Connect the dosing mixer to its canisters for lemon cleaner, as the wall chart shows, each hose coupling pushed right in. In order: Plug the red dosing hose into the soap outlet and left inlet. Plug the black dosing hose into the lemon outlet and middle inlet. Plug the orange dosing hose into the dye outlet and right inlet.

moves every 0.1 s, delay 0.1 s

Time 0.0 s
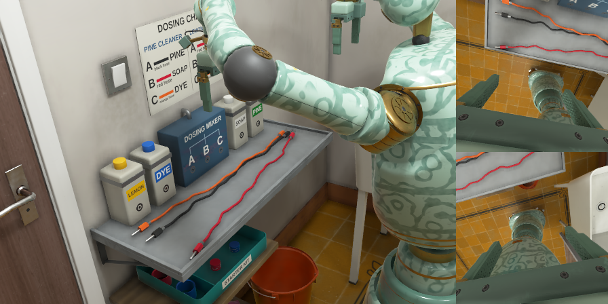C528 R574596569501600500560499580109e621562620 L488605505501600499559500581110e504565436

hold
B502505501
B505518503
L499500499 B510532506
R496499496 B513541507
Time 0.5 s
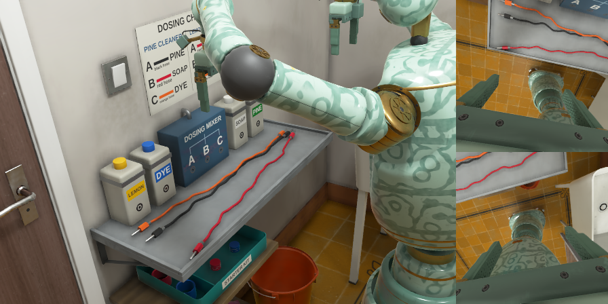C528 R571596567500600500559500581109e618562618 L485605502500600499558501581110e502565434

B513541507
B509532505
B505516503
hold
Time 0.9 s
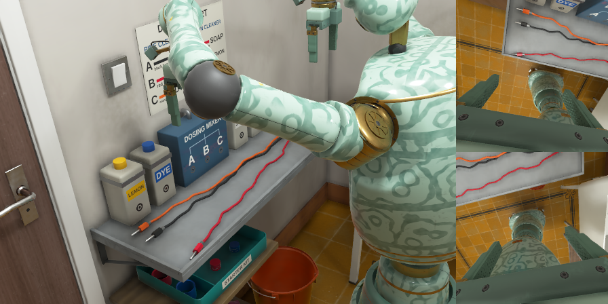C528 R555596555501600501558499582109e602562608 L471606489501600500557500582110e490565422

hold
hold
R499500498
hold
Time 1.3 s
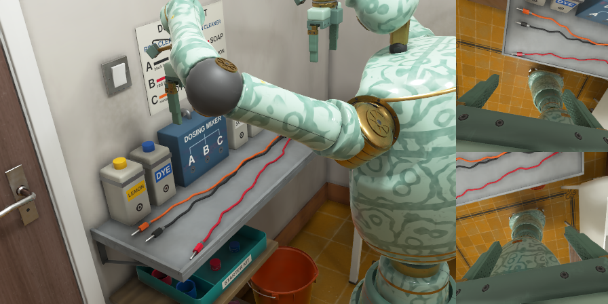C528 R556596556501600500558499582109e601562608 L472605490501600499557500582110e489565421

hold
hold
hold
L500500500
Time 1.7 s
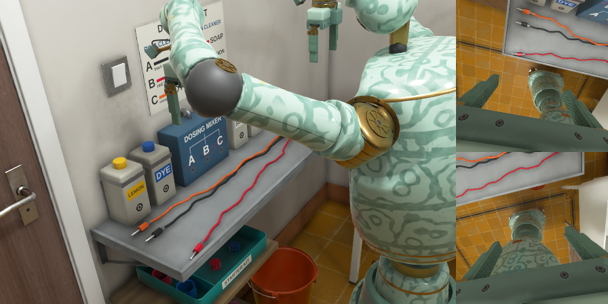C528 R556596555501600500558499582109e601562608 L472605490501600499557500582110e489565421

L499501502501500501500
L498503504502501502500
L497504506504502502500e500501498
L496505508505502503500e500501498
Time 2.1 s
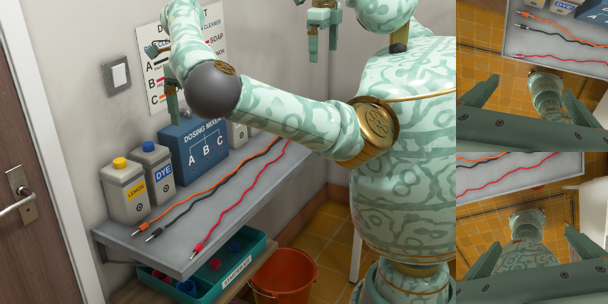C528 R556596555501600500558499582109e601562608 L471606491499600501558500582110e489566421

L495506509506502504500e499503498
L493507512506503505500e499504497
L491507514507505507500e499504497
L489507516509507509500e498506496
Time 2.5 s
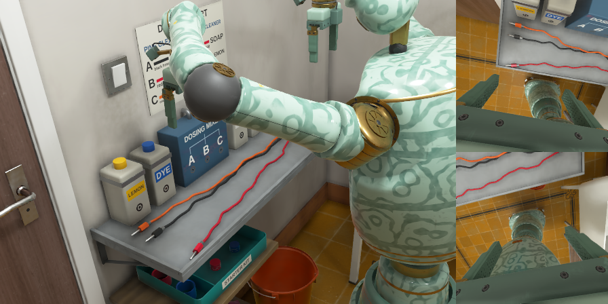C528 R556596555501600500558499582109e601562608 L468609495493599510561497579110e489567420

L488507518510509511500e498506496
L486506519510511513500e498506496
L486504520509514516500e498507496
L485502521508516519500e498507495
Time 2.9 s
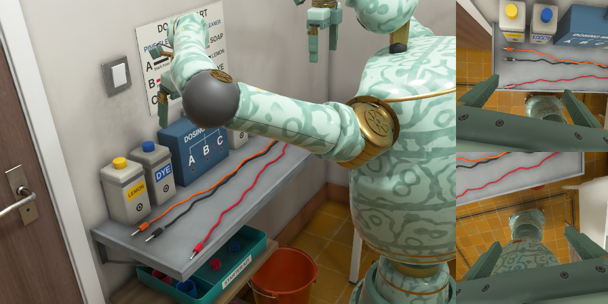C528 R556596555501600500558499582109e601562608 L462612503478595524572499569110e488569419

L486499521507519522500e499506495
L487496520506522524500e499507494
L489493519504525528500e499508494
L492490520501527531500e498509494
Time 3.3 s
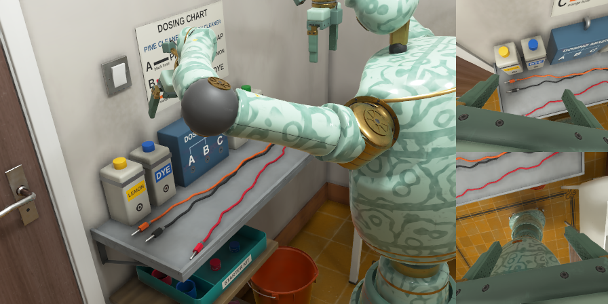C528 R556596555501600500558499582109e601562608 L456612511459582541586520546110e487571417

L497487521499528534500e498508496
L502484521499528536500e498510494
L507481522499529538500e499508495
L512478523500528538500e498510495
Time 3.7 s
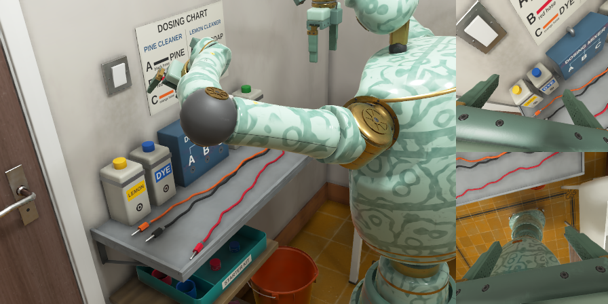C528 R556596555501600500558499582109e601562608 L454606520445559559577563509110e487575415

L517476524501528538500e499508496
L522476525503527536500e498509496
L526476525505527534500e498508498
L530479523506527532500e497510498
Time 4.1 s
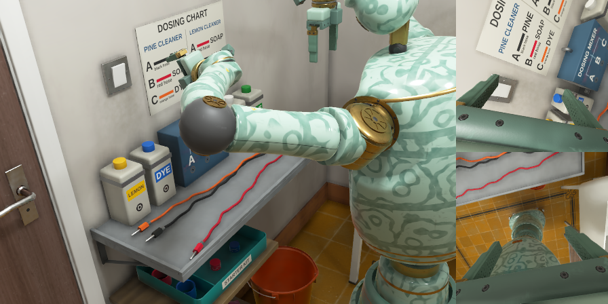C528 R556596555501600500558499582109e601562608 L462597531450529581532594486110e486578414

L533485520506528530500e497511500
L536492517504529528500e497509500
L539499513502530527500e497508501
L542508508499531528500e497507502
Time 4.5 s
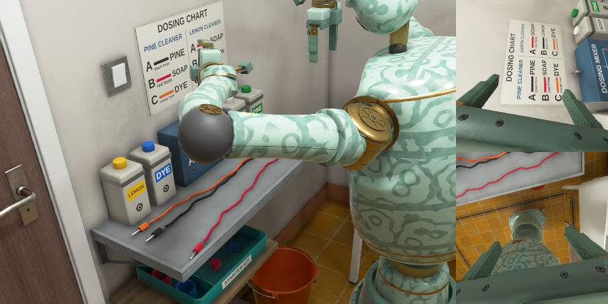C528 R556596555501600500558499582109e601562608 L476591540479509597484598488110e485581414

L543517502496531529500
L543525496494532532500
L542532489492533535500e497503505
L537539483490532537500e498500505
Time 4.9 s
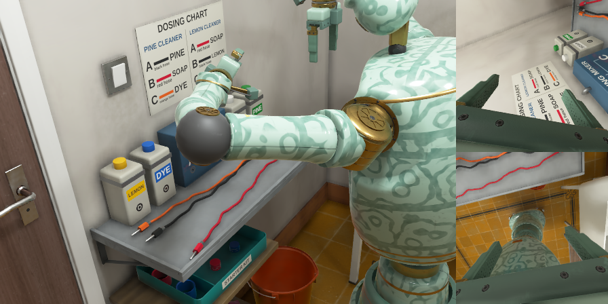C528 R556596555501600500558499582109e601562608 L494599541520516597440580499110e484583415

L528545477488532538500e498498507
L518546473487532538500e499494507
L507545469486530538500e500491508
L496544465484528537500e500491508
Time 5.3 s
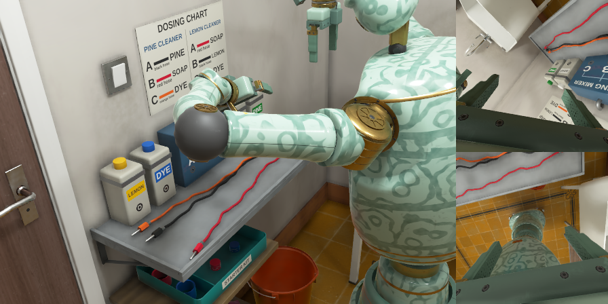C528 R556596555501600500558499582109e601562608 L505618531543551574411539524110e483582417

L485539464483526535500e500491508
L476534463481524532500e499494509
L470528464480521530500e500492509
L465520465480518528500e500492508
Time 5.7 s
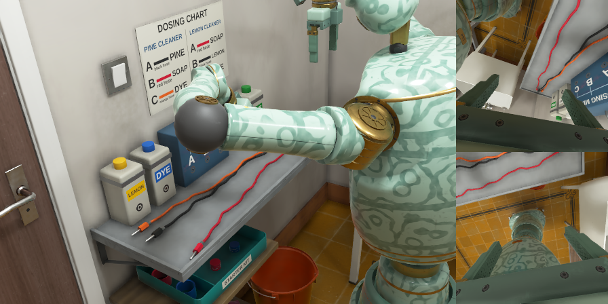C528 R556596555501600500558499582109e601562608 L499634515532585541415506553110e483580420

L464512466481515526500e501491507
L464506468481512524500e501491507
L465501471482510521500e501492507
L467496474483507519500e501493507
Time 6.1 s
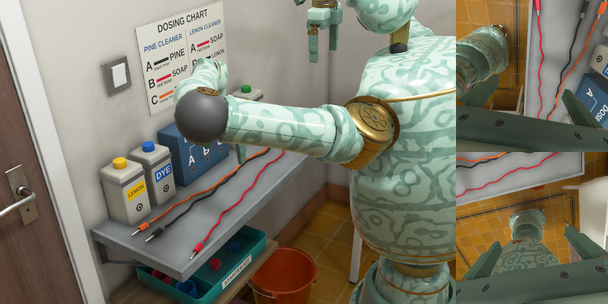C528 R556596555501600500558499582109e601562608 L484639501505599511429496570110e483577422

L469492476484505517500e501493506
L474490479486503515500e501494506
L477489482487502513500e500496505
L481489484489501511500e501495505
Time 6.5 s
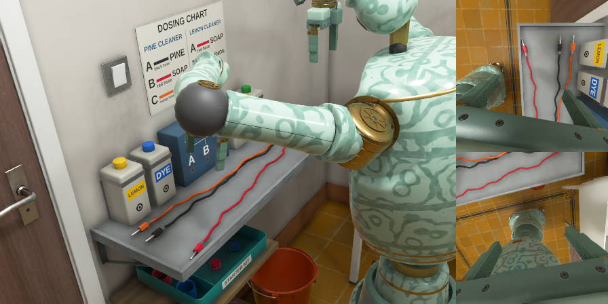C528 R556596555501600500558499582109e601562608 L472636490483598489435497576110e484575424

L485490487491500509500e501495504
L488490489493500508500e501496504
L490491492494500507500e500498503
L493493494495500505500e500498503
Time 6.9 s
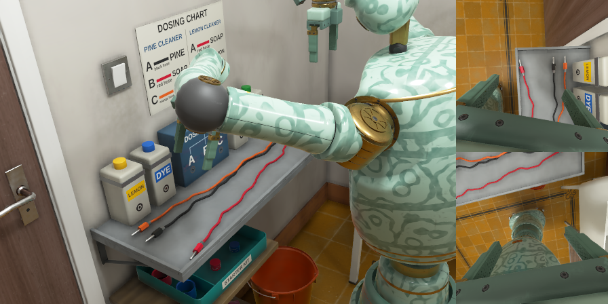C528 R556596555501600500558499582109e601562608 L466632485471593477436499577110e484573425

L495496496497499503500e500499502
L497497497498499502500e500499501
hold
hold
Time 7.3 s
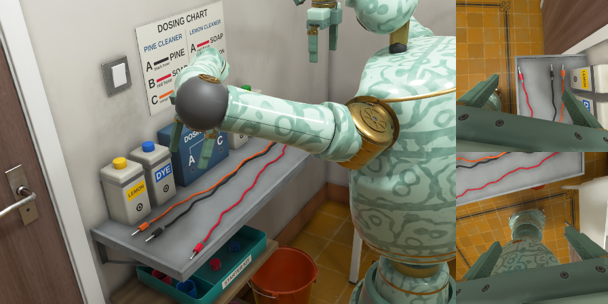C528 R556596555501600500558499582109e601562608 L464631483468591473436500577110e484573426

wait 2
R500504500e499504501 L500504500e500502500
R499511500e497512502 L500511500e499508501
R499519501e495520504 L500520501e497516501
R499525501500500499500e493525506 L499526501500500499500e495521502
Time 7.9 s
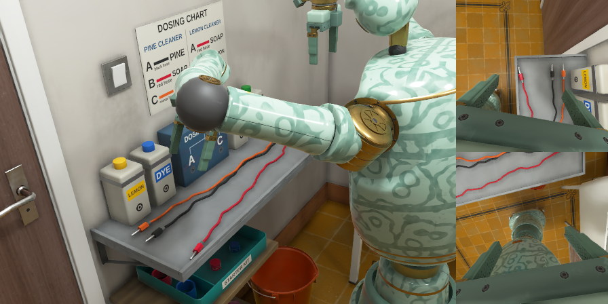C528 R556599555501600500558499582109e601564608 L464633483468591473436500577110e484574426

R500529501e492528508 L499529500e494524502
R500527500e492527507 L500526500e494523501
R500524500e492526507 L501524499e494523501
R501522499e492524506 L501522499e494522501
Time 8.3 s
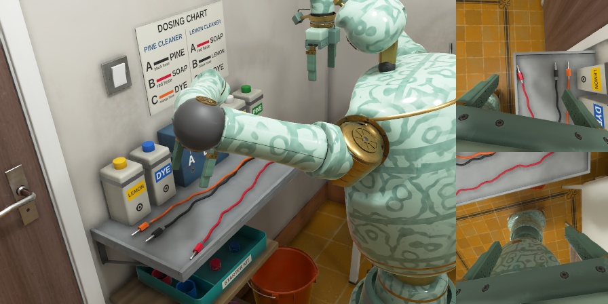C528 R555610556501600500558499582109e597575611 L464645484468591473436501577110e481584427

R501520499e493522505 L501520499e495520501
R502519499e493522505 L501519499e495520501
R502516499e493521505 L501516499e496519500
R502510498500500501500e494515503 L501509499500500501500e497514499
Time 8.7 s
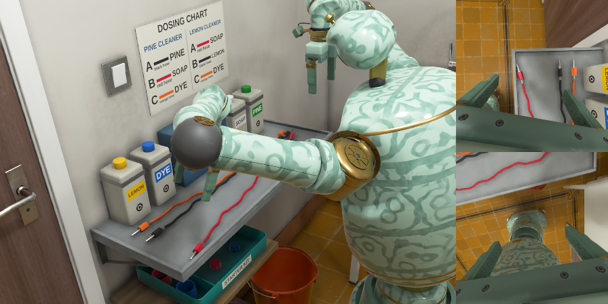C528 R555619556501600500557499582109e594585613 L464654484468591473436501577110e479593427

R502503498e497507501 L502502499
hold
hold
hold
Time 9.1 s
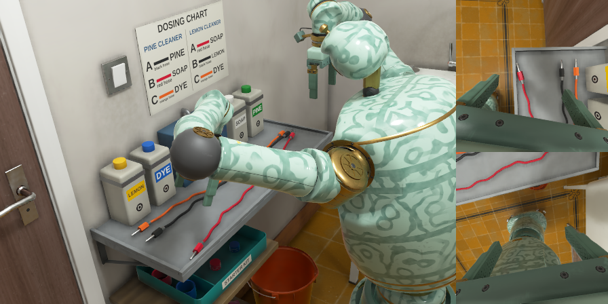C528 R556622555500600500557500582109e592589614 L465656483467591473436500577110e478597426

hold
R500502503500502500460 L500501500500499500460
R499504506501503501460 L500501499500499500460
R498509513502506502460 L500502499500498500460
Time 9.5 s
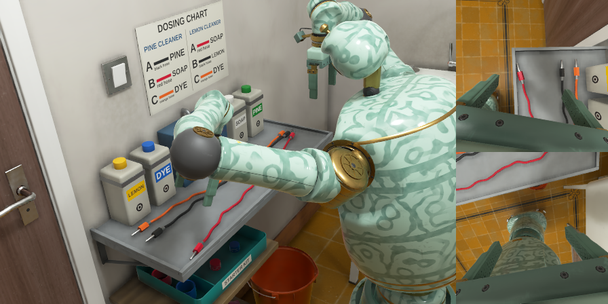C528 R556622556501600500558499581103e592589614 L464656483468591473435500576101e478597427

R496513519502510502460 L500503499500498500460
R495517526503513503463 L500504499500497500466
R494520531504515503500 L500505499500496500500
R494523533505517503500 L500507498500494500500
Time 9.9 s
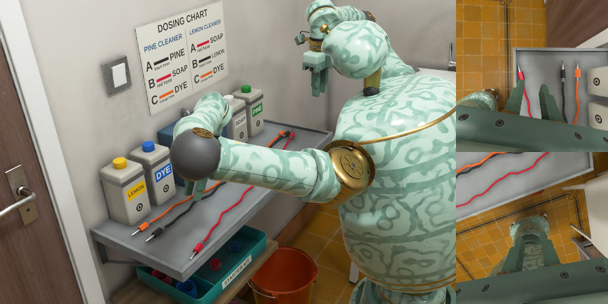C528 R554627563498600503568499573027e597593617 L464658483469591472433500574027e478597427

R494523534505518503500 L500508498500494500500
R494523535506518503500 L500508498500494500500
R494523535506518503500 L500509498500493500500
R494523535506518503500 L500510497500492500500
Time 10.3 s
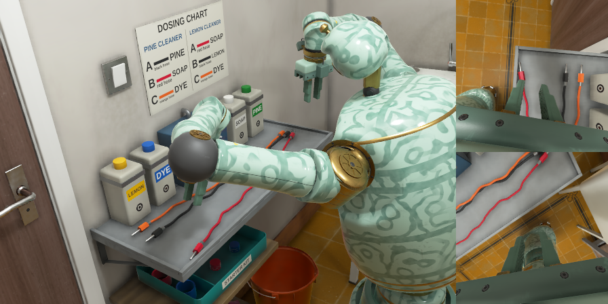C528 R551637578495599511585498553027e603599622 L464661482471591469427500568027e477599428

R494523535506517502500 L500511497500492500500
R494522535506517501500 L500512497500491500500
R494522535506517501500 L499512497500492500500
R494523535507518501500 L500513497500492500500
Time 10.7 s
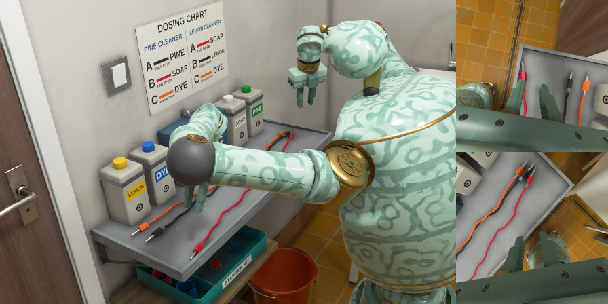C528 R548647593496598520595497530027e607604624 L464666481475591466419500559027e475602429

R495523535507518501500 L500513498500492500500
R495523534506518500500 L500513498500492500500
R495524535506518500500 L500513498500493500500
R495526535506518500500 L500512498501494500500
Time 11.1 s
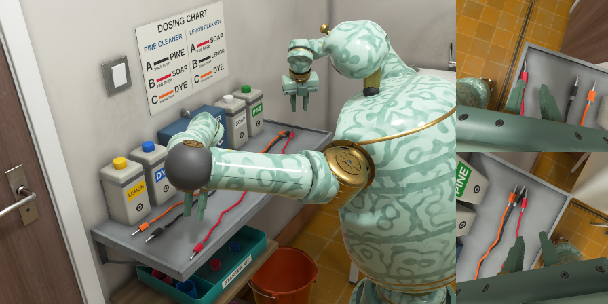C528 R545657607502596529600497504027e608608625 L464671480480590463413500549027e474605430

R495528534507517500500 L500511498501495500500
R495529532506516500500 L500511498500495500500
R496529530506516500500 L500511498500496500500
R496527525505513500500 L500508499500497500500
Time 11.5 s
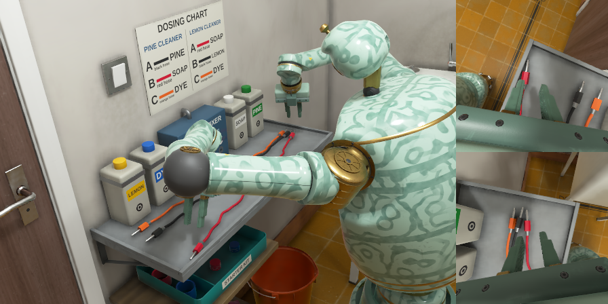C528 R542669622511593536598497478027e605614626 L464677479483591461409500541027e473608430

R497523519504510501500 L500505500
R498516513502506501500 L500504500500499500500
R499510508502504501500 L501504499
L501503499
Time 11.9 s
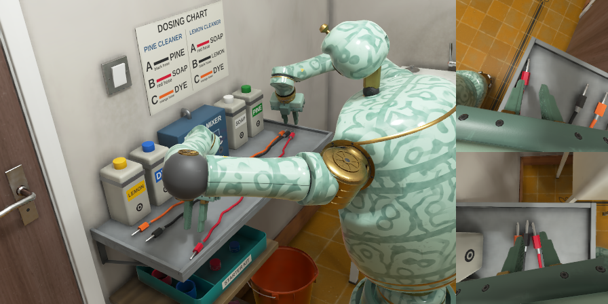C528 R541679630516591538593499463027e602619627 L463680479484591461408500538027e472610431

hold
hold
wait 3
L501499499
hold
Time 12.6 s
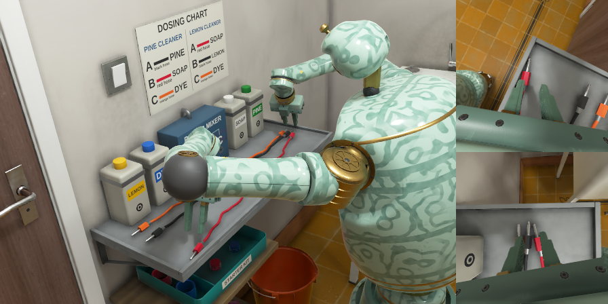C528 R541680631516591539592500462027e602619627 L463681479484591461408500538027e472610431

hold
hold
R501500496500500500497 L501500497500499500497
R502502492 L502502493500499500497
R502506489499499500500 L503507490
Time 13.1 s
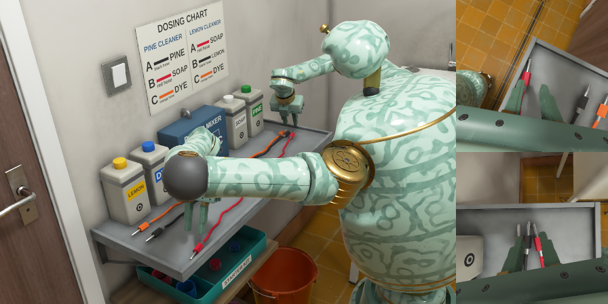C528 R541680631516591539592500462025e602619627 L464681479484591461407500538024e472610430

R502510488 L503511490
R502513492 L502514494
R501514497 L500514498
R501513499 L500511499
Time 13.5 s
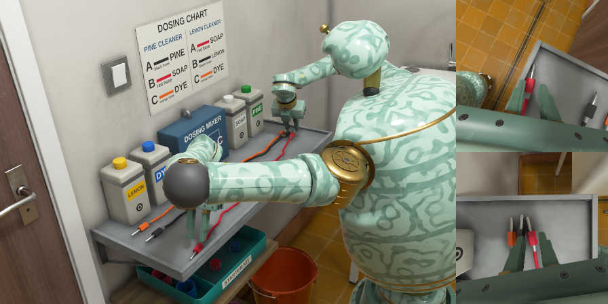C528 R541684627516591539593500463024e601621627 L465685475484591461407500538024e472613428

R500508500 L500507500
L501504500501500500500
R501501500 L500501500
R504500498 L498499501
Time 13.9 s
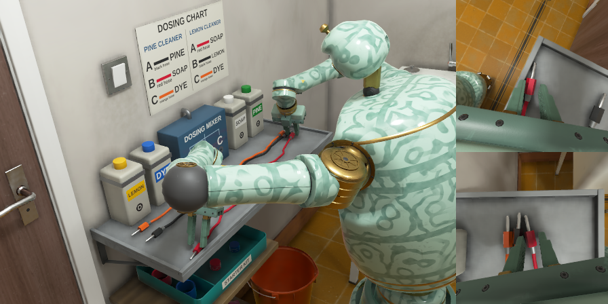C528 R542688627516591539593500463024e601623627 L465689475484591461407500538024e472615428

R507499497 L495499502
R508499496 L493499503
R508500497 L493500503
R505500498 L496500502
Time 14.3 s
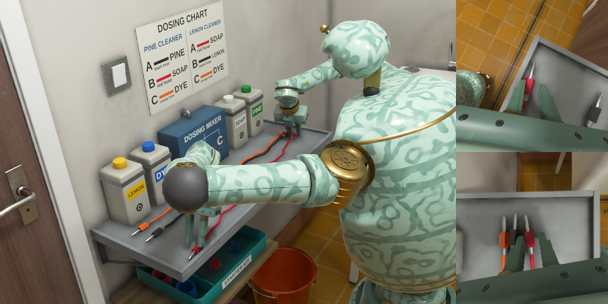C528 R544688626516591539593500463024e602623627 L463688476485591461407500537024e472615429

hold
R498501501 L502501499
R496503502 L504503498
R496505501 L504505498
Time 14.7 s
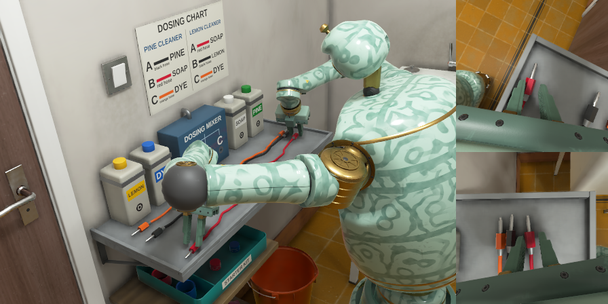C528 R545689625516591539593500463024e603623628 L462689476485591461407500537024e471615429

R499506500 L502506499
R500505500 L501505499
R501503500 L500503500
hold
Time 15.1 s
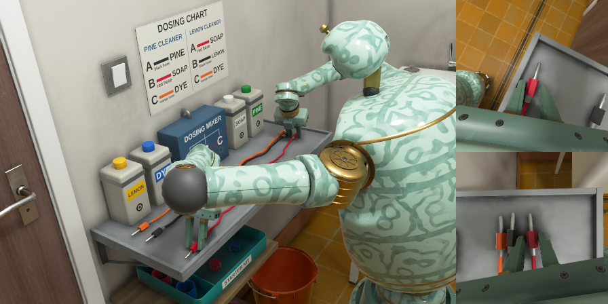C528 R544691626516591538593500463024e602625627 L463691476484591461407500538024e471616429

hold
R500500500500500500476 L501499499500500500476
hold
hold
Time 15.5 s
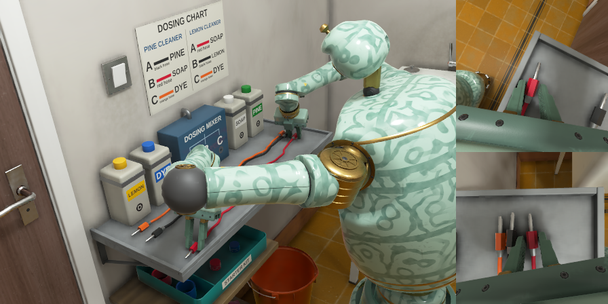C528 R544691626516591538593500463017e602625627 L463691476484591461407500537019e471616429

L500500500
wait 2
R500497500500499500500 L500497500500501500500
R500493500500497500500 L500493500500504500500
R500488499500495500500 L500486500500508500500
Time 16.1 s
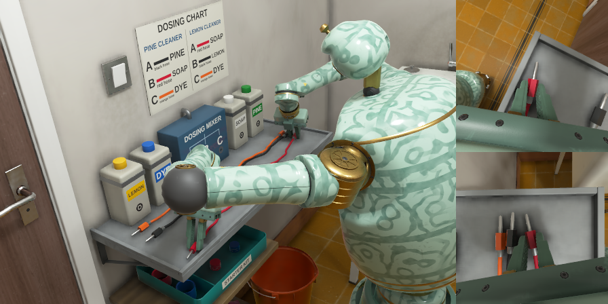C528 R543691626516591538593499463015e602625627 L463691476484591461407500538016e471616429

R500486499500493500500 L500482501500511500500
R497485498500491500500 L500482508500515500500
R494486497500489500500 L501485516500517501500
R490489496501487500500 L502491525500519501500
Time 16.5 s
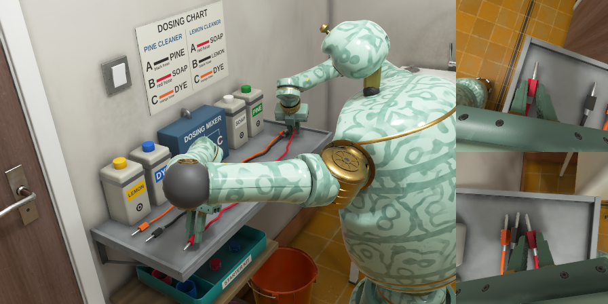C528 R543686625512591540596499472015e604622627 L462685477479591464415500552016e472612428

R488492495500485500500 L504496530500519500500
R486495494500485500500 L504498532500519500500
R485497493500485501500 L504498532500519500500
R485498492500485501500 L504498533501519500500
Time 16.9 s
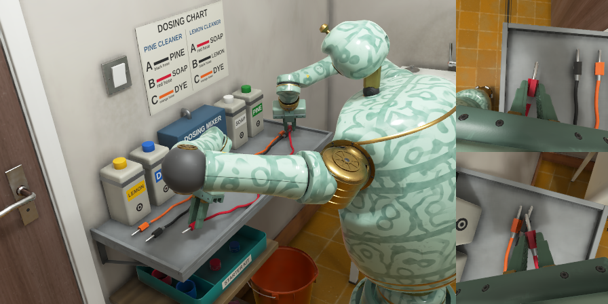C528 R538683623504591542600499493015e602620627 L463682489469591471432500573016e471609437

R485499492500485500500 L505498533501519500500
R485499492500485500500e495505500 L505498533500519500500
R485498492499486500500e496503500 L504499532500519500500
R485498492500485501500e495501499 L504499532501519500500
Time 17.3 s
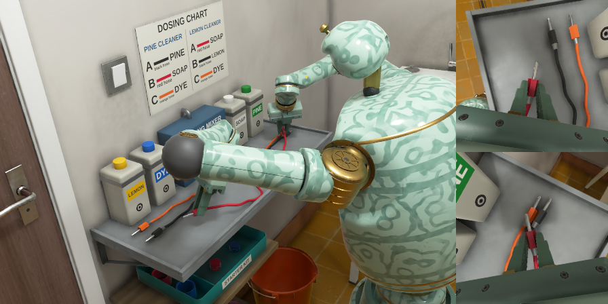C528 R531682620495591542599499515015e600620627 L464682503462591481455500589016e470607447

R485498492500485501500 L505498532501519500500
R485499492500485500500 L506498532500519500500
R485498492500485500500 L505498533500519500500
R485498491500485500500 L505498532500519500500
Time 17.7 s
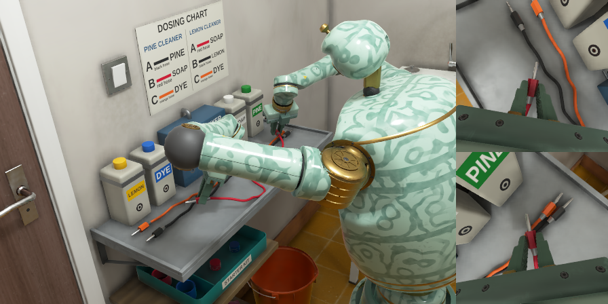C528 R525682617486591539593500536015e598620626 L465682517459591492481500598016e470607456

R485498491500485501500 L505498532501519500500
R486498492499485501500 L506498532501519500500
R486498492499485500500 L506498533501519500500
R485499492500486500500 L506498532500518500500
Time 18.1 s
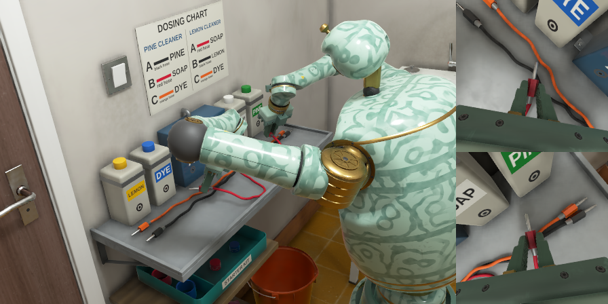C528 R519681613477591534583500556015e596621626 L467681531458591504510500600016e471607463

R484499492500486500500 L506498531500518500500
R484500493500486500500 L505499530501519500500
R485500494500487501500 L505500528501519500500
R487501495500489501500 L503502522500517500500
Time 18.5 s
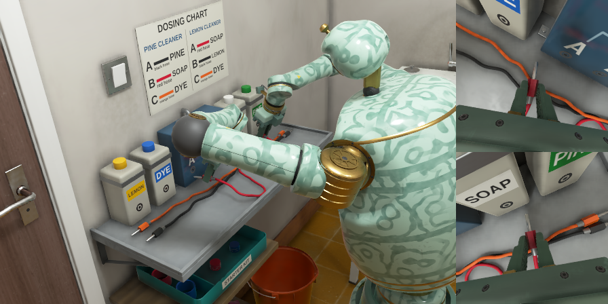C528 R512681610471591529570500572015e593621625 L468681545461591515536500593016e472608470

R489501496500491500500 L502502516500514500500
R492501497500493500500 L501501510501510500500
R494501498500496500500 L501500506501506500500
hold
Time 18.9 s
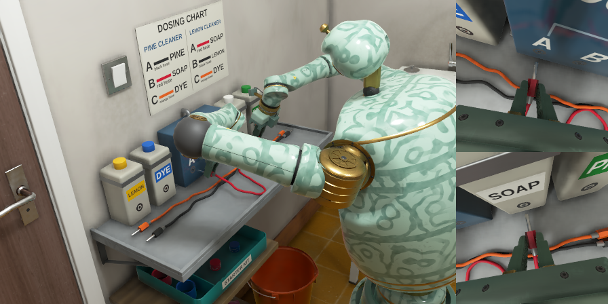C528 R507682608467591524559500581015e591622625 L469682552465591523555500583016e472610472

L501500501500501500500
hold
L500499499
hold
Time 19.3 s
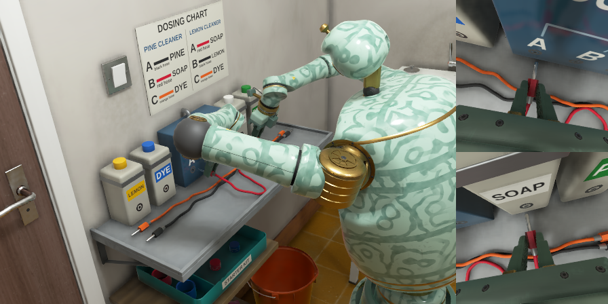C528 R506682608467591524558500581015e590622624 L469682553466591524558500582016e472610472

L499499499
L498500500
L496500500499500499500
L494500500499501499500
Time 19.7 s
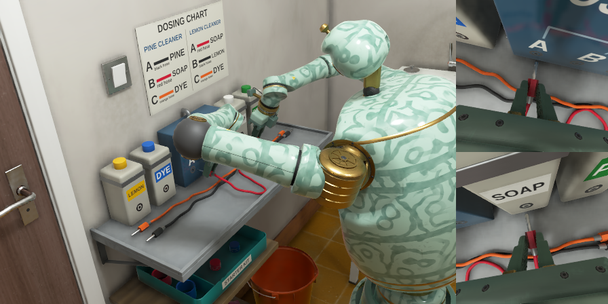C528 R506682608467591524558500581015e590622624 L468682553466591524558500582016e472611472

L494500500
L495500500500501500500
L497500501
L498499502
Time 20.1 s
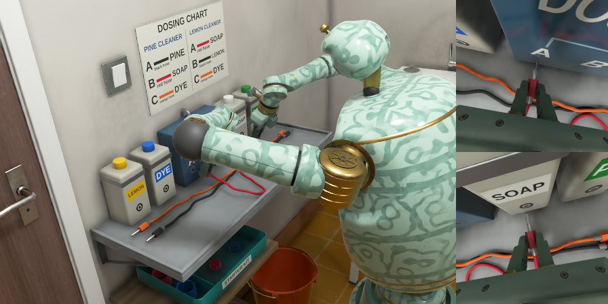C528 R506682608467591524558500581015e590622624 L465682553467591524559500581016e472611471

L497499502
L496499503
L496500503
L495500504
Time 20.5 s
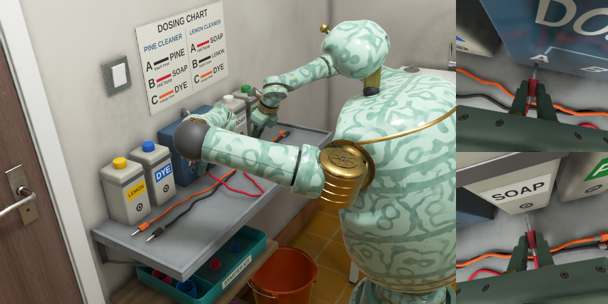C528 R506682608467591524558500581015e590622625 L464682554467591524559500581016e472612472

L493500505
L492500506501500501500
L491500506
L489500507
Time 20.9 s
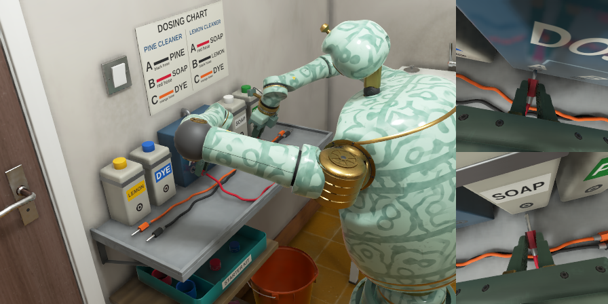C528 R507682608467591524558500581015e590622624 L461683556467591524559500581016e472612473

L489500507
L488500508502499502500
L486500509
L487500509
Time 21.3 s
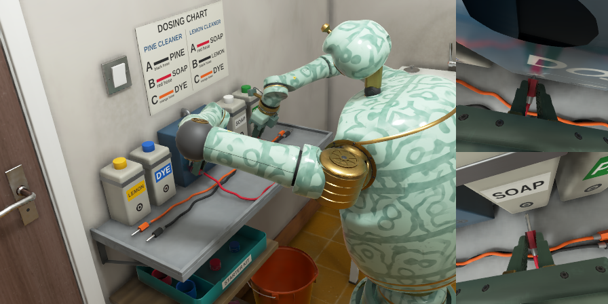C528 R507682607467591524558500581015e590622624 L459683558467591524559500581016e472613475

L488500508501500502500
hold
L493500504
L496500502501500502500
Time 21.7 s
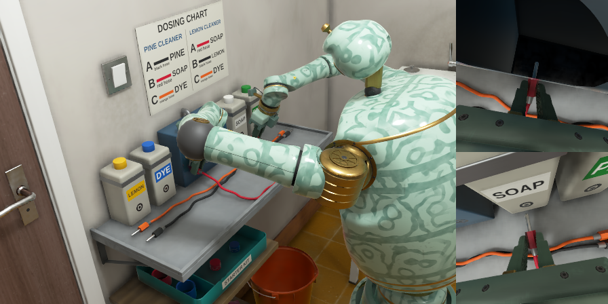C528 R507682607466591524558500581015e590622624 L458683558468592523558500581016e473613476

L499499500501500501500
L501499498
L502499498
L502499498500501500500
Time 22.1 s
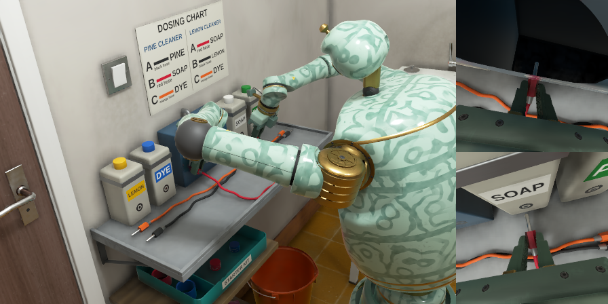C528 R506683608467591524558500581015e590622625 L458683558468592524558500581016e472613475

hold
L502499498500500500500
hold
L502499498
L502499498500500500511
R500499500 L501499499
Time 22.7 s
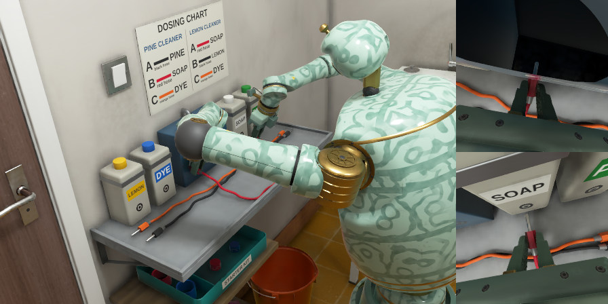C528 R506683608467591524558500581015e590622625 L458683558468592524559500581016e472613475

R499499502500499500500 L500499499
R498499504 L499499500
R497499505 L500499500
R497499503 L503496498500499500500
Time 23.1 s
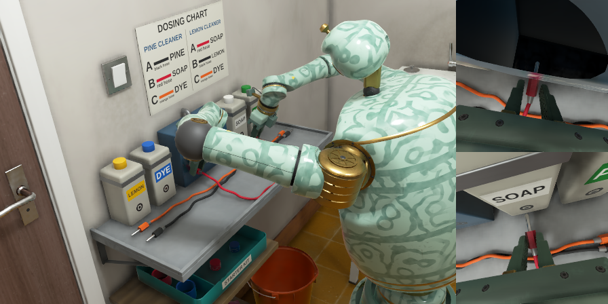C528 R506682609467591524557500582015e590622624 L458683558468592524559500581027e473613475

R498499502 L507491495500498500500
R498499502 L511483489500496500500
R497499503 L513478484500493500500
R495499503 L508481480500489500500
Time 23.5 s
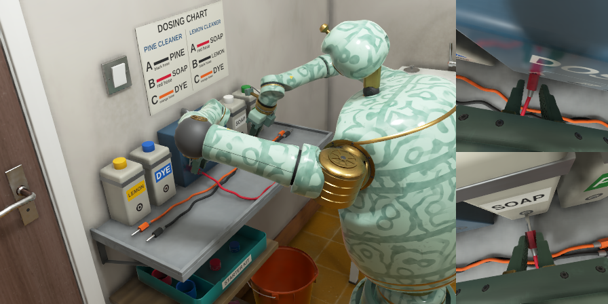C528 R504682610467591524557500582015e590622624 L461679556467592523556500583027e473610473

R494500504 L500488477500486500500
R492499505 L493493474500483500500
R492499505501500501500 L490496472499482500500
R492499506 L490497471499481500500
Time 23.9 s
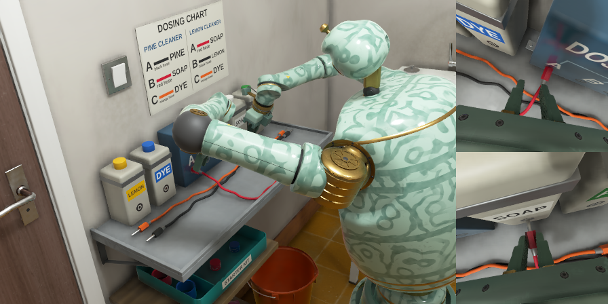C528 R502682612467591524558500582015e588623624 L462673547463591516539499592027e473605468

R491499507501500502500 L490497471500481501500
R490499507 L489497471500481501500
R489499508 L489498472499481500500
R489500508 L488499473499481500500
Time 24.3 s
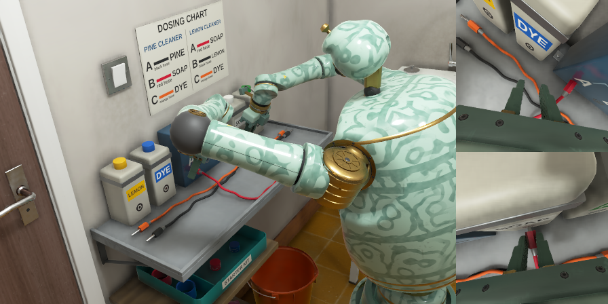C528 R499683614467591524558500582015e586623623 L458672534459591505512500599027e472603462

R491500506 L488500473500481500500
R492500506 L487501474500481500500
L485503475499481500500
R494499504501500502500 L485505476499481500500
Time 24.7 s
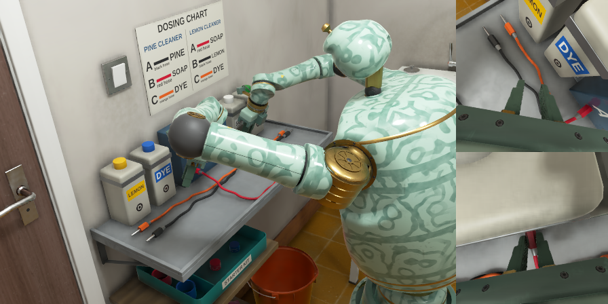C528 R498682615467592524558500582015e585623622 L454671522459591494484500599027e472602456

R497499502501500501500 L485506475500481500500
R500499500500499501500 L484507476500481500500
R502499498500499500500 L484507476500481500500
R502499497 L485507477499481500500
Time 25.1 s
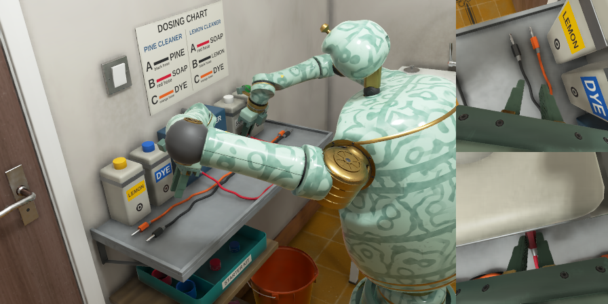C528 R498682615467592523558500582015e585623623 L448674512463591482457500591027e471603452

R502499497500500500500 L485508476499481500500
L486508476500481501500
L486508476500482501500
L488507479500484500500
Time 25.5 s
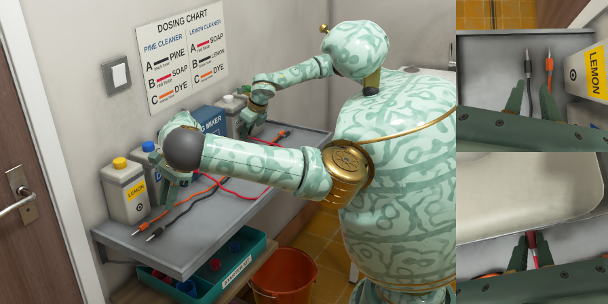C528 R498682615467591524558500582015e585623623 L441677502469591472434501575027e470606449

L490505483500486500500
L493503488500490501500
L496501492500494501500
L499500496
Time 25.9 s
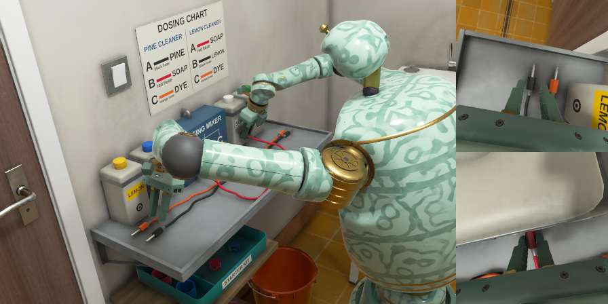C528 R498682615467591524558500582015e585623623 L437680494475591466420500560027e470608446

hold
L501499499500500500500
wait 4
L502499499
hold
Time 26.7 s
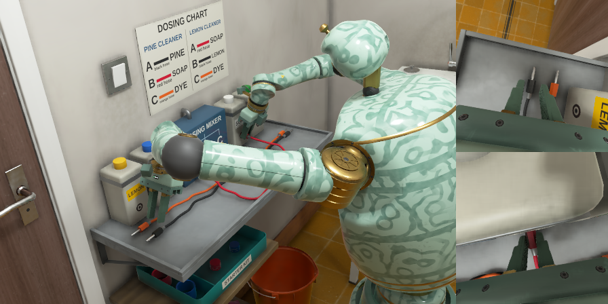C528 R498682615467591524558500582015e585623623 L436680494475591465419500558027e470608446

hold
hold
R502499498499500499511
R501499499
hold
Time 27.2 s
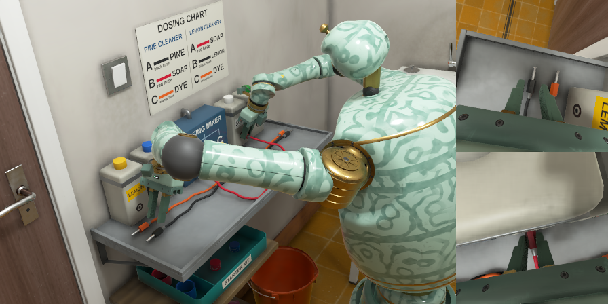C528 R498682615467591524558500582022e585623623 L437680493475591465419500558027e470608446

R500498500 L500499500
R503495498
R507490495500502501500
R514483492500505501500
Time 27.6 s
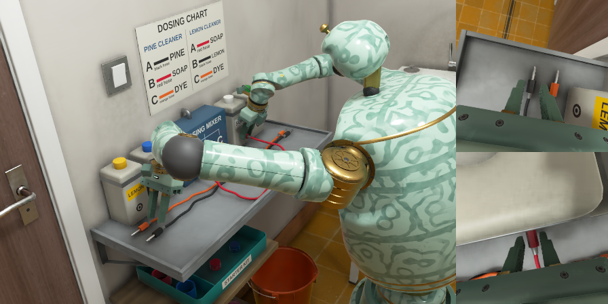C528 R498682614468592523558500582026e585622623 L437680493475591465419500558027e470608446

R518478490500507500500
R519481495500511499500
R517488501500516499500
R516494505500518500500
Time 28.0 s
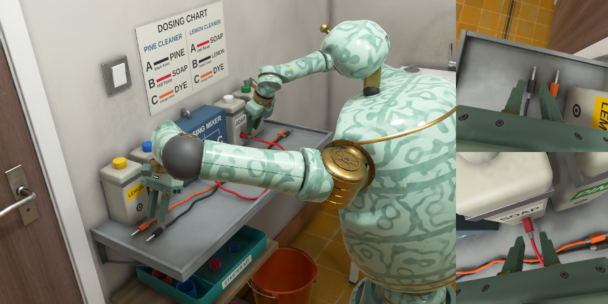C528 R505674612470592527566500575026e589618624 L437680493475591465419500558027e470608446

R517496507500519500500
R517496508500519500500
R517496508500520499500
R516497507500520499500
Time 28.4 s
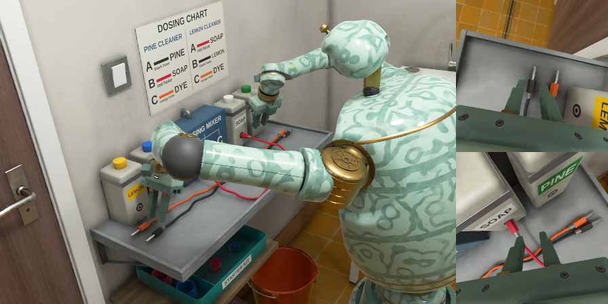C528 R512672615478591534584500555026e591615624 L437680493475591465419500558027e470608446

R516498507501519500500
R516499508501519500500
R516499508500519499500
R515500508500519499500
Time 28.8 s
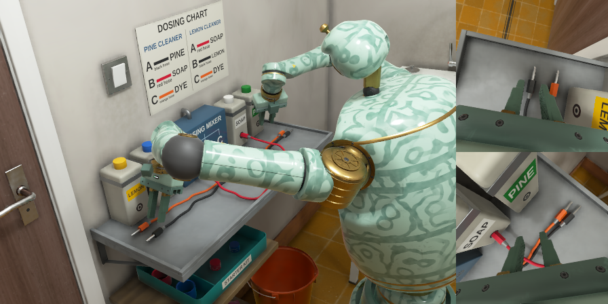C528 R518672618489591539596500529026e592614624 L437680493475591465419500558027e470608446

R515502508500519500500
R515504508500519500500
R515505508500519500500
R514505508500519499500e499506501
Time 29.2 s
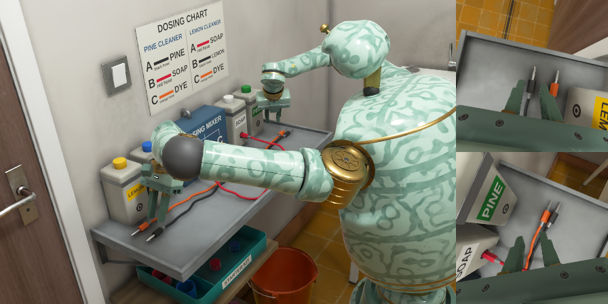C528 R524672622500591541600499501026e592613624 L437680493475591465419500558027e470608446

R514506508501520499500
R513508508501520500500
R513508507500519500500
R514508508500519500500
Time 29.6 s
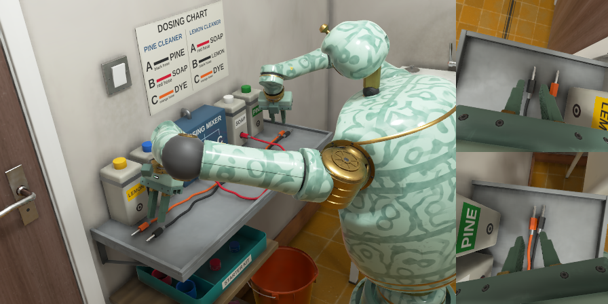C528 R530675626512591540596499472026e592616624 L437680493475591465419500558027e470608446

R513508508500518500500
R512507507500517500500
R510506506500515500500
R507504504501510499500
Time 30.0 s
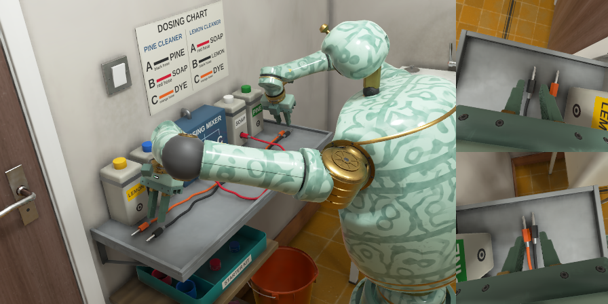C528 R535679629522591535585499448026e593618625 L437680493475591465419500558027e470608446

R505502502501506499500
R502500500500503500500
R501500500
hold
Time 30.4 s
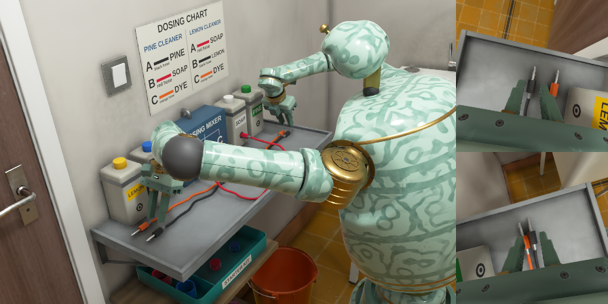C528 R537680631527591533579499438026e593619625 L437680493475591465419500558027e470608446

hold
R503501499
R505504498
R509509497501500501500
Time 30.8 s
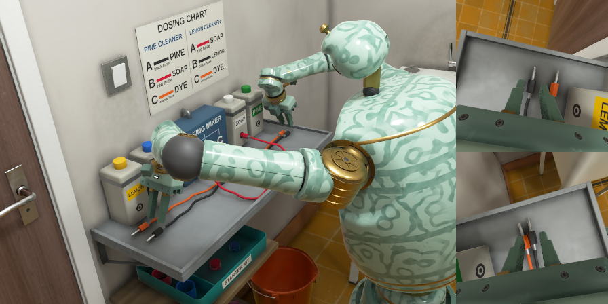C528 R537681631527591532579499439026e594619625 L437680493475591465419500558027e470608446

R510512496
R508512497
R504511499
R502508500
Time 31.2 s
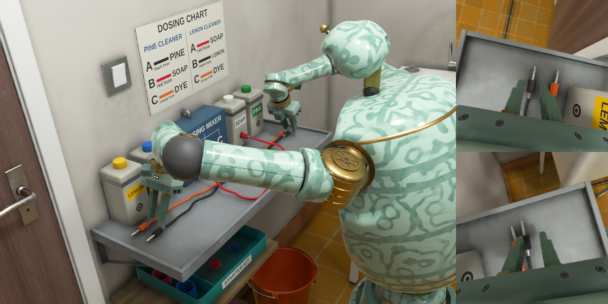C528 R541685630526591533579500439026e597622626 L437680493475591465419500558027e470608446

R501506499
hold
R501500499
R504500497
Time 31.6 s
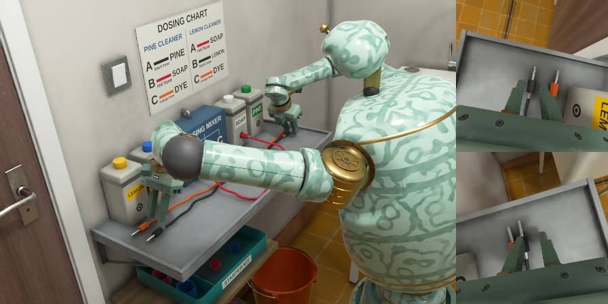C528 R541688630526591533579500438026e597623626 L437680493475591465419500558027e470608446

R507500495
R509500493
R509500493
hold
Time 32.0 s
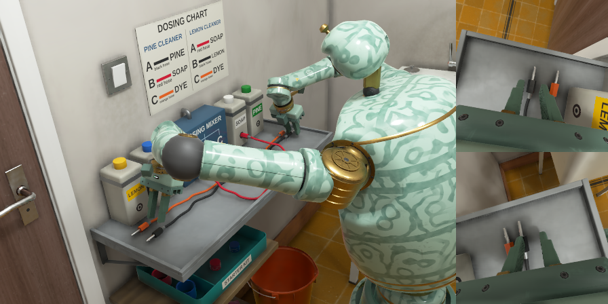C528 R543688628526591533579500439026e598623627 L437680493475591465419500558027e470608446

R502499498
R501496499
R500491500
R495486502
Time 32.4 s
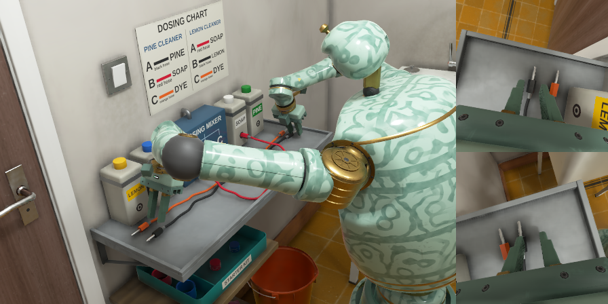C528 R545687627526591533579500439026e599623627 L437680493475591465419500558027e470608446

R490483504
R489485504
R492490503
hold
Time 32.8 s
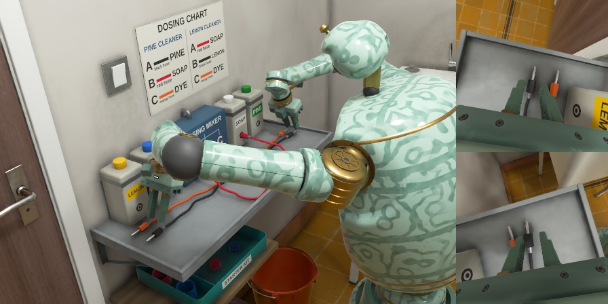C528 R541682628526591533579500439026e597619626 L437680493475591465419500558027e470608446

R499498500
hold
hold
R500502500500501500497 L501503500
R500506500500502500500 L500508501
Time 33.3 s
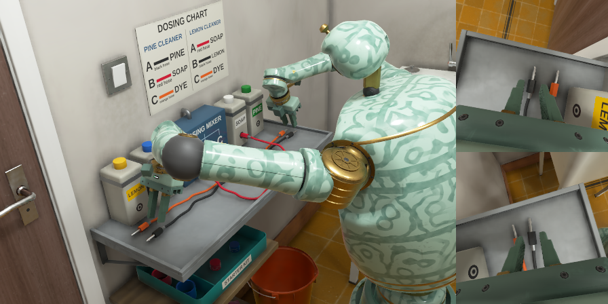C528 R540680629526591533579500438026e596619626 L437680493475591465419500558027e470608446

R499511500500505500500 L499514501500499500500
R499515500501506500500 L499518501
R500518500501504500500 L500519501
R500519500 L500517501501500500500
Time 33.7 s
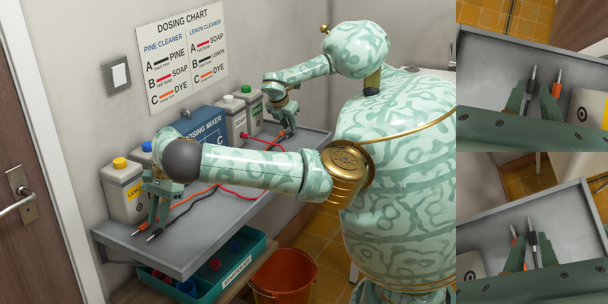C528 R540685629528591532575500434023e594621626 L436686494476591465418501558027e469611447

R500515500 L500512500
R500510500 L500508499
hold
hold
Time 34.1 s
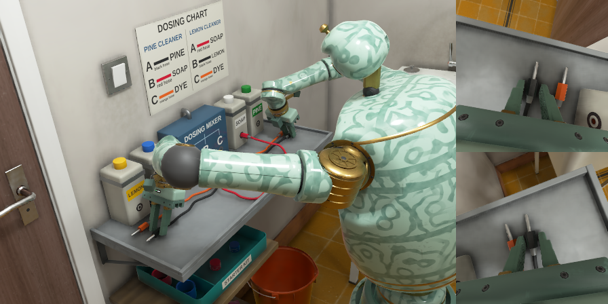C528 R539691629528590532574500433023e593625626 L436691494476591466418500558027e468615448

L501499500
R501500500500501500476 L501499500500500500473
hold
hold
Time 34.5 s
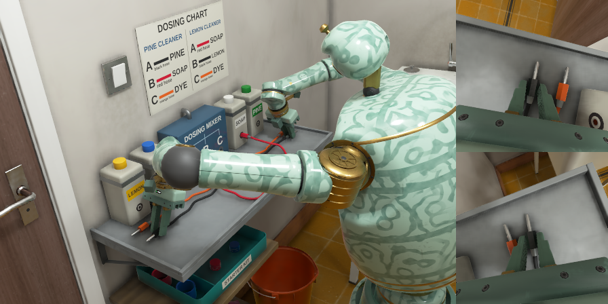C528 R540692629529590532574500432016e593625626 L436692494476591466418500558017e468615448

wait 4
L500500500
hold
L500500500
hold
hold
R500495499500498500500 L500497500500501500500
R500489500500496500500 L500494500500503500500
R500479500500494501500 L500489500500506500500
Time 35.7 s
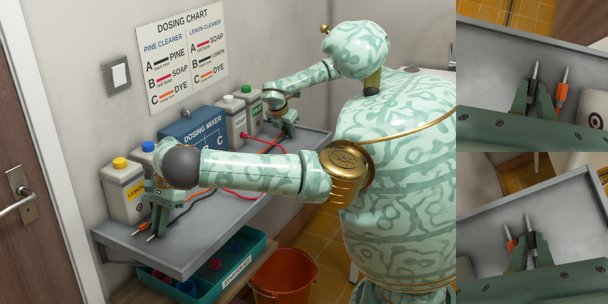C528 R540691629528590532575500433015e593625626 L436692494476591466419500558016e468615448

R500472500500492501500e506486500 L500485500500508500500
R498467498500488500500e508485500 L500484500500511500500
R497468495500485499500e506484499 L500486501500513500500
R493478490500483500500e501486498 L499489501500514500500
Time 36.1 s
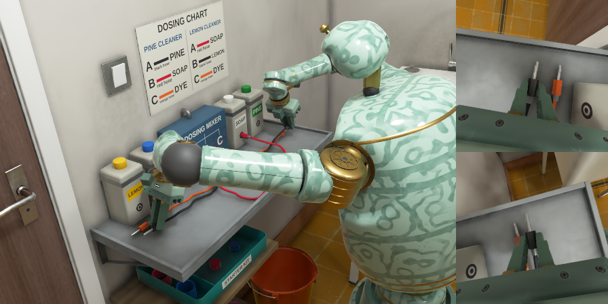C528 R539681629524591535582501443015e596619626 L436686495472591469426500567016e469611446

R490490486500482500500e497492498 L499492501500515500500
R489497483500481500500 L500496501500516500500
R489497482500481500500 L500497502500516500500
R489497482499481500500 L500498502500516500500
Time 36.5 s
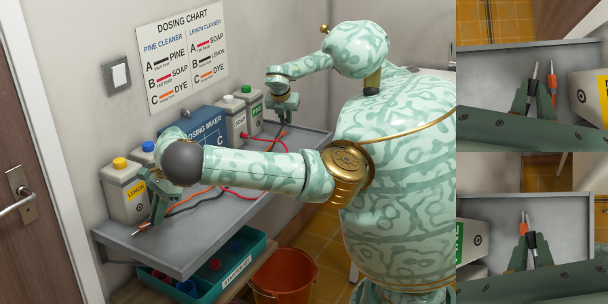C528 R535675623514591540594500466015e596615625 L436683495466591476442500582016e470609442

R488497482499481501500 L500498502500516500500
R488498482499481501500 L500499502500515500500
R489498482500481500500 L500498502501516500500
R489497482500481500500 L500498502501516500500
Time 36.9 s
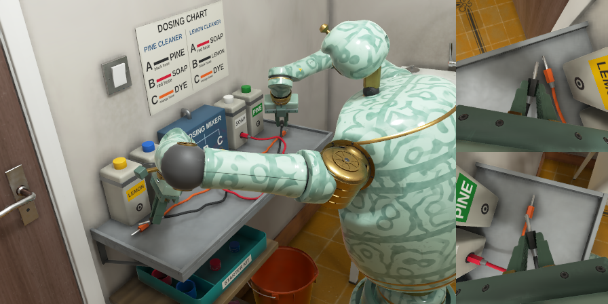C528 R531674616502591542600500494015e594614625 L435683496462591484463501593016e471609438

R488497482500482501500 L501498502500516500500
R488498481499482501500 L501498502500516500500
R487498480499481500500 L501499502500515500500
R483498477500481500500 L500499502500515500500
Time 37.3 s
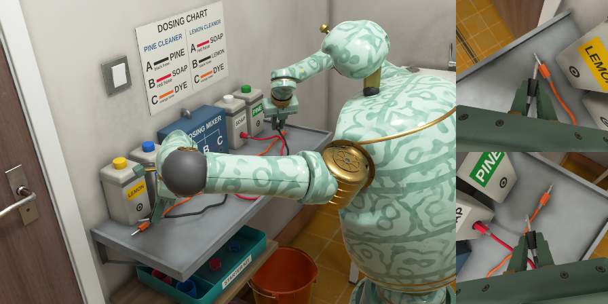C528 R526673608491591541598501521015e592614624 L435682497459591494486500599016e472609433

R479499474500481500500 L500498502500516500500
R473500470500481500500 L501498502500516500500
R467500466500482500500 L501498502500516500500
R463501464500484501500e464505485 L501499502500516500500
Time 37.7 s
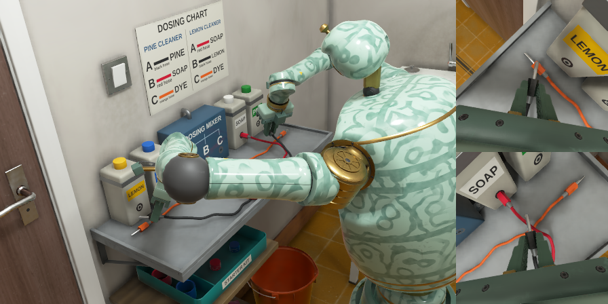C528 R517673597480591536588500548015e585613621 L435682498459591503509500600016e473610428

R460502462499485501500 L501499502501516500500
R460503463499486501500 L501499503501515500500
R459502462500486501500 L500499505500515500500
R459504465500487501500 L499500506500515500500
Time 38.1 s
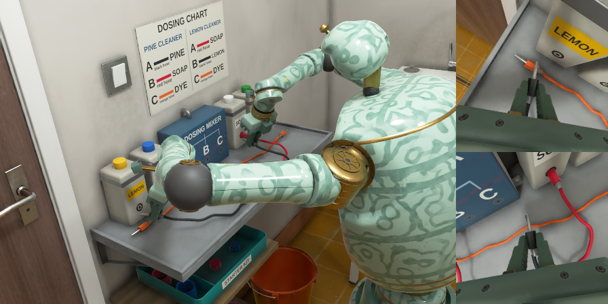C528 R501674581472591531575500566015e569615613 L435681499461591514532500595016e474612424

R459507469499488500500 L499501508500515500500
R462512478499490500500 L498501508500513500500
R468516489500492501500 L497501508500510500500
R477514497500495501500e488516490 L498501507500508500500
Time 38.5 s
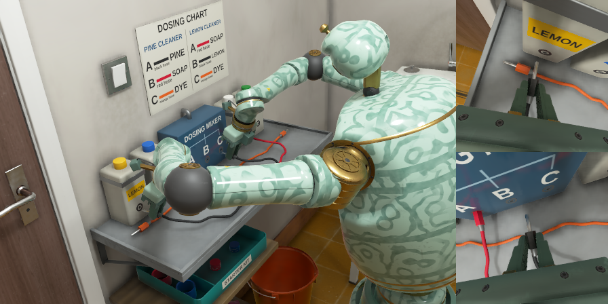C528 R485677567468591525562500578015e556618602 L434682503465591521551500586016e474613424

R487510500500497501500 L499501506500505500500
R494505501
L501499501500501500500
hold
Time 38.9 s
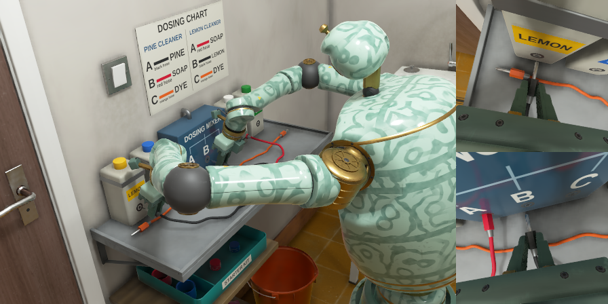C528 R478682566466591523557501582015e553622599 L434683505467591524557500582016e473613425

hold
R500499502
R499499505
R498500506500501499500
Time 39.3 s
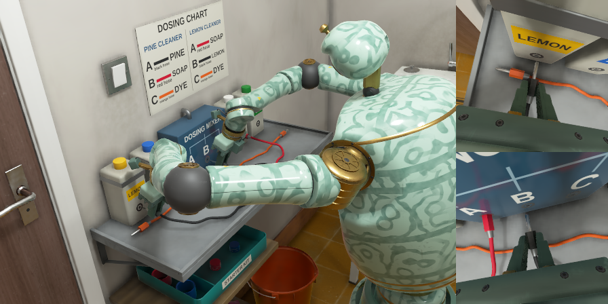C528 R477682567466591523557501582015e553623599 L434683505467591524558500582016e473613425

R498500506
R498500504
R498499503
R497499502501500501500
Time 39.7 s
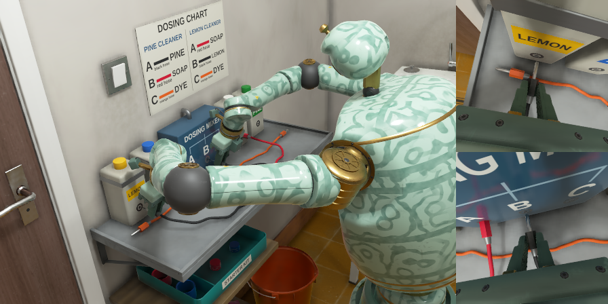C528 R476683569467591523558500581015e553623599 L434683505467591524558500582016e473613425

R496499503
R495499504
R495500504
R494500506
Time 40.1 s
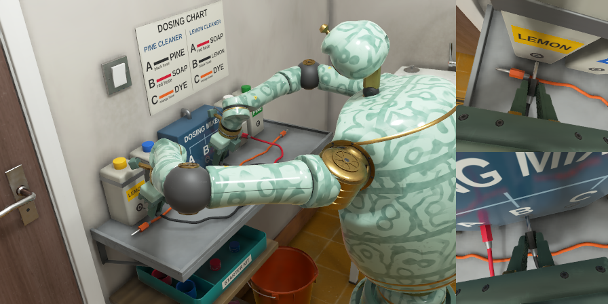C528 R474682570466591524558500582015e552623598 L434683505467591524558500582016e473613425

R493500506501501501500
R492500507
R491500508 L500499500
R491500508501500501500
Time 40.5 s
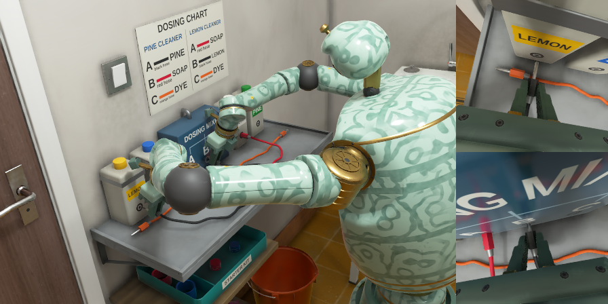C528 R472683572466591525558500582015e552623597 L434683505467591524558500582016e473613425

R490500509
R490500509
R491500508 L500500500
R492500508501501502500
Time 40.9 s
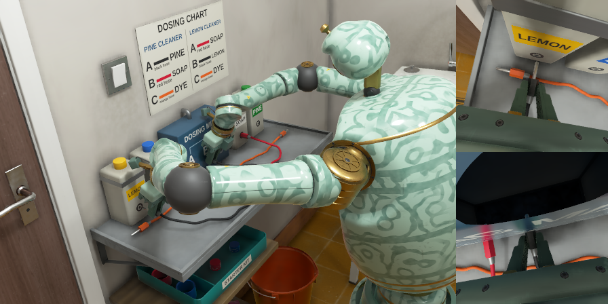C528 R469683574466591524558500582015e551624596 L434682505467591524558500582016e473613425

hold
R495500506500501501500
R498500504
R501500501500501500500
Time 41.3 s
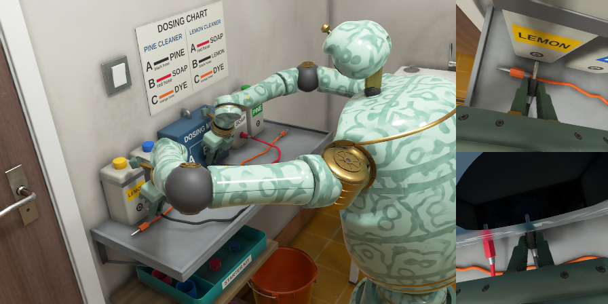C528 R469682574466591524558500582015e550624596 L434682505467591524558500582016e473613425

R503499500
R503499499
hold
hold
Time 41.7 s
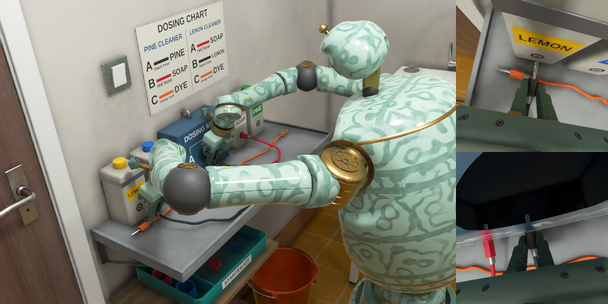C528 R469683574466591524558500582015e551623596 L433683505467591524558500582016e473613425

R502499500500500499511 L500499500
L499499500
R501499500 L498499500
R501499499 L498499500500501500500
R503496498500501500500 L497499501
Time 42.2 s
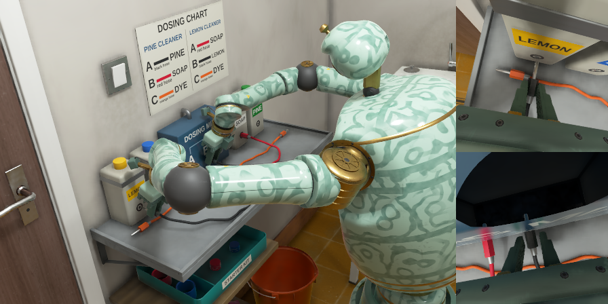C528 R470682574467591524558499582026e551623596 L433683505467591524558500582016e473613425

R507491496500502500500 L497499502
R513483493500504500500 L498499502500500501500
R519478492500507500500 L497499502
R523481499500510500500 L496499503
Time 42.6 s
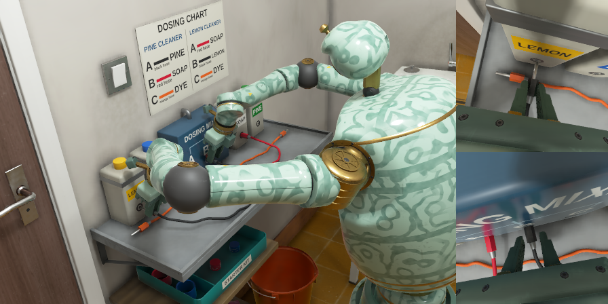C528 R472679573468591525560499580026e552620597 L432683506467591524558500581016e473613426

R525488510500513500500e512492512 L494499505
R526494519500516500500 L493499506500500501500
R528496524500518500500 L492499507
R530496525500519499500 L492499506501500501500
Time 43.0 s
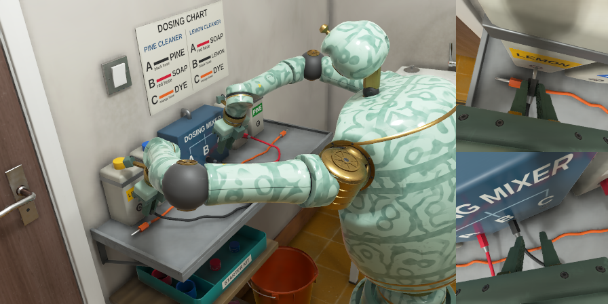C528 R482673576472591531574500568026e556616601 L429683507466591524558500581016e472613428

R531496526500519499500 L491499507
R530497526500519499500 L491499507501501502500
R529498526500519500500 L490499508
R528499526500519500500 L490499508
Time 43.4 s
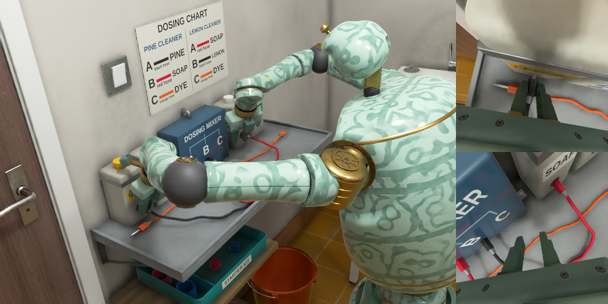C528 R494672587482591537589500545026e564613608 L426683509466591524558500581016e471614431

R528500526500519499500e519500513 L491499508
R527501527500519499500e516502511
R525504528500519499500
R524506529500519499500 L495499504501500501500
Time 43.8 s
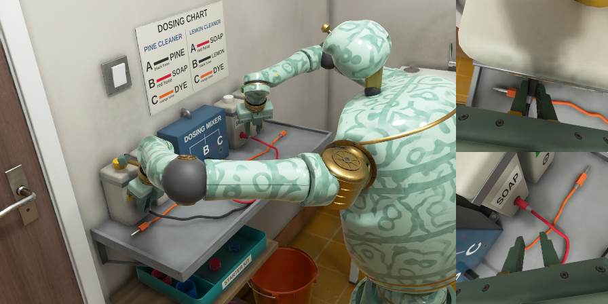C528 R506671598492591541598500519026e572613614 L425683510467591523558501581016e471614433

R524506528500519499500 L498499502
R524507529500519499500 L501499500501500500500
R523507529501518500500 L503499499
R524508529501519500500 L503499499500501500500
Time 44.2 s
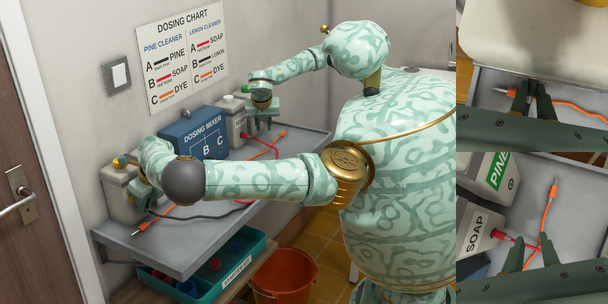C528 R516674611505591541600499491026e579614619 L425683510467591523558500582016e471614432

R524508528500519500500
R524508527500519500500
R523508526500518500500
R520507523500515500500
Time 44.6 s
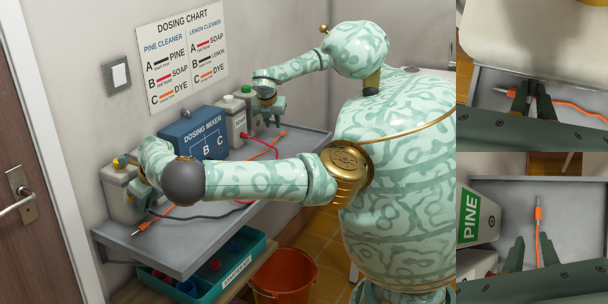C528 R525678623516591539593499464026e586616622 L425683510466591523558501581016e471614432

R516505518501512500500
R512503512501509500500
R507501507500506500500
R504500503
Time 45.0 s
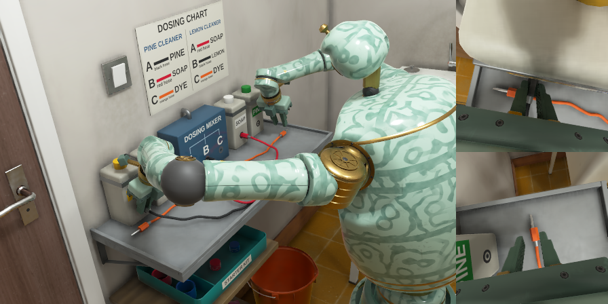C528 R532680632523591535585499447026e590618624 L425683510466591523558501581016e471614432

hold
hold
hold
L502499499500500499511
L502499500
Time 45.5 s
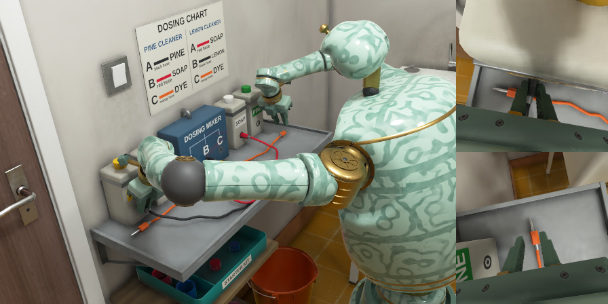C528 R533681633524591534584499445026e591618624 L425683510466591524558500581016e471614432

L501499500
L501498500
L503496498
L507491495500498500500
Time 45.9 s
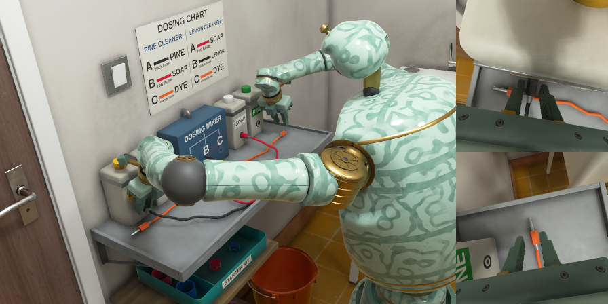C528 R533680633524591535584499445026e591618624 L425682510467591524558500581027e471614432

L512484490500496500500
L515478487500493501540
L513481487500489500540
L510488489500485500540
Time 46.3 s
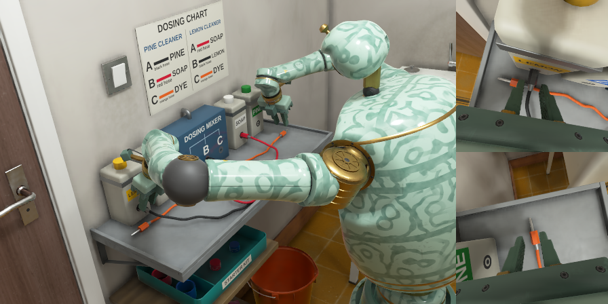C528 R533680633524591535584499445026e591618624 L430677507465591522554500584030e473611428

L507494491500483500517
L506495491500482500500
L505496491499482500500
L505496492499481500500
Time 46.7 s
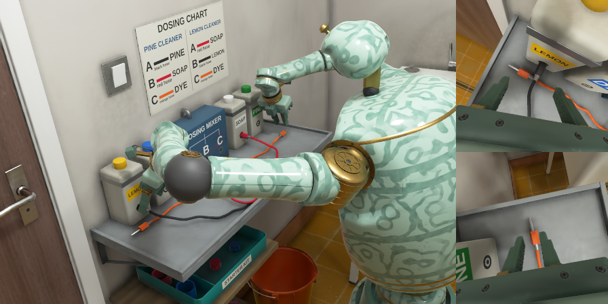C528 R533680633524591535584499445026e591618624 L433673503461591513532500595078e474608427

L505497493500482500500
L505498493500482500500
L504499492500482500500
L503499493500481500500
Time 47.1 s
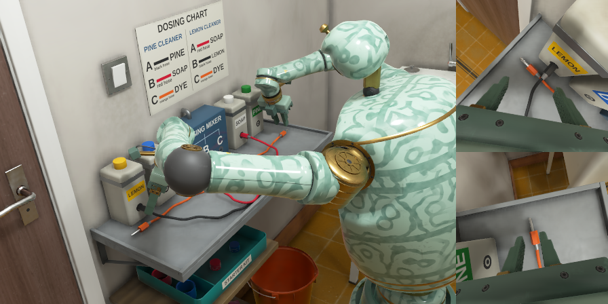C528 R533680633524591535584499445026e591618624 L435672500459591502506501600078e474606429

L502501494500482500500
L502502495500482500500
L502503495500482500500
L501504496500482500500
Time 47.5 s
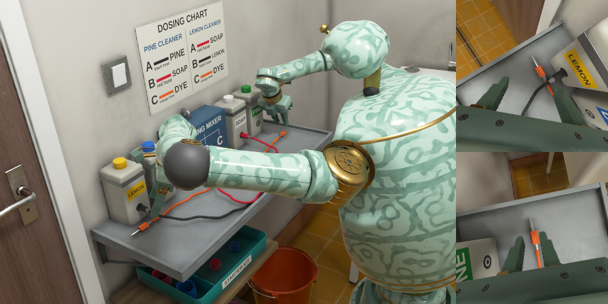C528 R533680633524591535584499445026e591618624 L436672497460591491478500598078e473605433

L500506497500481500500
L499507498500481500500
L498507498500482500500
L498507498500482500500
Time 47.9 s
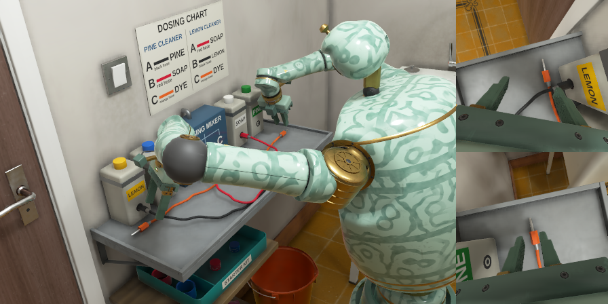C528 R533680633524591535584499445026e591618624 L436675496464591480453501588078e472605439

L499508498500482500500
L499508499500482500500
L498507499500484500500
L498506499500486500500
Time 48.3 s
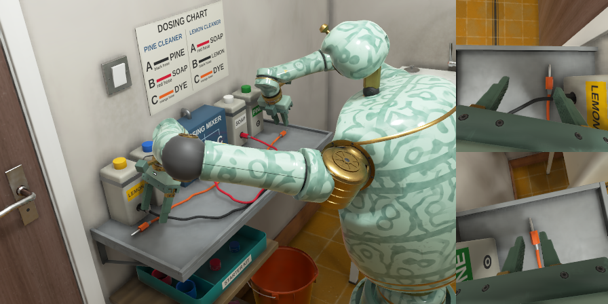C528 R533680633524591535584499445026e591618624 L435678495470591471431501572078e470607444

L500504499500490500500
L500502499500494500500
hold
hold
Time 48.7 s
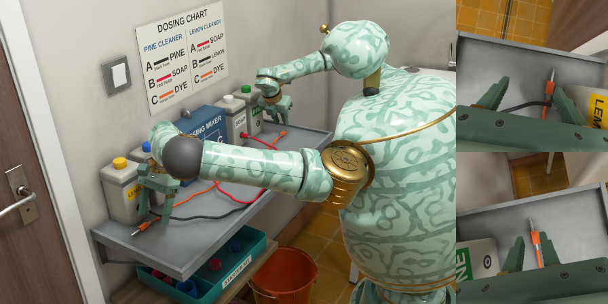C528 R533680633524591535584499445026e591618624 L434680495476591466420501560078e470609447

L501499500
hold
L501500500500500500503
R500501500 L500501500501500500500
R500502500 L498502500503500498500
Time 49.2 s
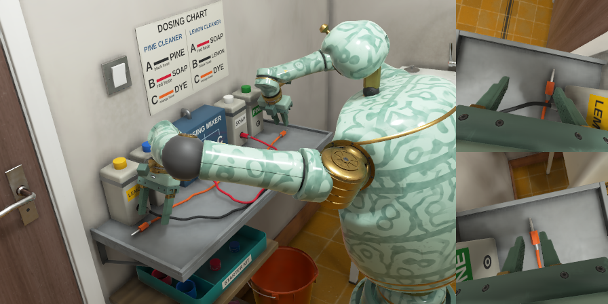C528 R533680633524591535584499445026e591618624 L434680495476591466420501560080e470609448

R501502500 L497504501505500496500
R501502499 L495506501507501494500
R501503499501500500500e500506501 L494507502510501493500
R500504499 L493508502511500492500
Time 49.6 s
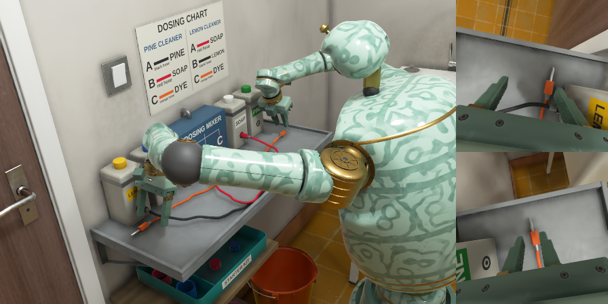C528 R533682633524591535584499445026e591618624 L433682496480594473420501560081e469611445

R501505500 L495509502510500493500
R501506500500499500500 L496509502507500495500
R501507499 L498512501504500497500
R500507499 L500516501502500499500
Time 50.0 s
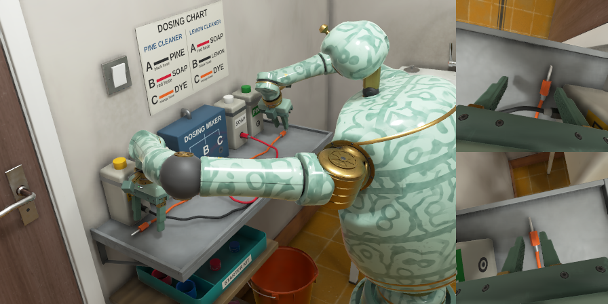C528 R533684633524591535584499446026e591621625 L431686496489598486420500561081e469616441

R500507499 L500515500
R501506500 L500510499
R501506500
R501505500 L501501499500500500486
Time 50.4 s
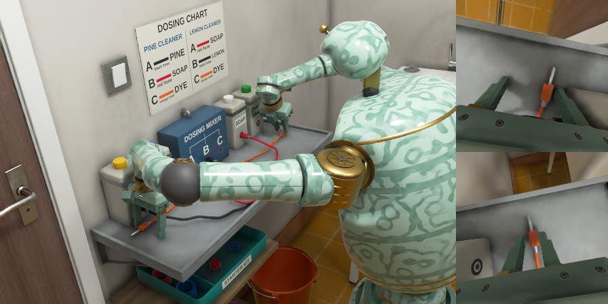C528 R533687632523591535584499446026e590622625 L430692497490599488420500561081e468620441

R500505499 L503500498
R500505499 L506499496499500501486
R501504500 L507499495496500503500
R501503500 L507499496493500506486
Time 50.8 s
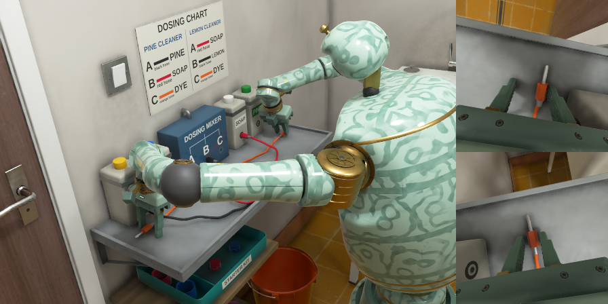C528 R533690632523591535584499446026e590624625 L431692496490599487421500561053e468620440

R501503500 L508498496491500508500
L508499496490500508485
R500501500 L507499496490500508500
R500501500 L507499497491500508500
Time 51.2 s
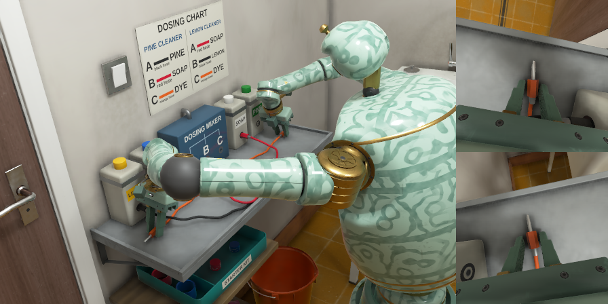C528 R533691632523591535584499446026e590625625 L434692494481595475421500561024e468617443

L505499498494500505500
R501500499
hold
hold
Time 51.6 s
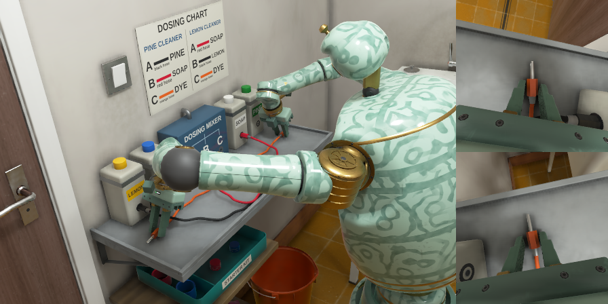C528 R533692632523591535584499446026e590625625 L436692493474590466420499561024e468615447

R500499500500500500473 L502500500500500500476
hold
L502500500
L502500500500501499500
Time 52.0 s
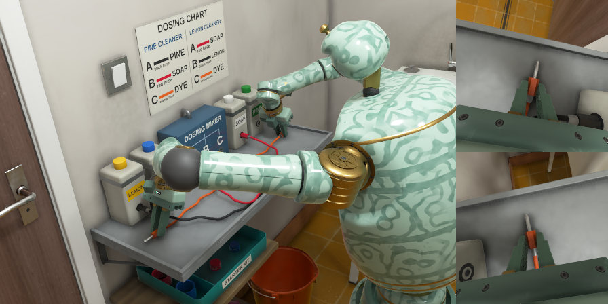C528 R533692632523591535584499446016e590625625 L436692493474590466420499560016e468615447

hold
hold
R501495500500499501500 L502500500500502500500
R501489500500497501500 L502499499500504500500
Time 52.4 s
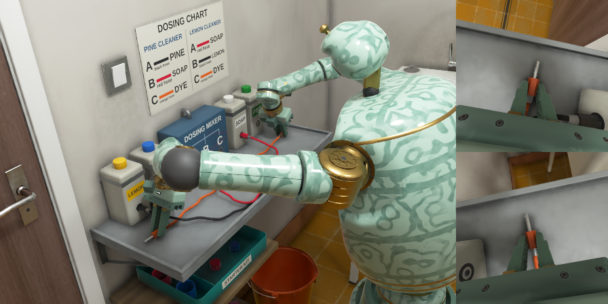C528 R533692632523591535584499446015e590625625 L436692493474590466421500561016e468615447

R501478500500494500500 L504498496500508499500
R500470499501492500500 L504496494500512499500
R499466496501489500500 L505495493500516500500
R497469493500486500500 L505495493500518500500
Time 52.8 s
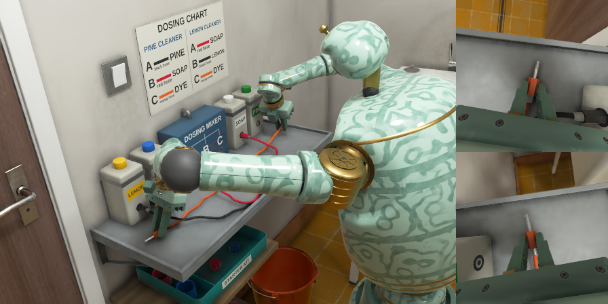C528 R533684632520591537588500453015e592620625 L437691492471591469428500569016e469614443

R495479487500484500500 L505495492500518500500
R493490482500482500500 L506495492500518500500
R492496479500481500500 L506494493500518500500
R492497478500480500500 L506493494500518500500
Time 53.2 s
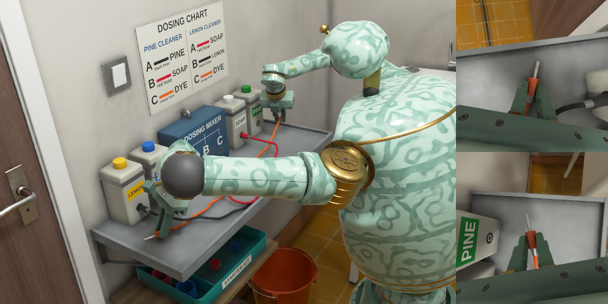C528 R531675627511590541597500474015e594614625 L439689489464591478448500585016e470612435

R492497477500481500500 L508490499500518500500
R492497477499481500500 L510487503500518500500
R492498478499481500500 L510485506500518500500
R492498478500481500500 L511484507500518499500
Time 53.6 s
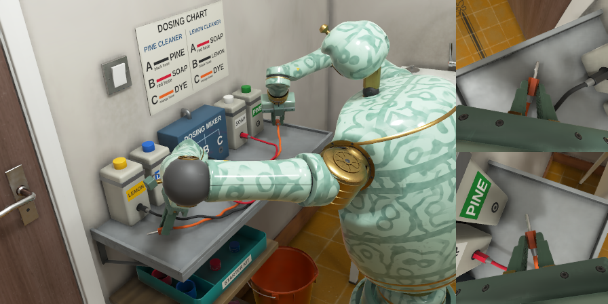C528 R527674618499591542600500502015e594613624 L442685489459591489473500596016e473611427

R491498477500481500500 L511483507500518499500
R490497477499481500500 L511484507500518500500
R488498476499481500500 L511485509500518500500e505492493
R485499475500481500500e490503498 L512486513500518500500
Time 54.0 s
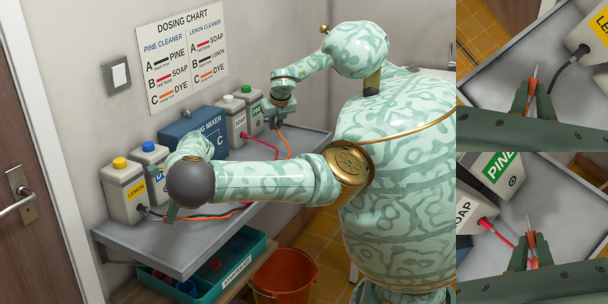C528 R524673608487591540595500530015e592613624 L447679492458591500499500600016e475609422

R480500474500481501500 L511490520500518500500
R475501473500482501500 L510495527500518499500
R468503472500482500500 L508499534500518499500
R462503470499481500500 L508502539500519500500
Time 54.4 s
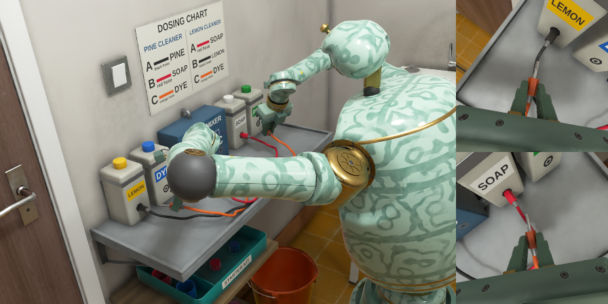C528 R516673597477591535583500555015e586613622 L451674500460591510526500597016e475606424

R458505471499481500500 L507504542501518500500
R458508474500483501500 L505507541501516500500
R462513482500487501500 L501512536501513500500
R468516490500491501500 L497516529501509500500
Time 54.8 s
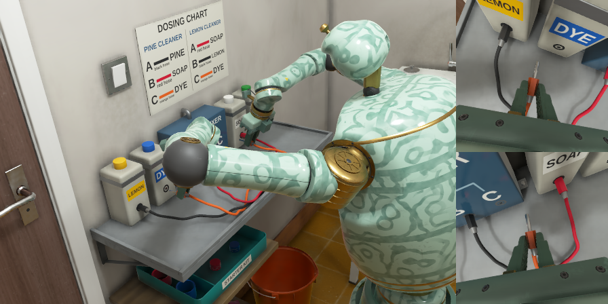C528 R499676585469591528566500575015e572615615 L453676517464591520549500587016e472605437

R478514497500494501500 L496514520501505500500
R487510500 L497509511500503500500
R495505501 L498504505
hold
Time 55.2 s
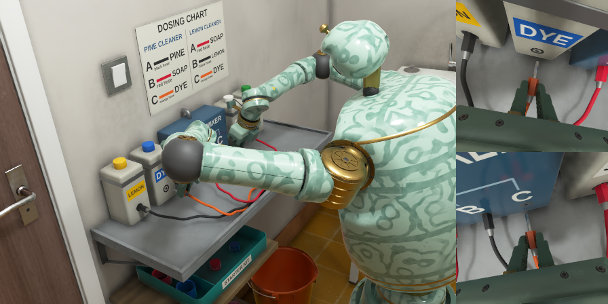C528 R489682582466591524558500581015e566620611 L451682527467591524558500582016e470609445

hold
hold
hold
R499500502
R498500504499499500500
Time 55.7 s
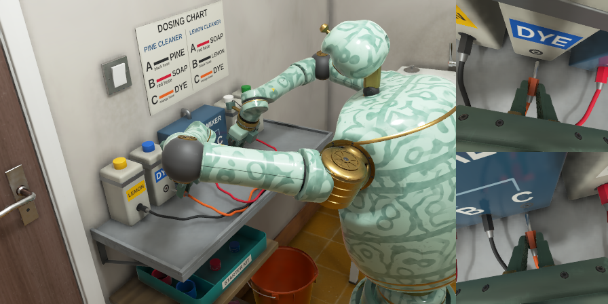C528 R489682582466591524558500581015e565620611 L451683527467591524558500581016e470609445

R498500505499499499500
R498500505
R497500504
R497500502
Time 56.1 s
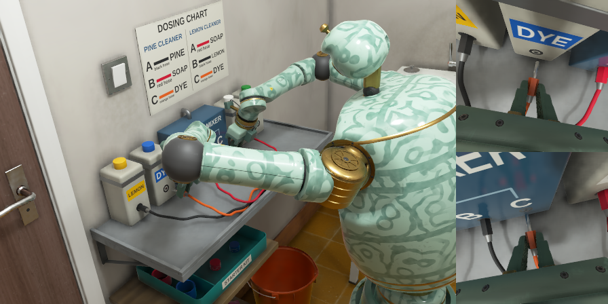C528 R487682584466591523557500582015e566621611 L451683527467591524558500581016e470609445

R497499502
R497499503
R496499503
R495500504
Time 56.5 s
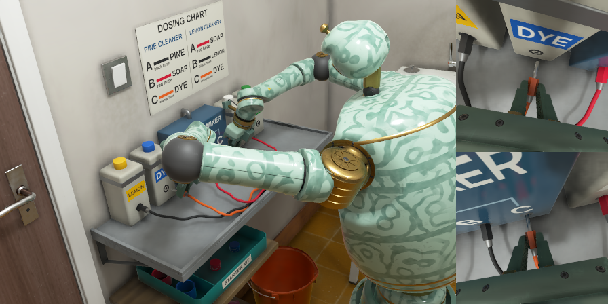C528 R486683585466591523557500582015e565621611 L451683527467591524558500581016e470609445

R493500505501500501500
R492500506
R492500507
R491500507501500501500
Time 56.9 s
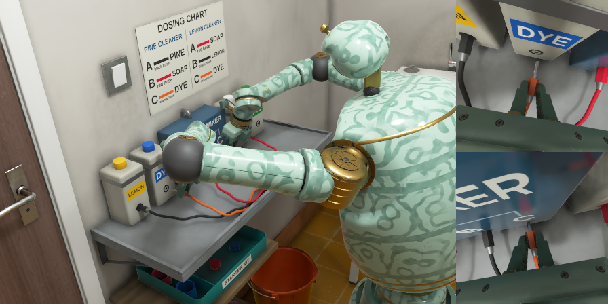C528 R483683587466591524557500582015e564621610 L451683527467591524558500581016e470609445

R491500507
R490500508501501502500e498506499
R490500508
R491500507
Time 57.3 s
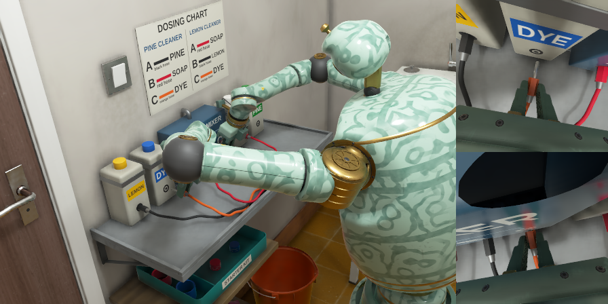C528 R480683589466591524557500582015e563622609 L451683527467591524558500581016e470609445

R491500508 L500500500
R491500507501500502500
R494500506501500502500
R497500503500500501500
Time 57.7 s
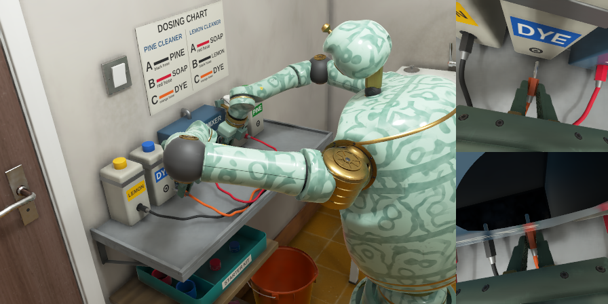C528 R480682589467591524557500582015e562623608 L451682527467591524558500581016e470609445

R500500501
R502500499500500500500
hold
hold
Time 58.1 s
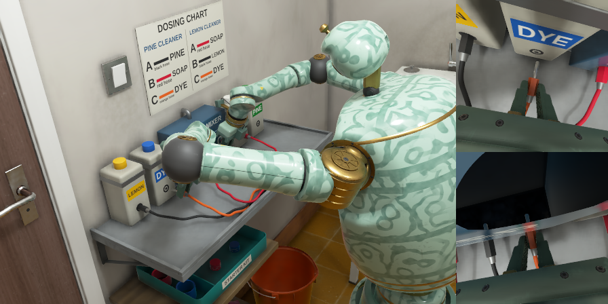C528 R480683589466591523557500582015e563622609 L451683527467591524558500581016e470609445

hold
R501500499500500500511 L498499500500499500500
L496499501
L495499501501499501500
R501498499 L495499501501499501500
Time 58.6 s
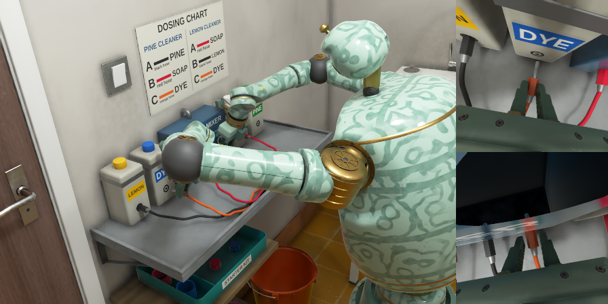C528 R480683589466591524557500582026e563623609 L450683527467591524557500582016e470609445

R503495498 L496499501
R506491496 L497499502
R512484492 L497499502
R517478489500500500540 L497499502
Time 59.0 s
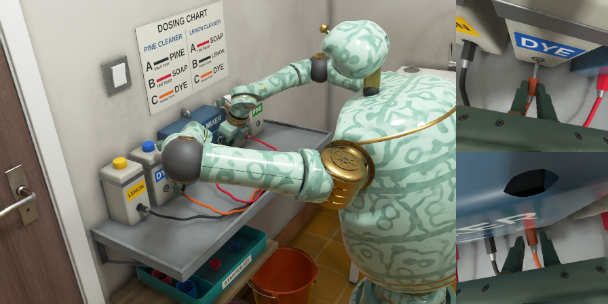C528 R481681588466591524557500582026e563621609 L448683528466591524557500582016e470609446

R525473489500500500540 L496499503
R532472490500500500540 L495500505500499501500
R537472492500500500532 L494500506
R537474493 L493499506501500501500
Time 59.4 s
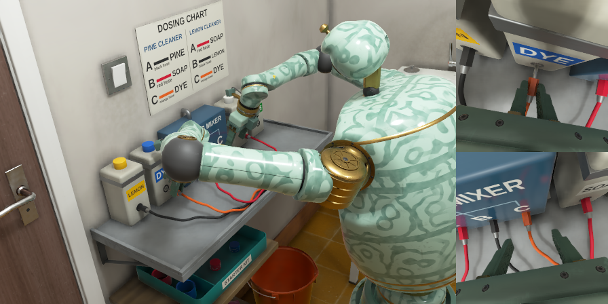C528 R491671584466591524557500582066e570614613 L445683529465591524556500583016e469610447

R534477494 L491499507
R528481495 L490499507501500501500
R520487497 L491500507501500502500
R512492498 L489500508
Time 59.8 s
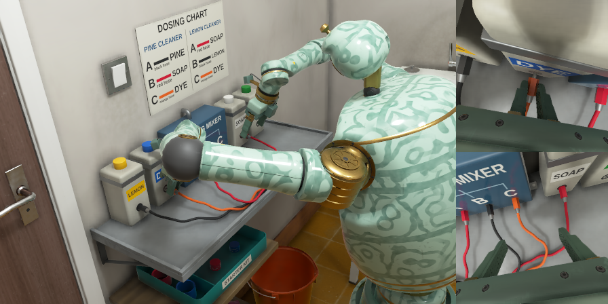C528 R506661582466591524557500582089e579607617 L443683531465591524556500583016e469610449

R505496499 L489500508
L488500508
L490500508
L491500506502500502500
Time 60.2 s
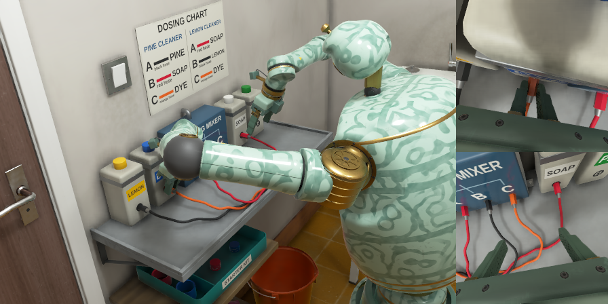C528 R509658581466591524557500582089e581606617 L441683532466591523556500583016e469611451

L494499504
L497499502501500501500
L500499500
L502499499501500501500
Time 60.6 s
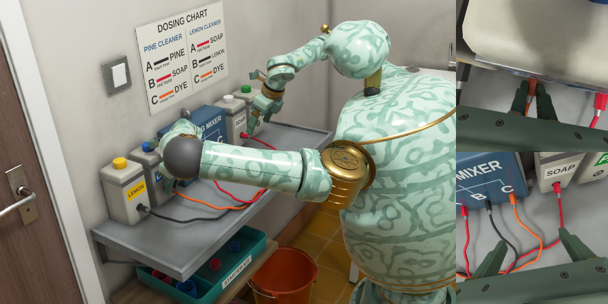C528 R509659582466591524557500582089e581606617 L441683532466591523556500583016e469611451

L502499499
L502499499500500500500
hold
hold
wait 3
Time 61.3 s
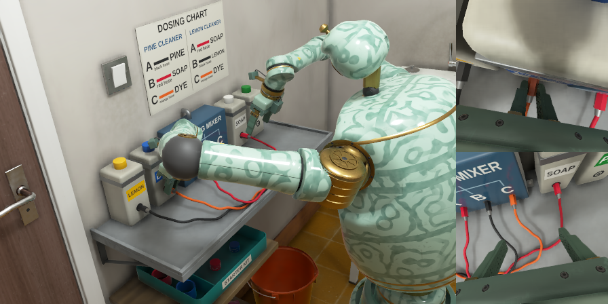C528 R509659582466591523557500582089e581605617 L441683532466591523556500583016e469611451

R502499499
hold
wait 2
L502499499500500500511
L501499500
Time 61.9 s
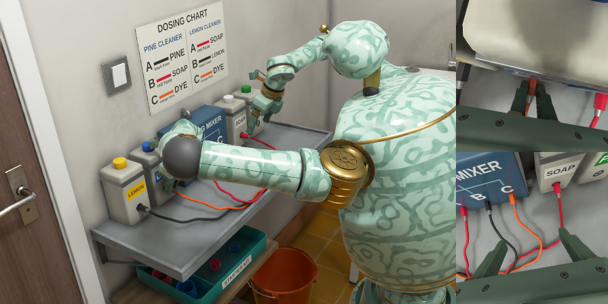C528 R509659582466591523557500582089e581605617 L441683532466591523556500583016e469611451

hold
L500499499
L503496497
L506492495
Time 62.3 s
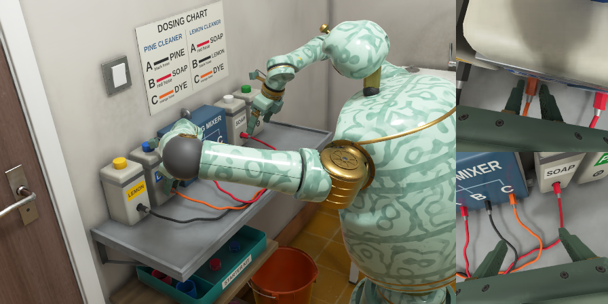C528 R509659582466591523557500582089e581605617 L441683532466591523556500583027e469611451

L511484492
L515478487500500500540
L518474479500500500540
L520472472500500500540
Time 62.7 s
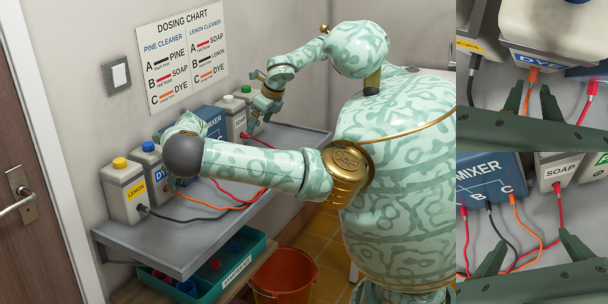C528 R509659582466591523557500582089e581605617 L446675528466591524556500583045e470607447

L519472467500500500529
L518473466
L516476469
L514480474
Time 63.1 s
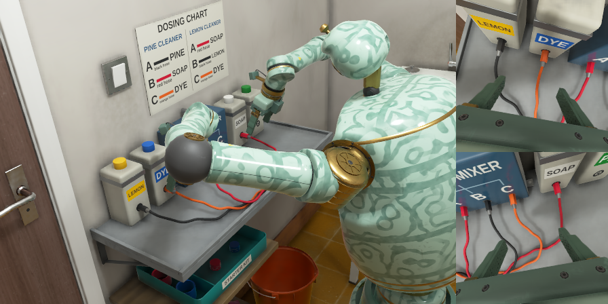C528 R509659582466591523557500582089e581606617 L454664515465591524557500582090e474602432

L510486482
L506492489
L502496494
hold
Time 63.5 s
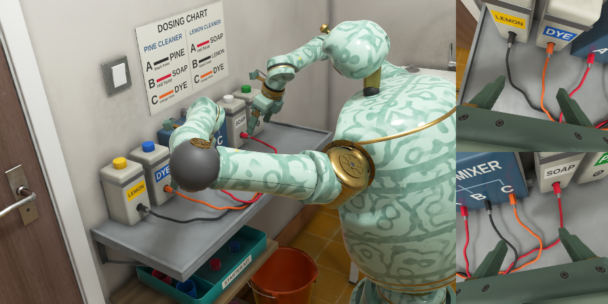C528 R509659582466591523557500582089e581606617 L458659509466591524556500583090e477601424

hold
hold
hold
hold
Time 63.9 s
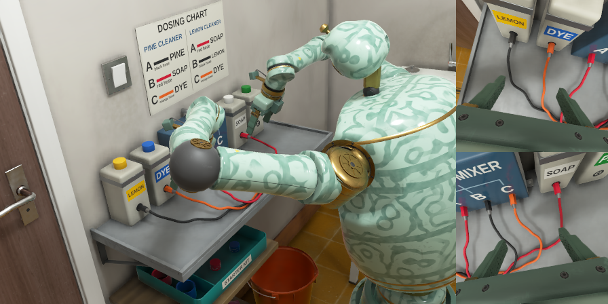C528 R509659582466591523557500582089e581605617 L458659509466591524556500583090e478601423

hold
hold
hold
hold
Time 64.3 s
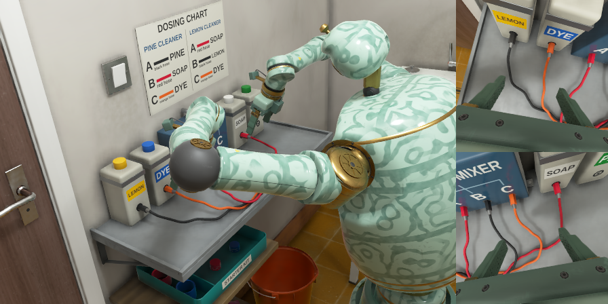C528 R509659582466591523557500582089e581605617 L458659509466591524556500583090e478601423

done
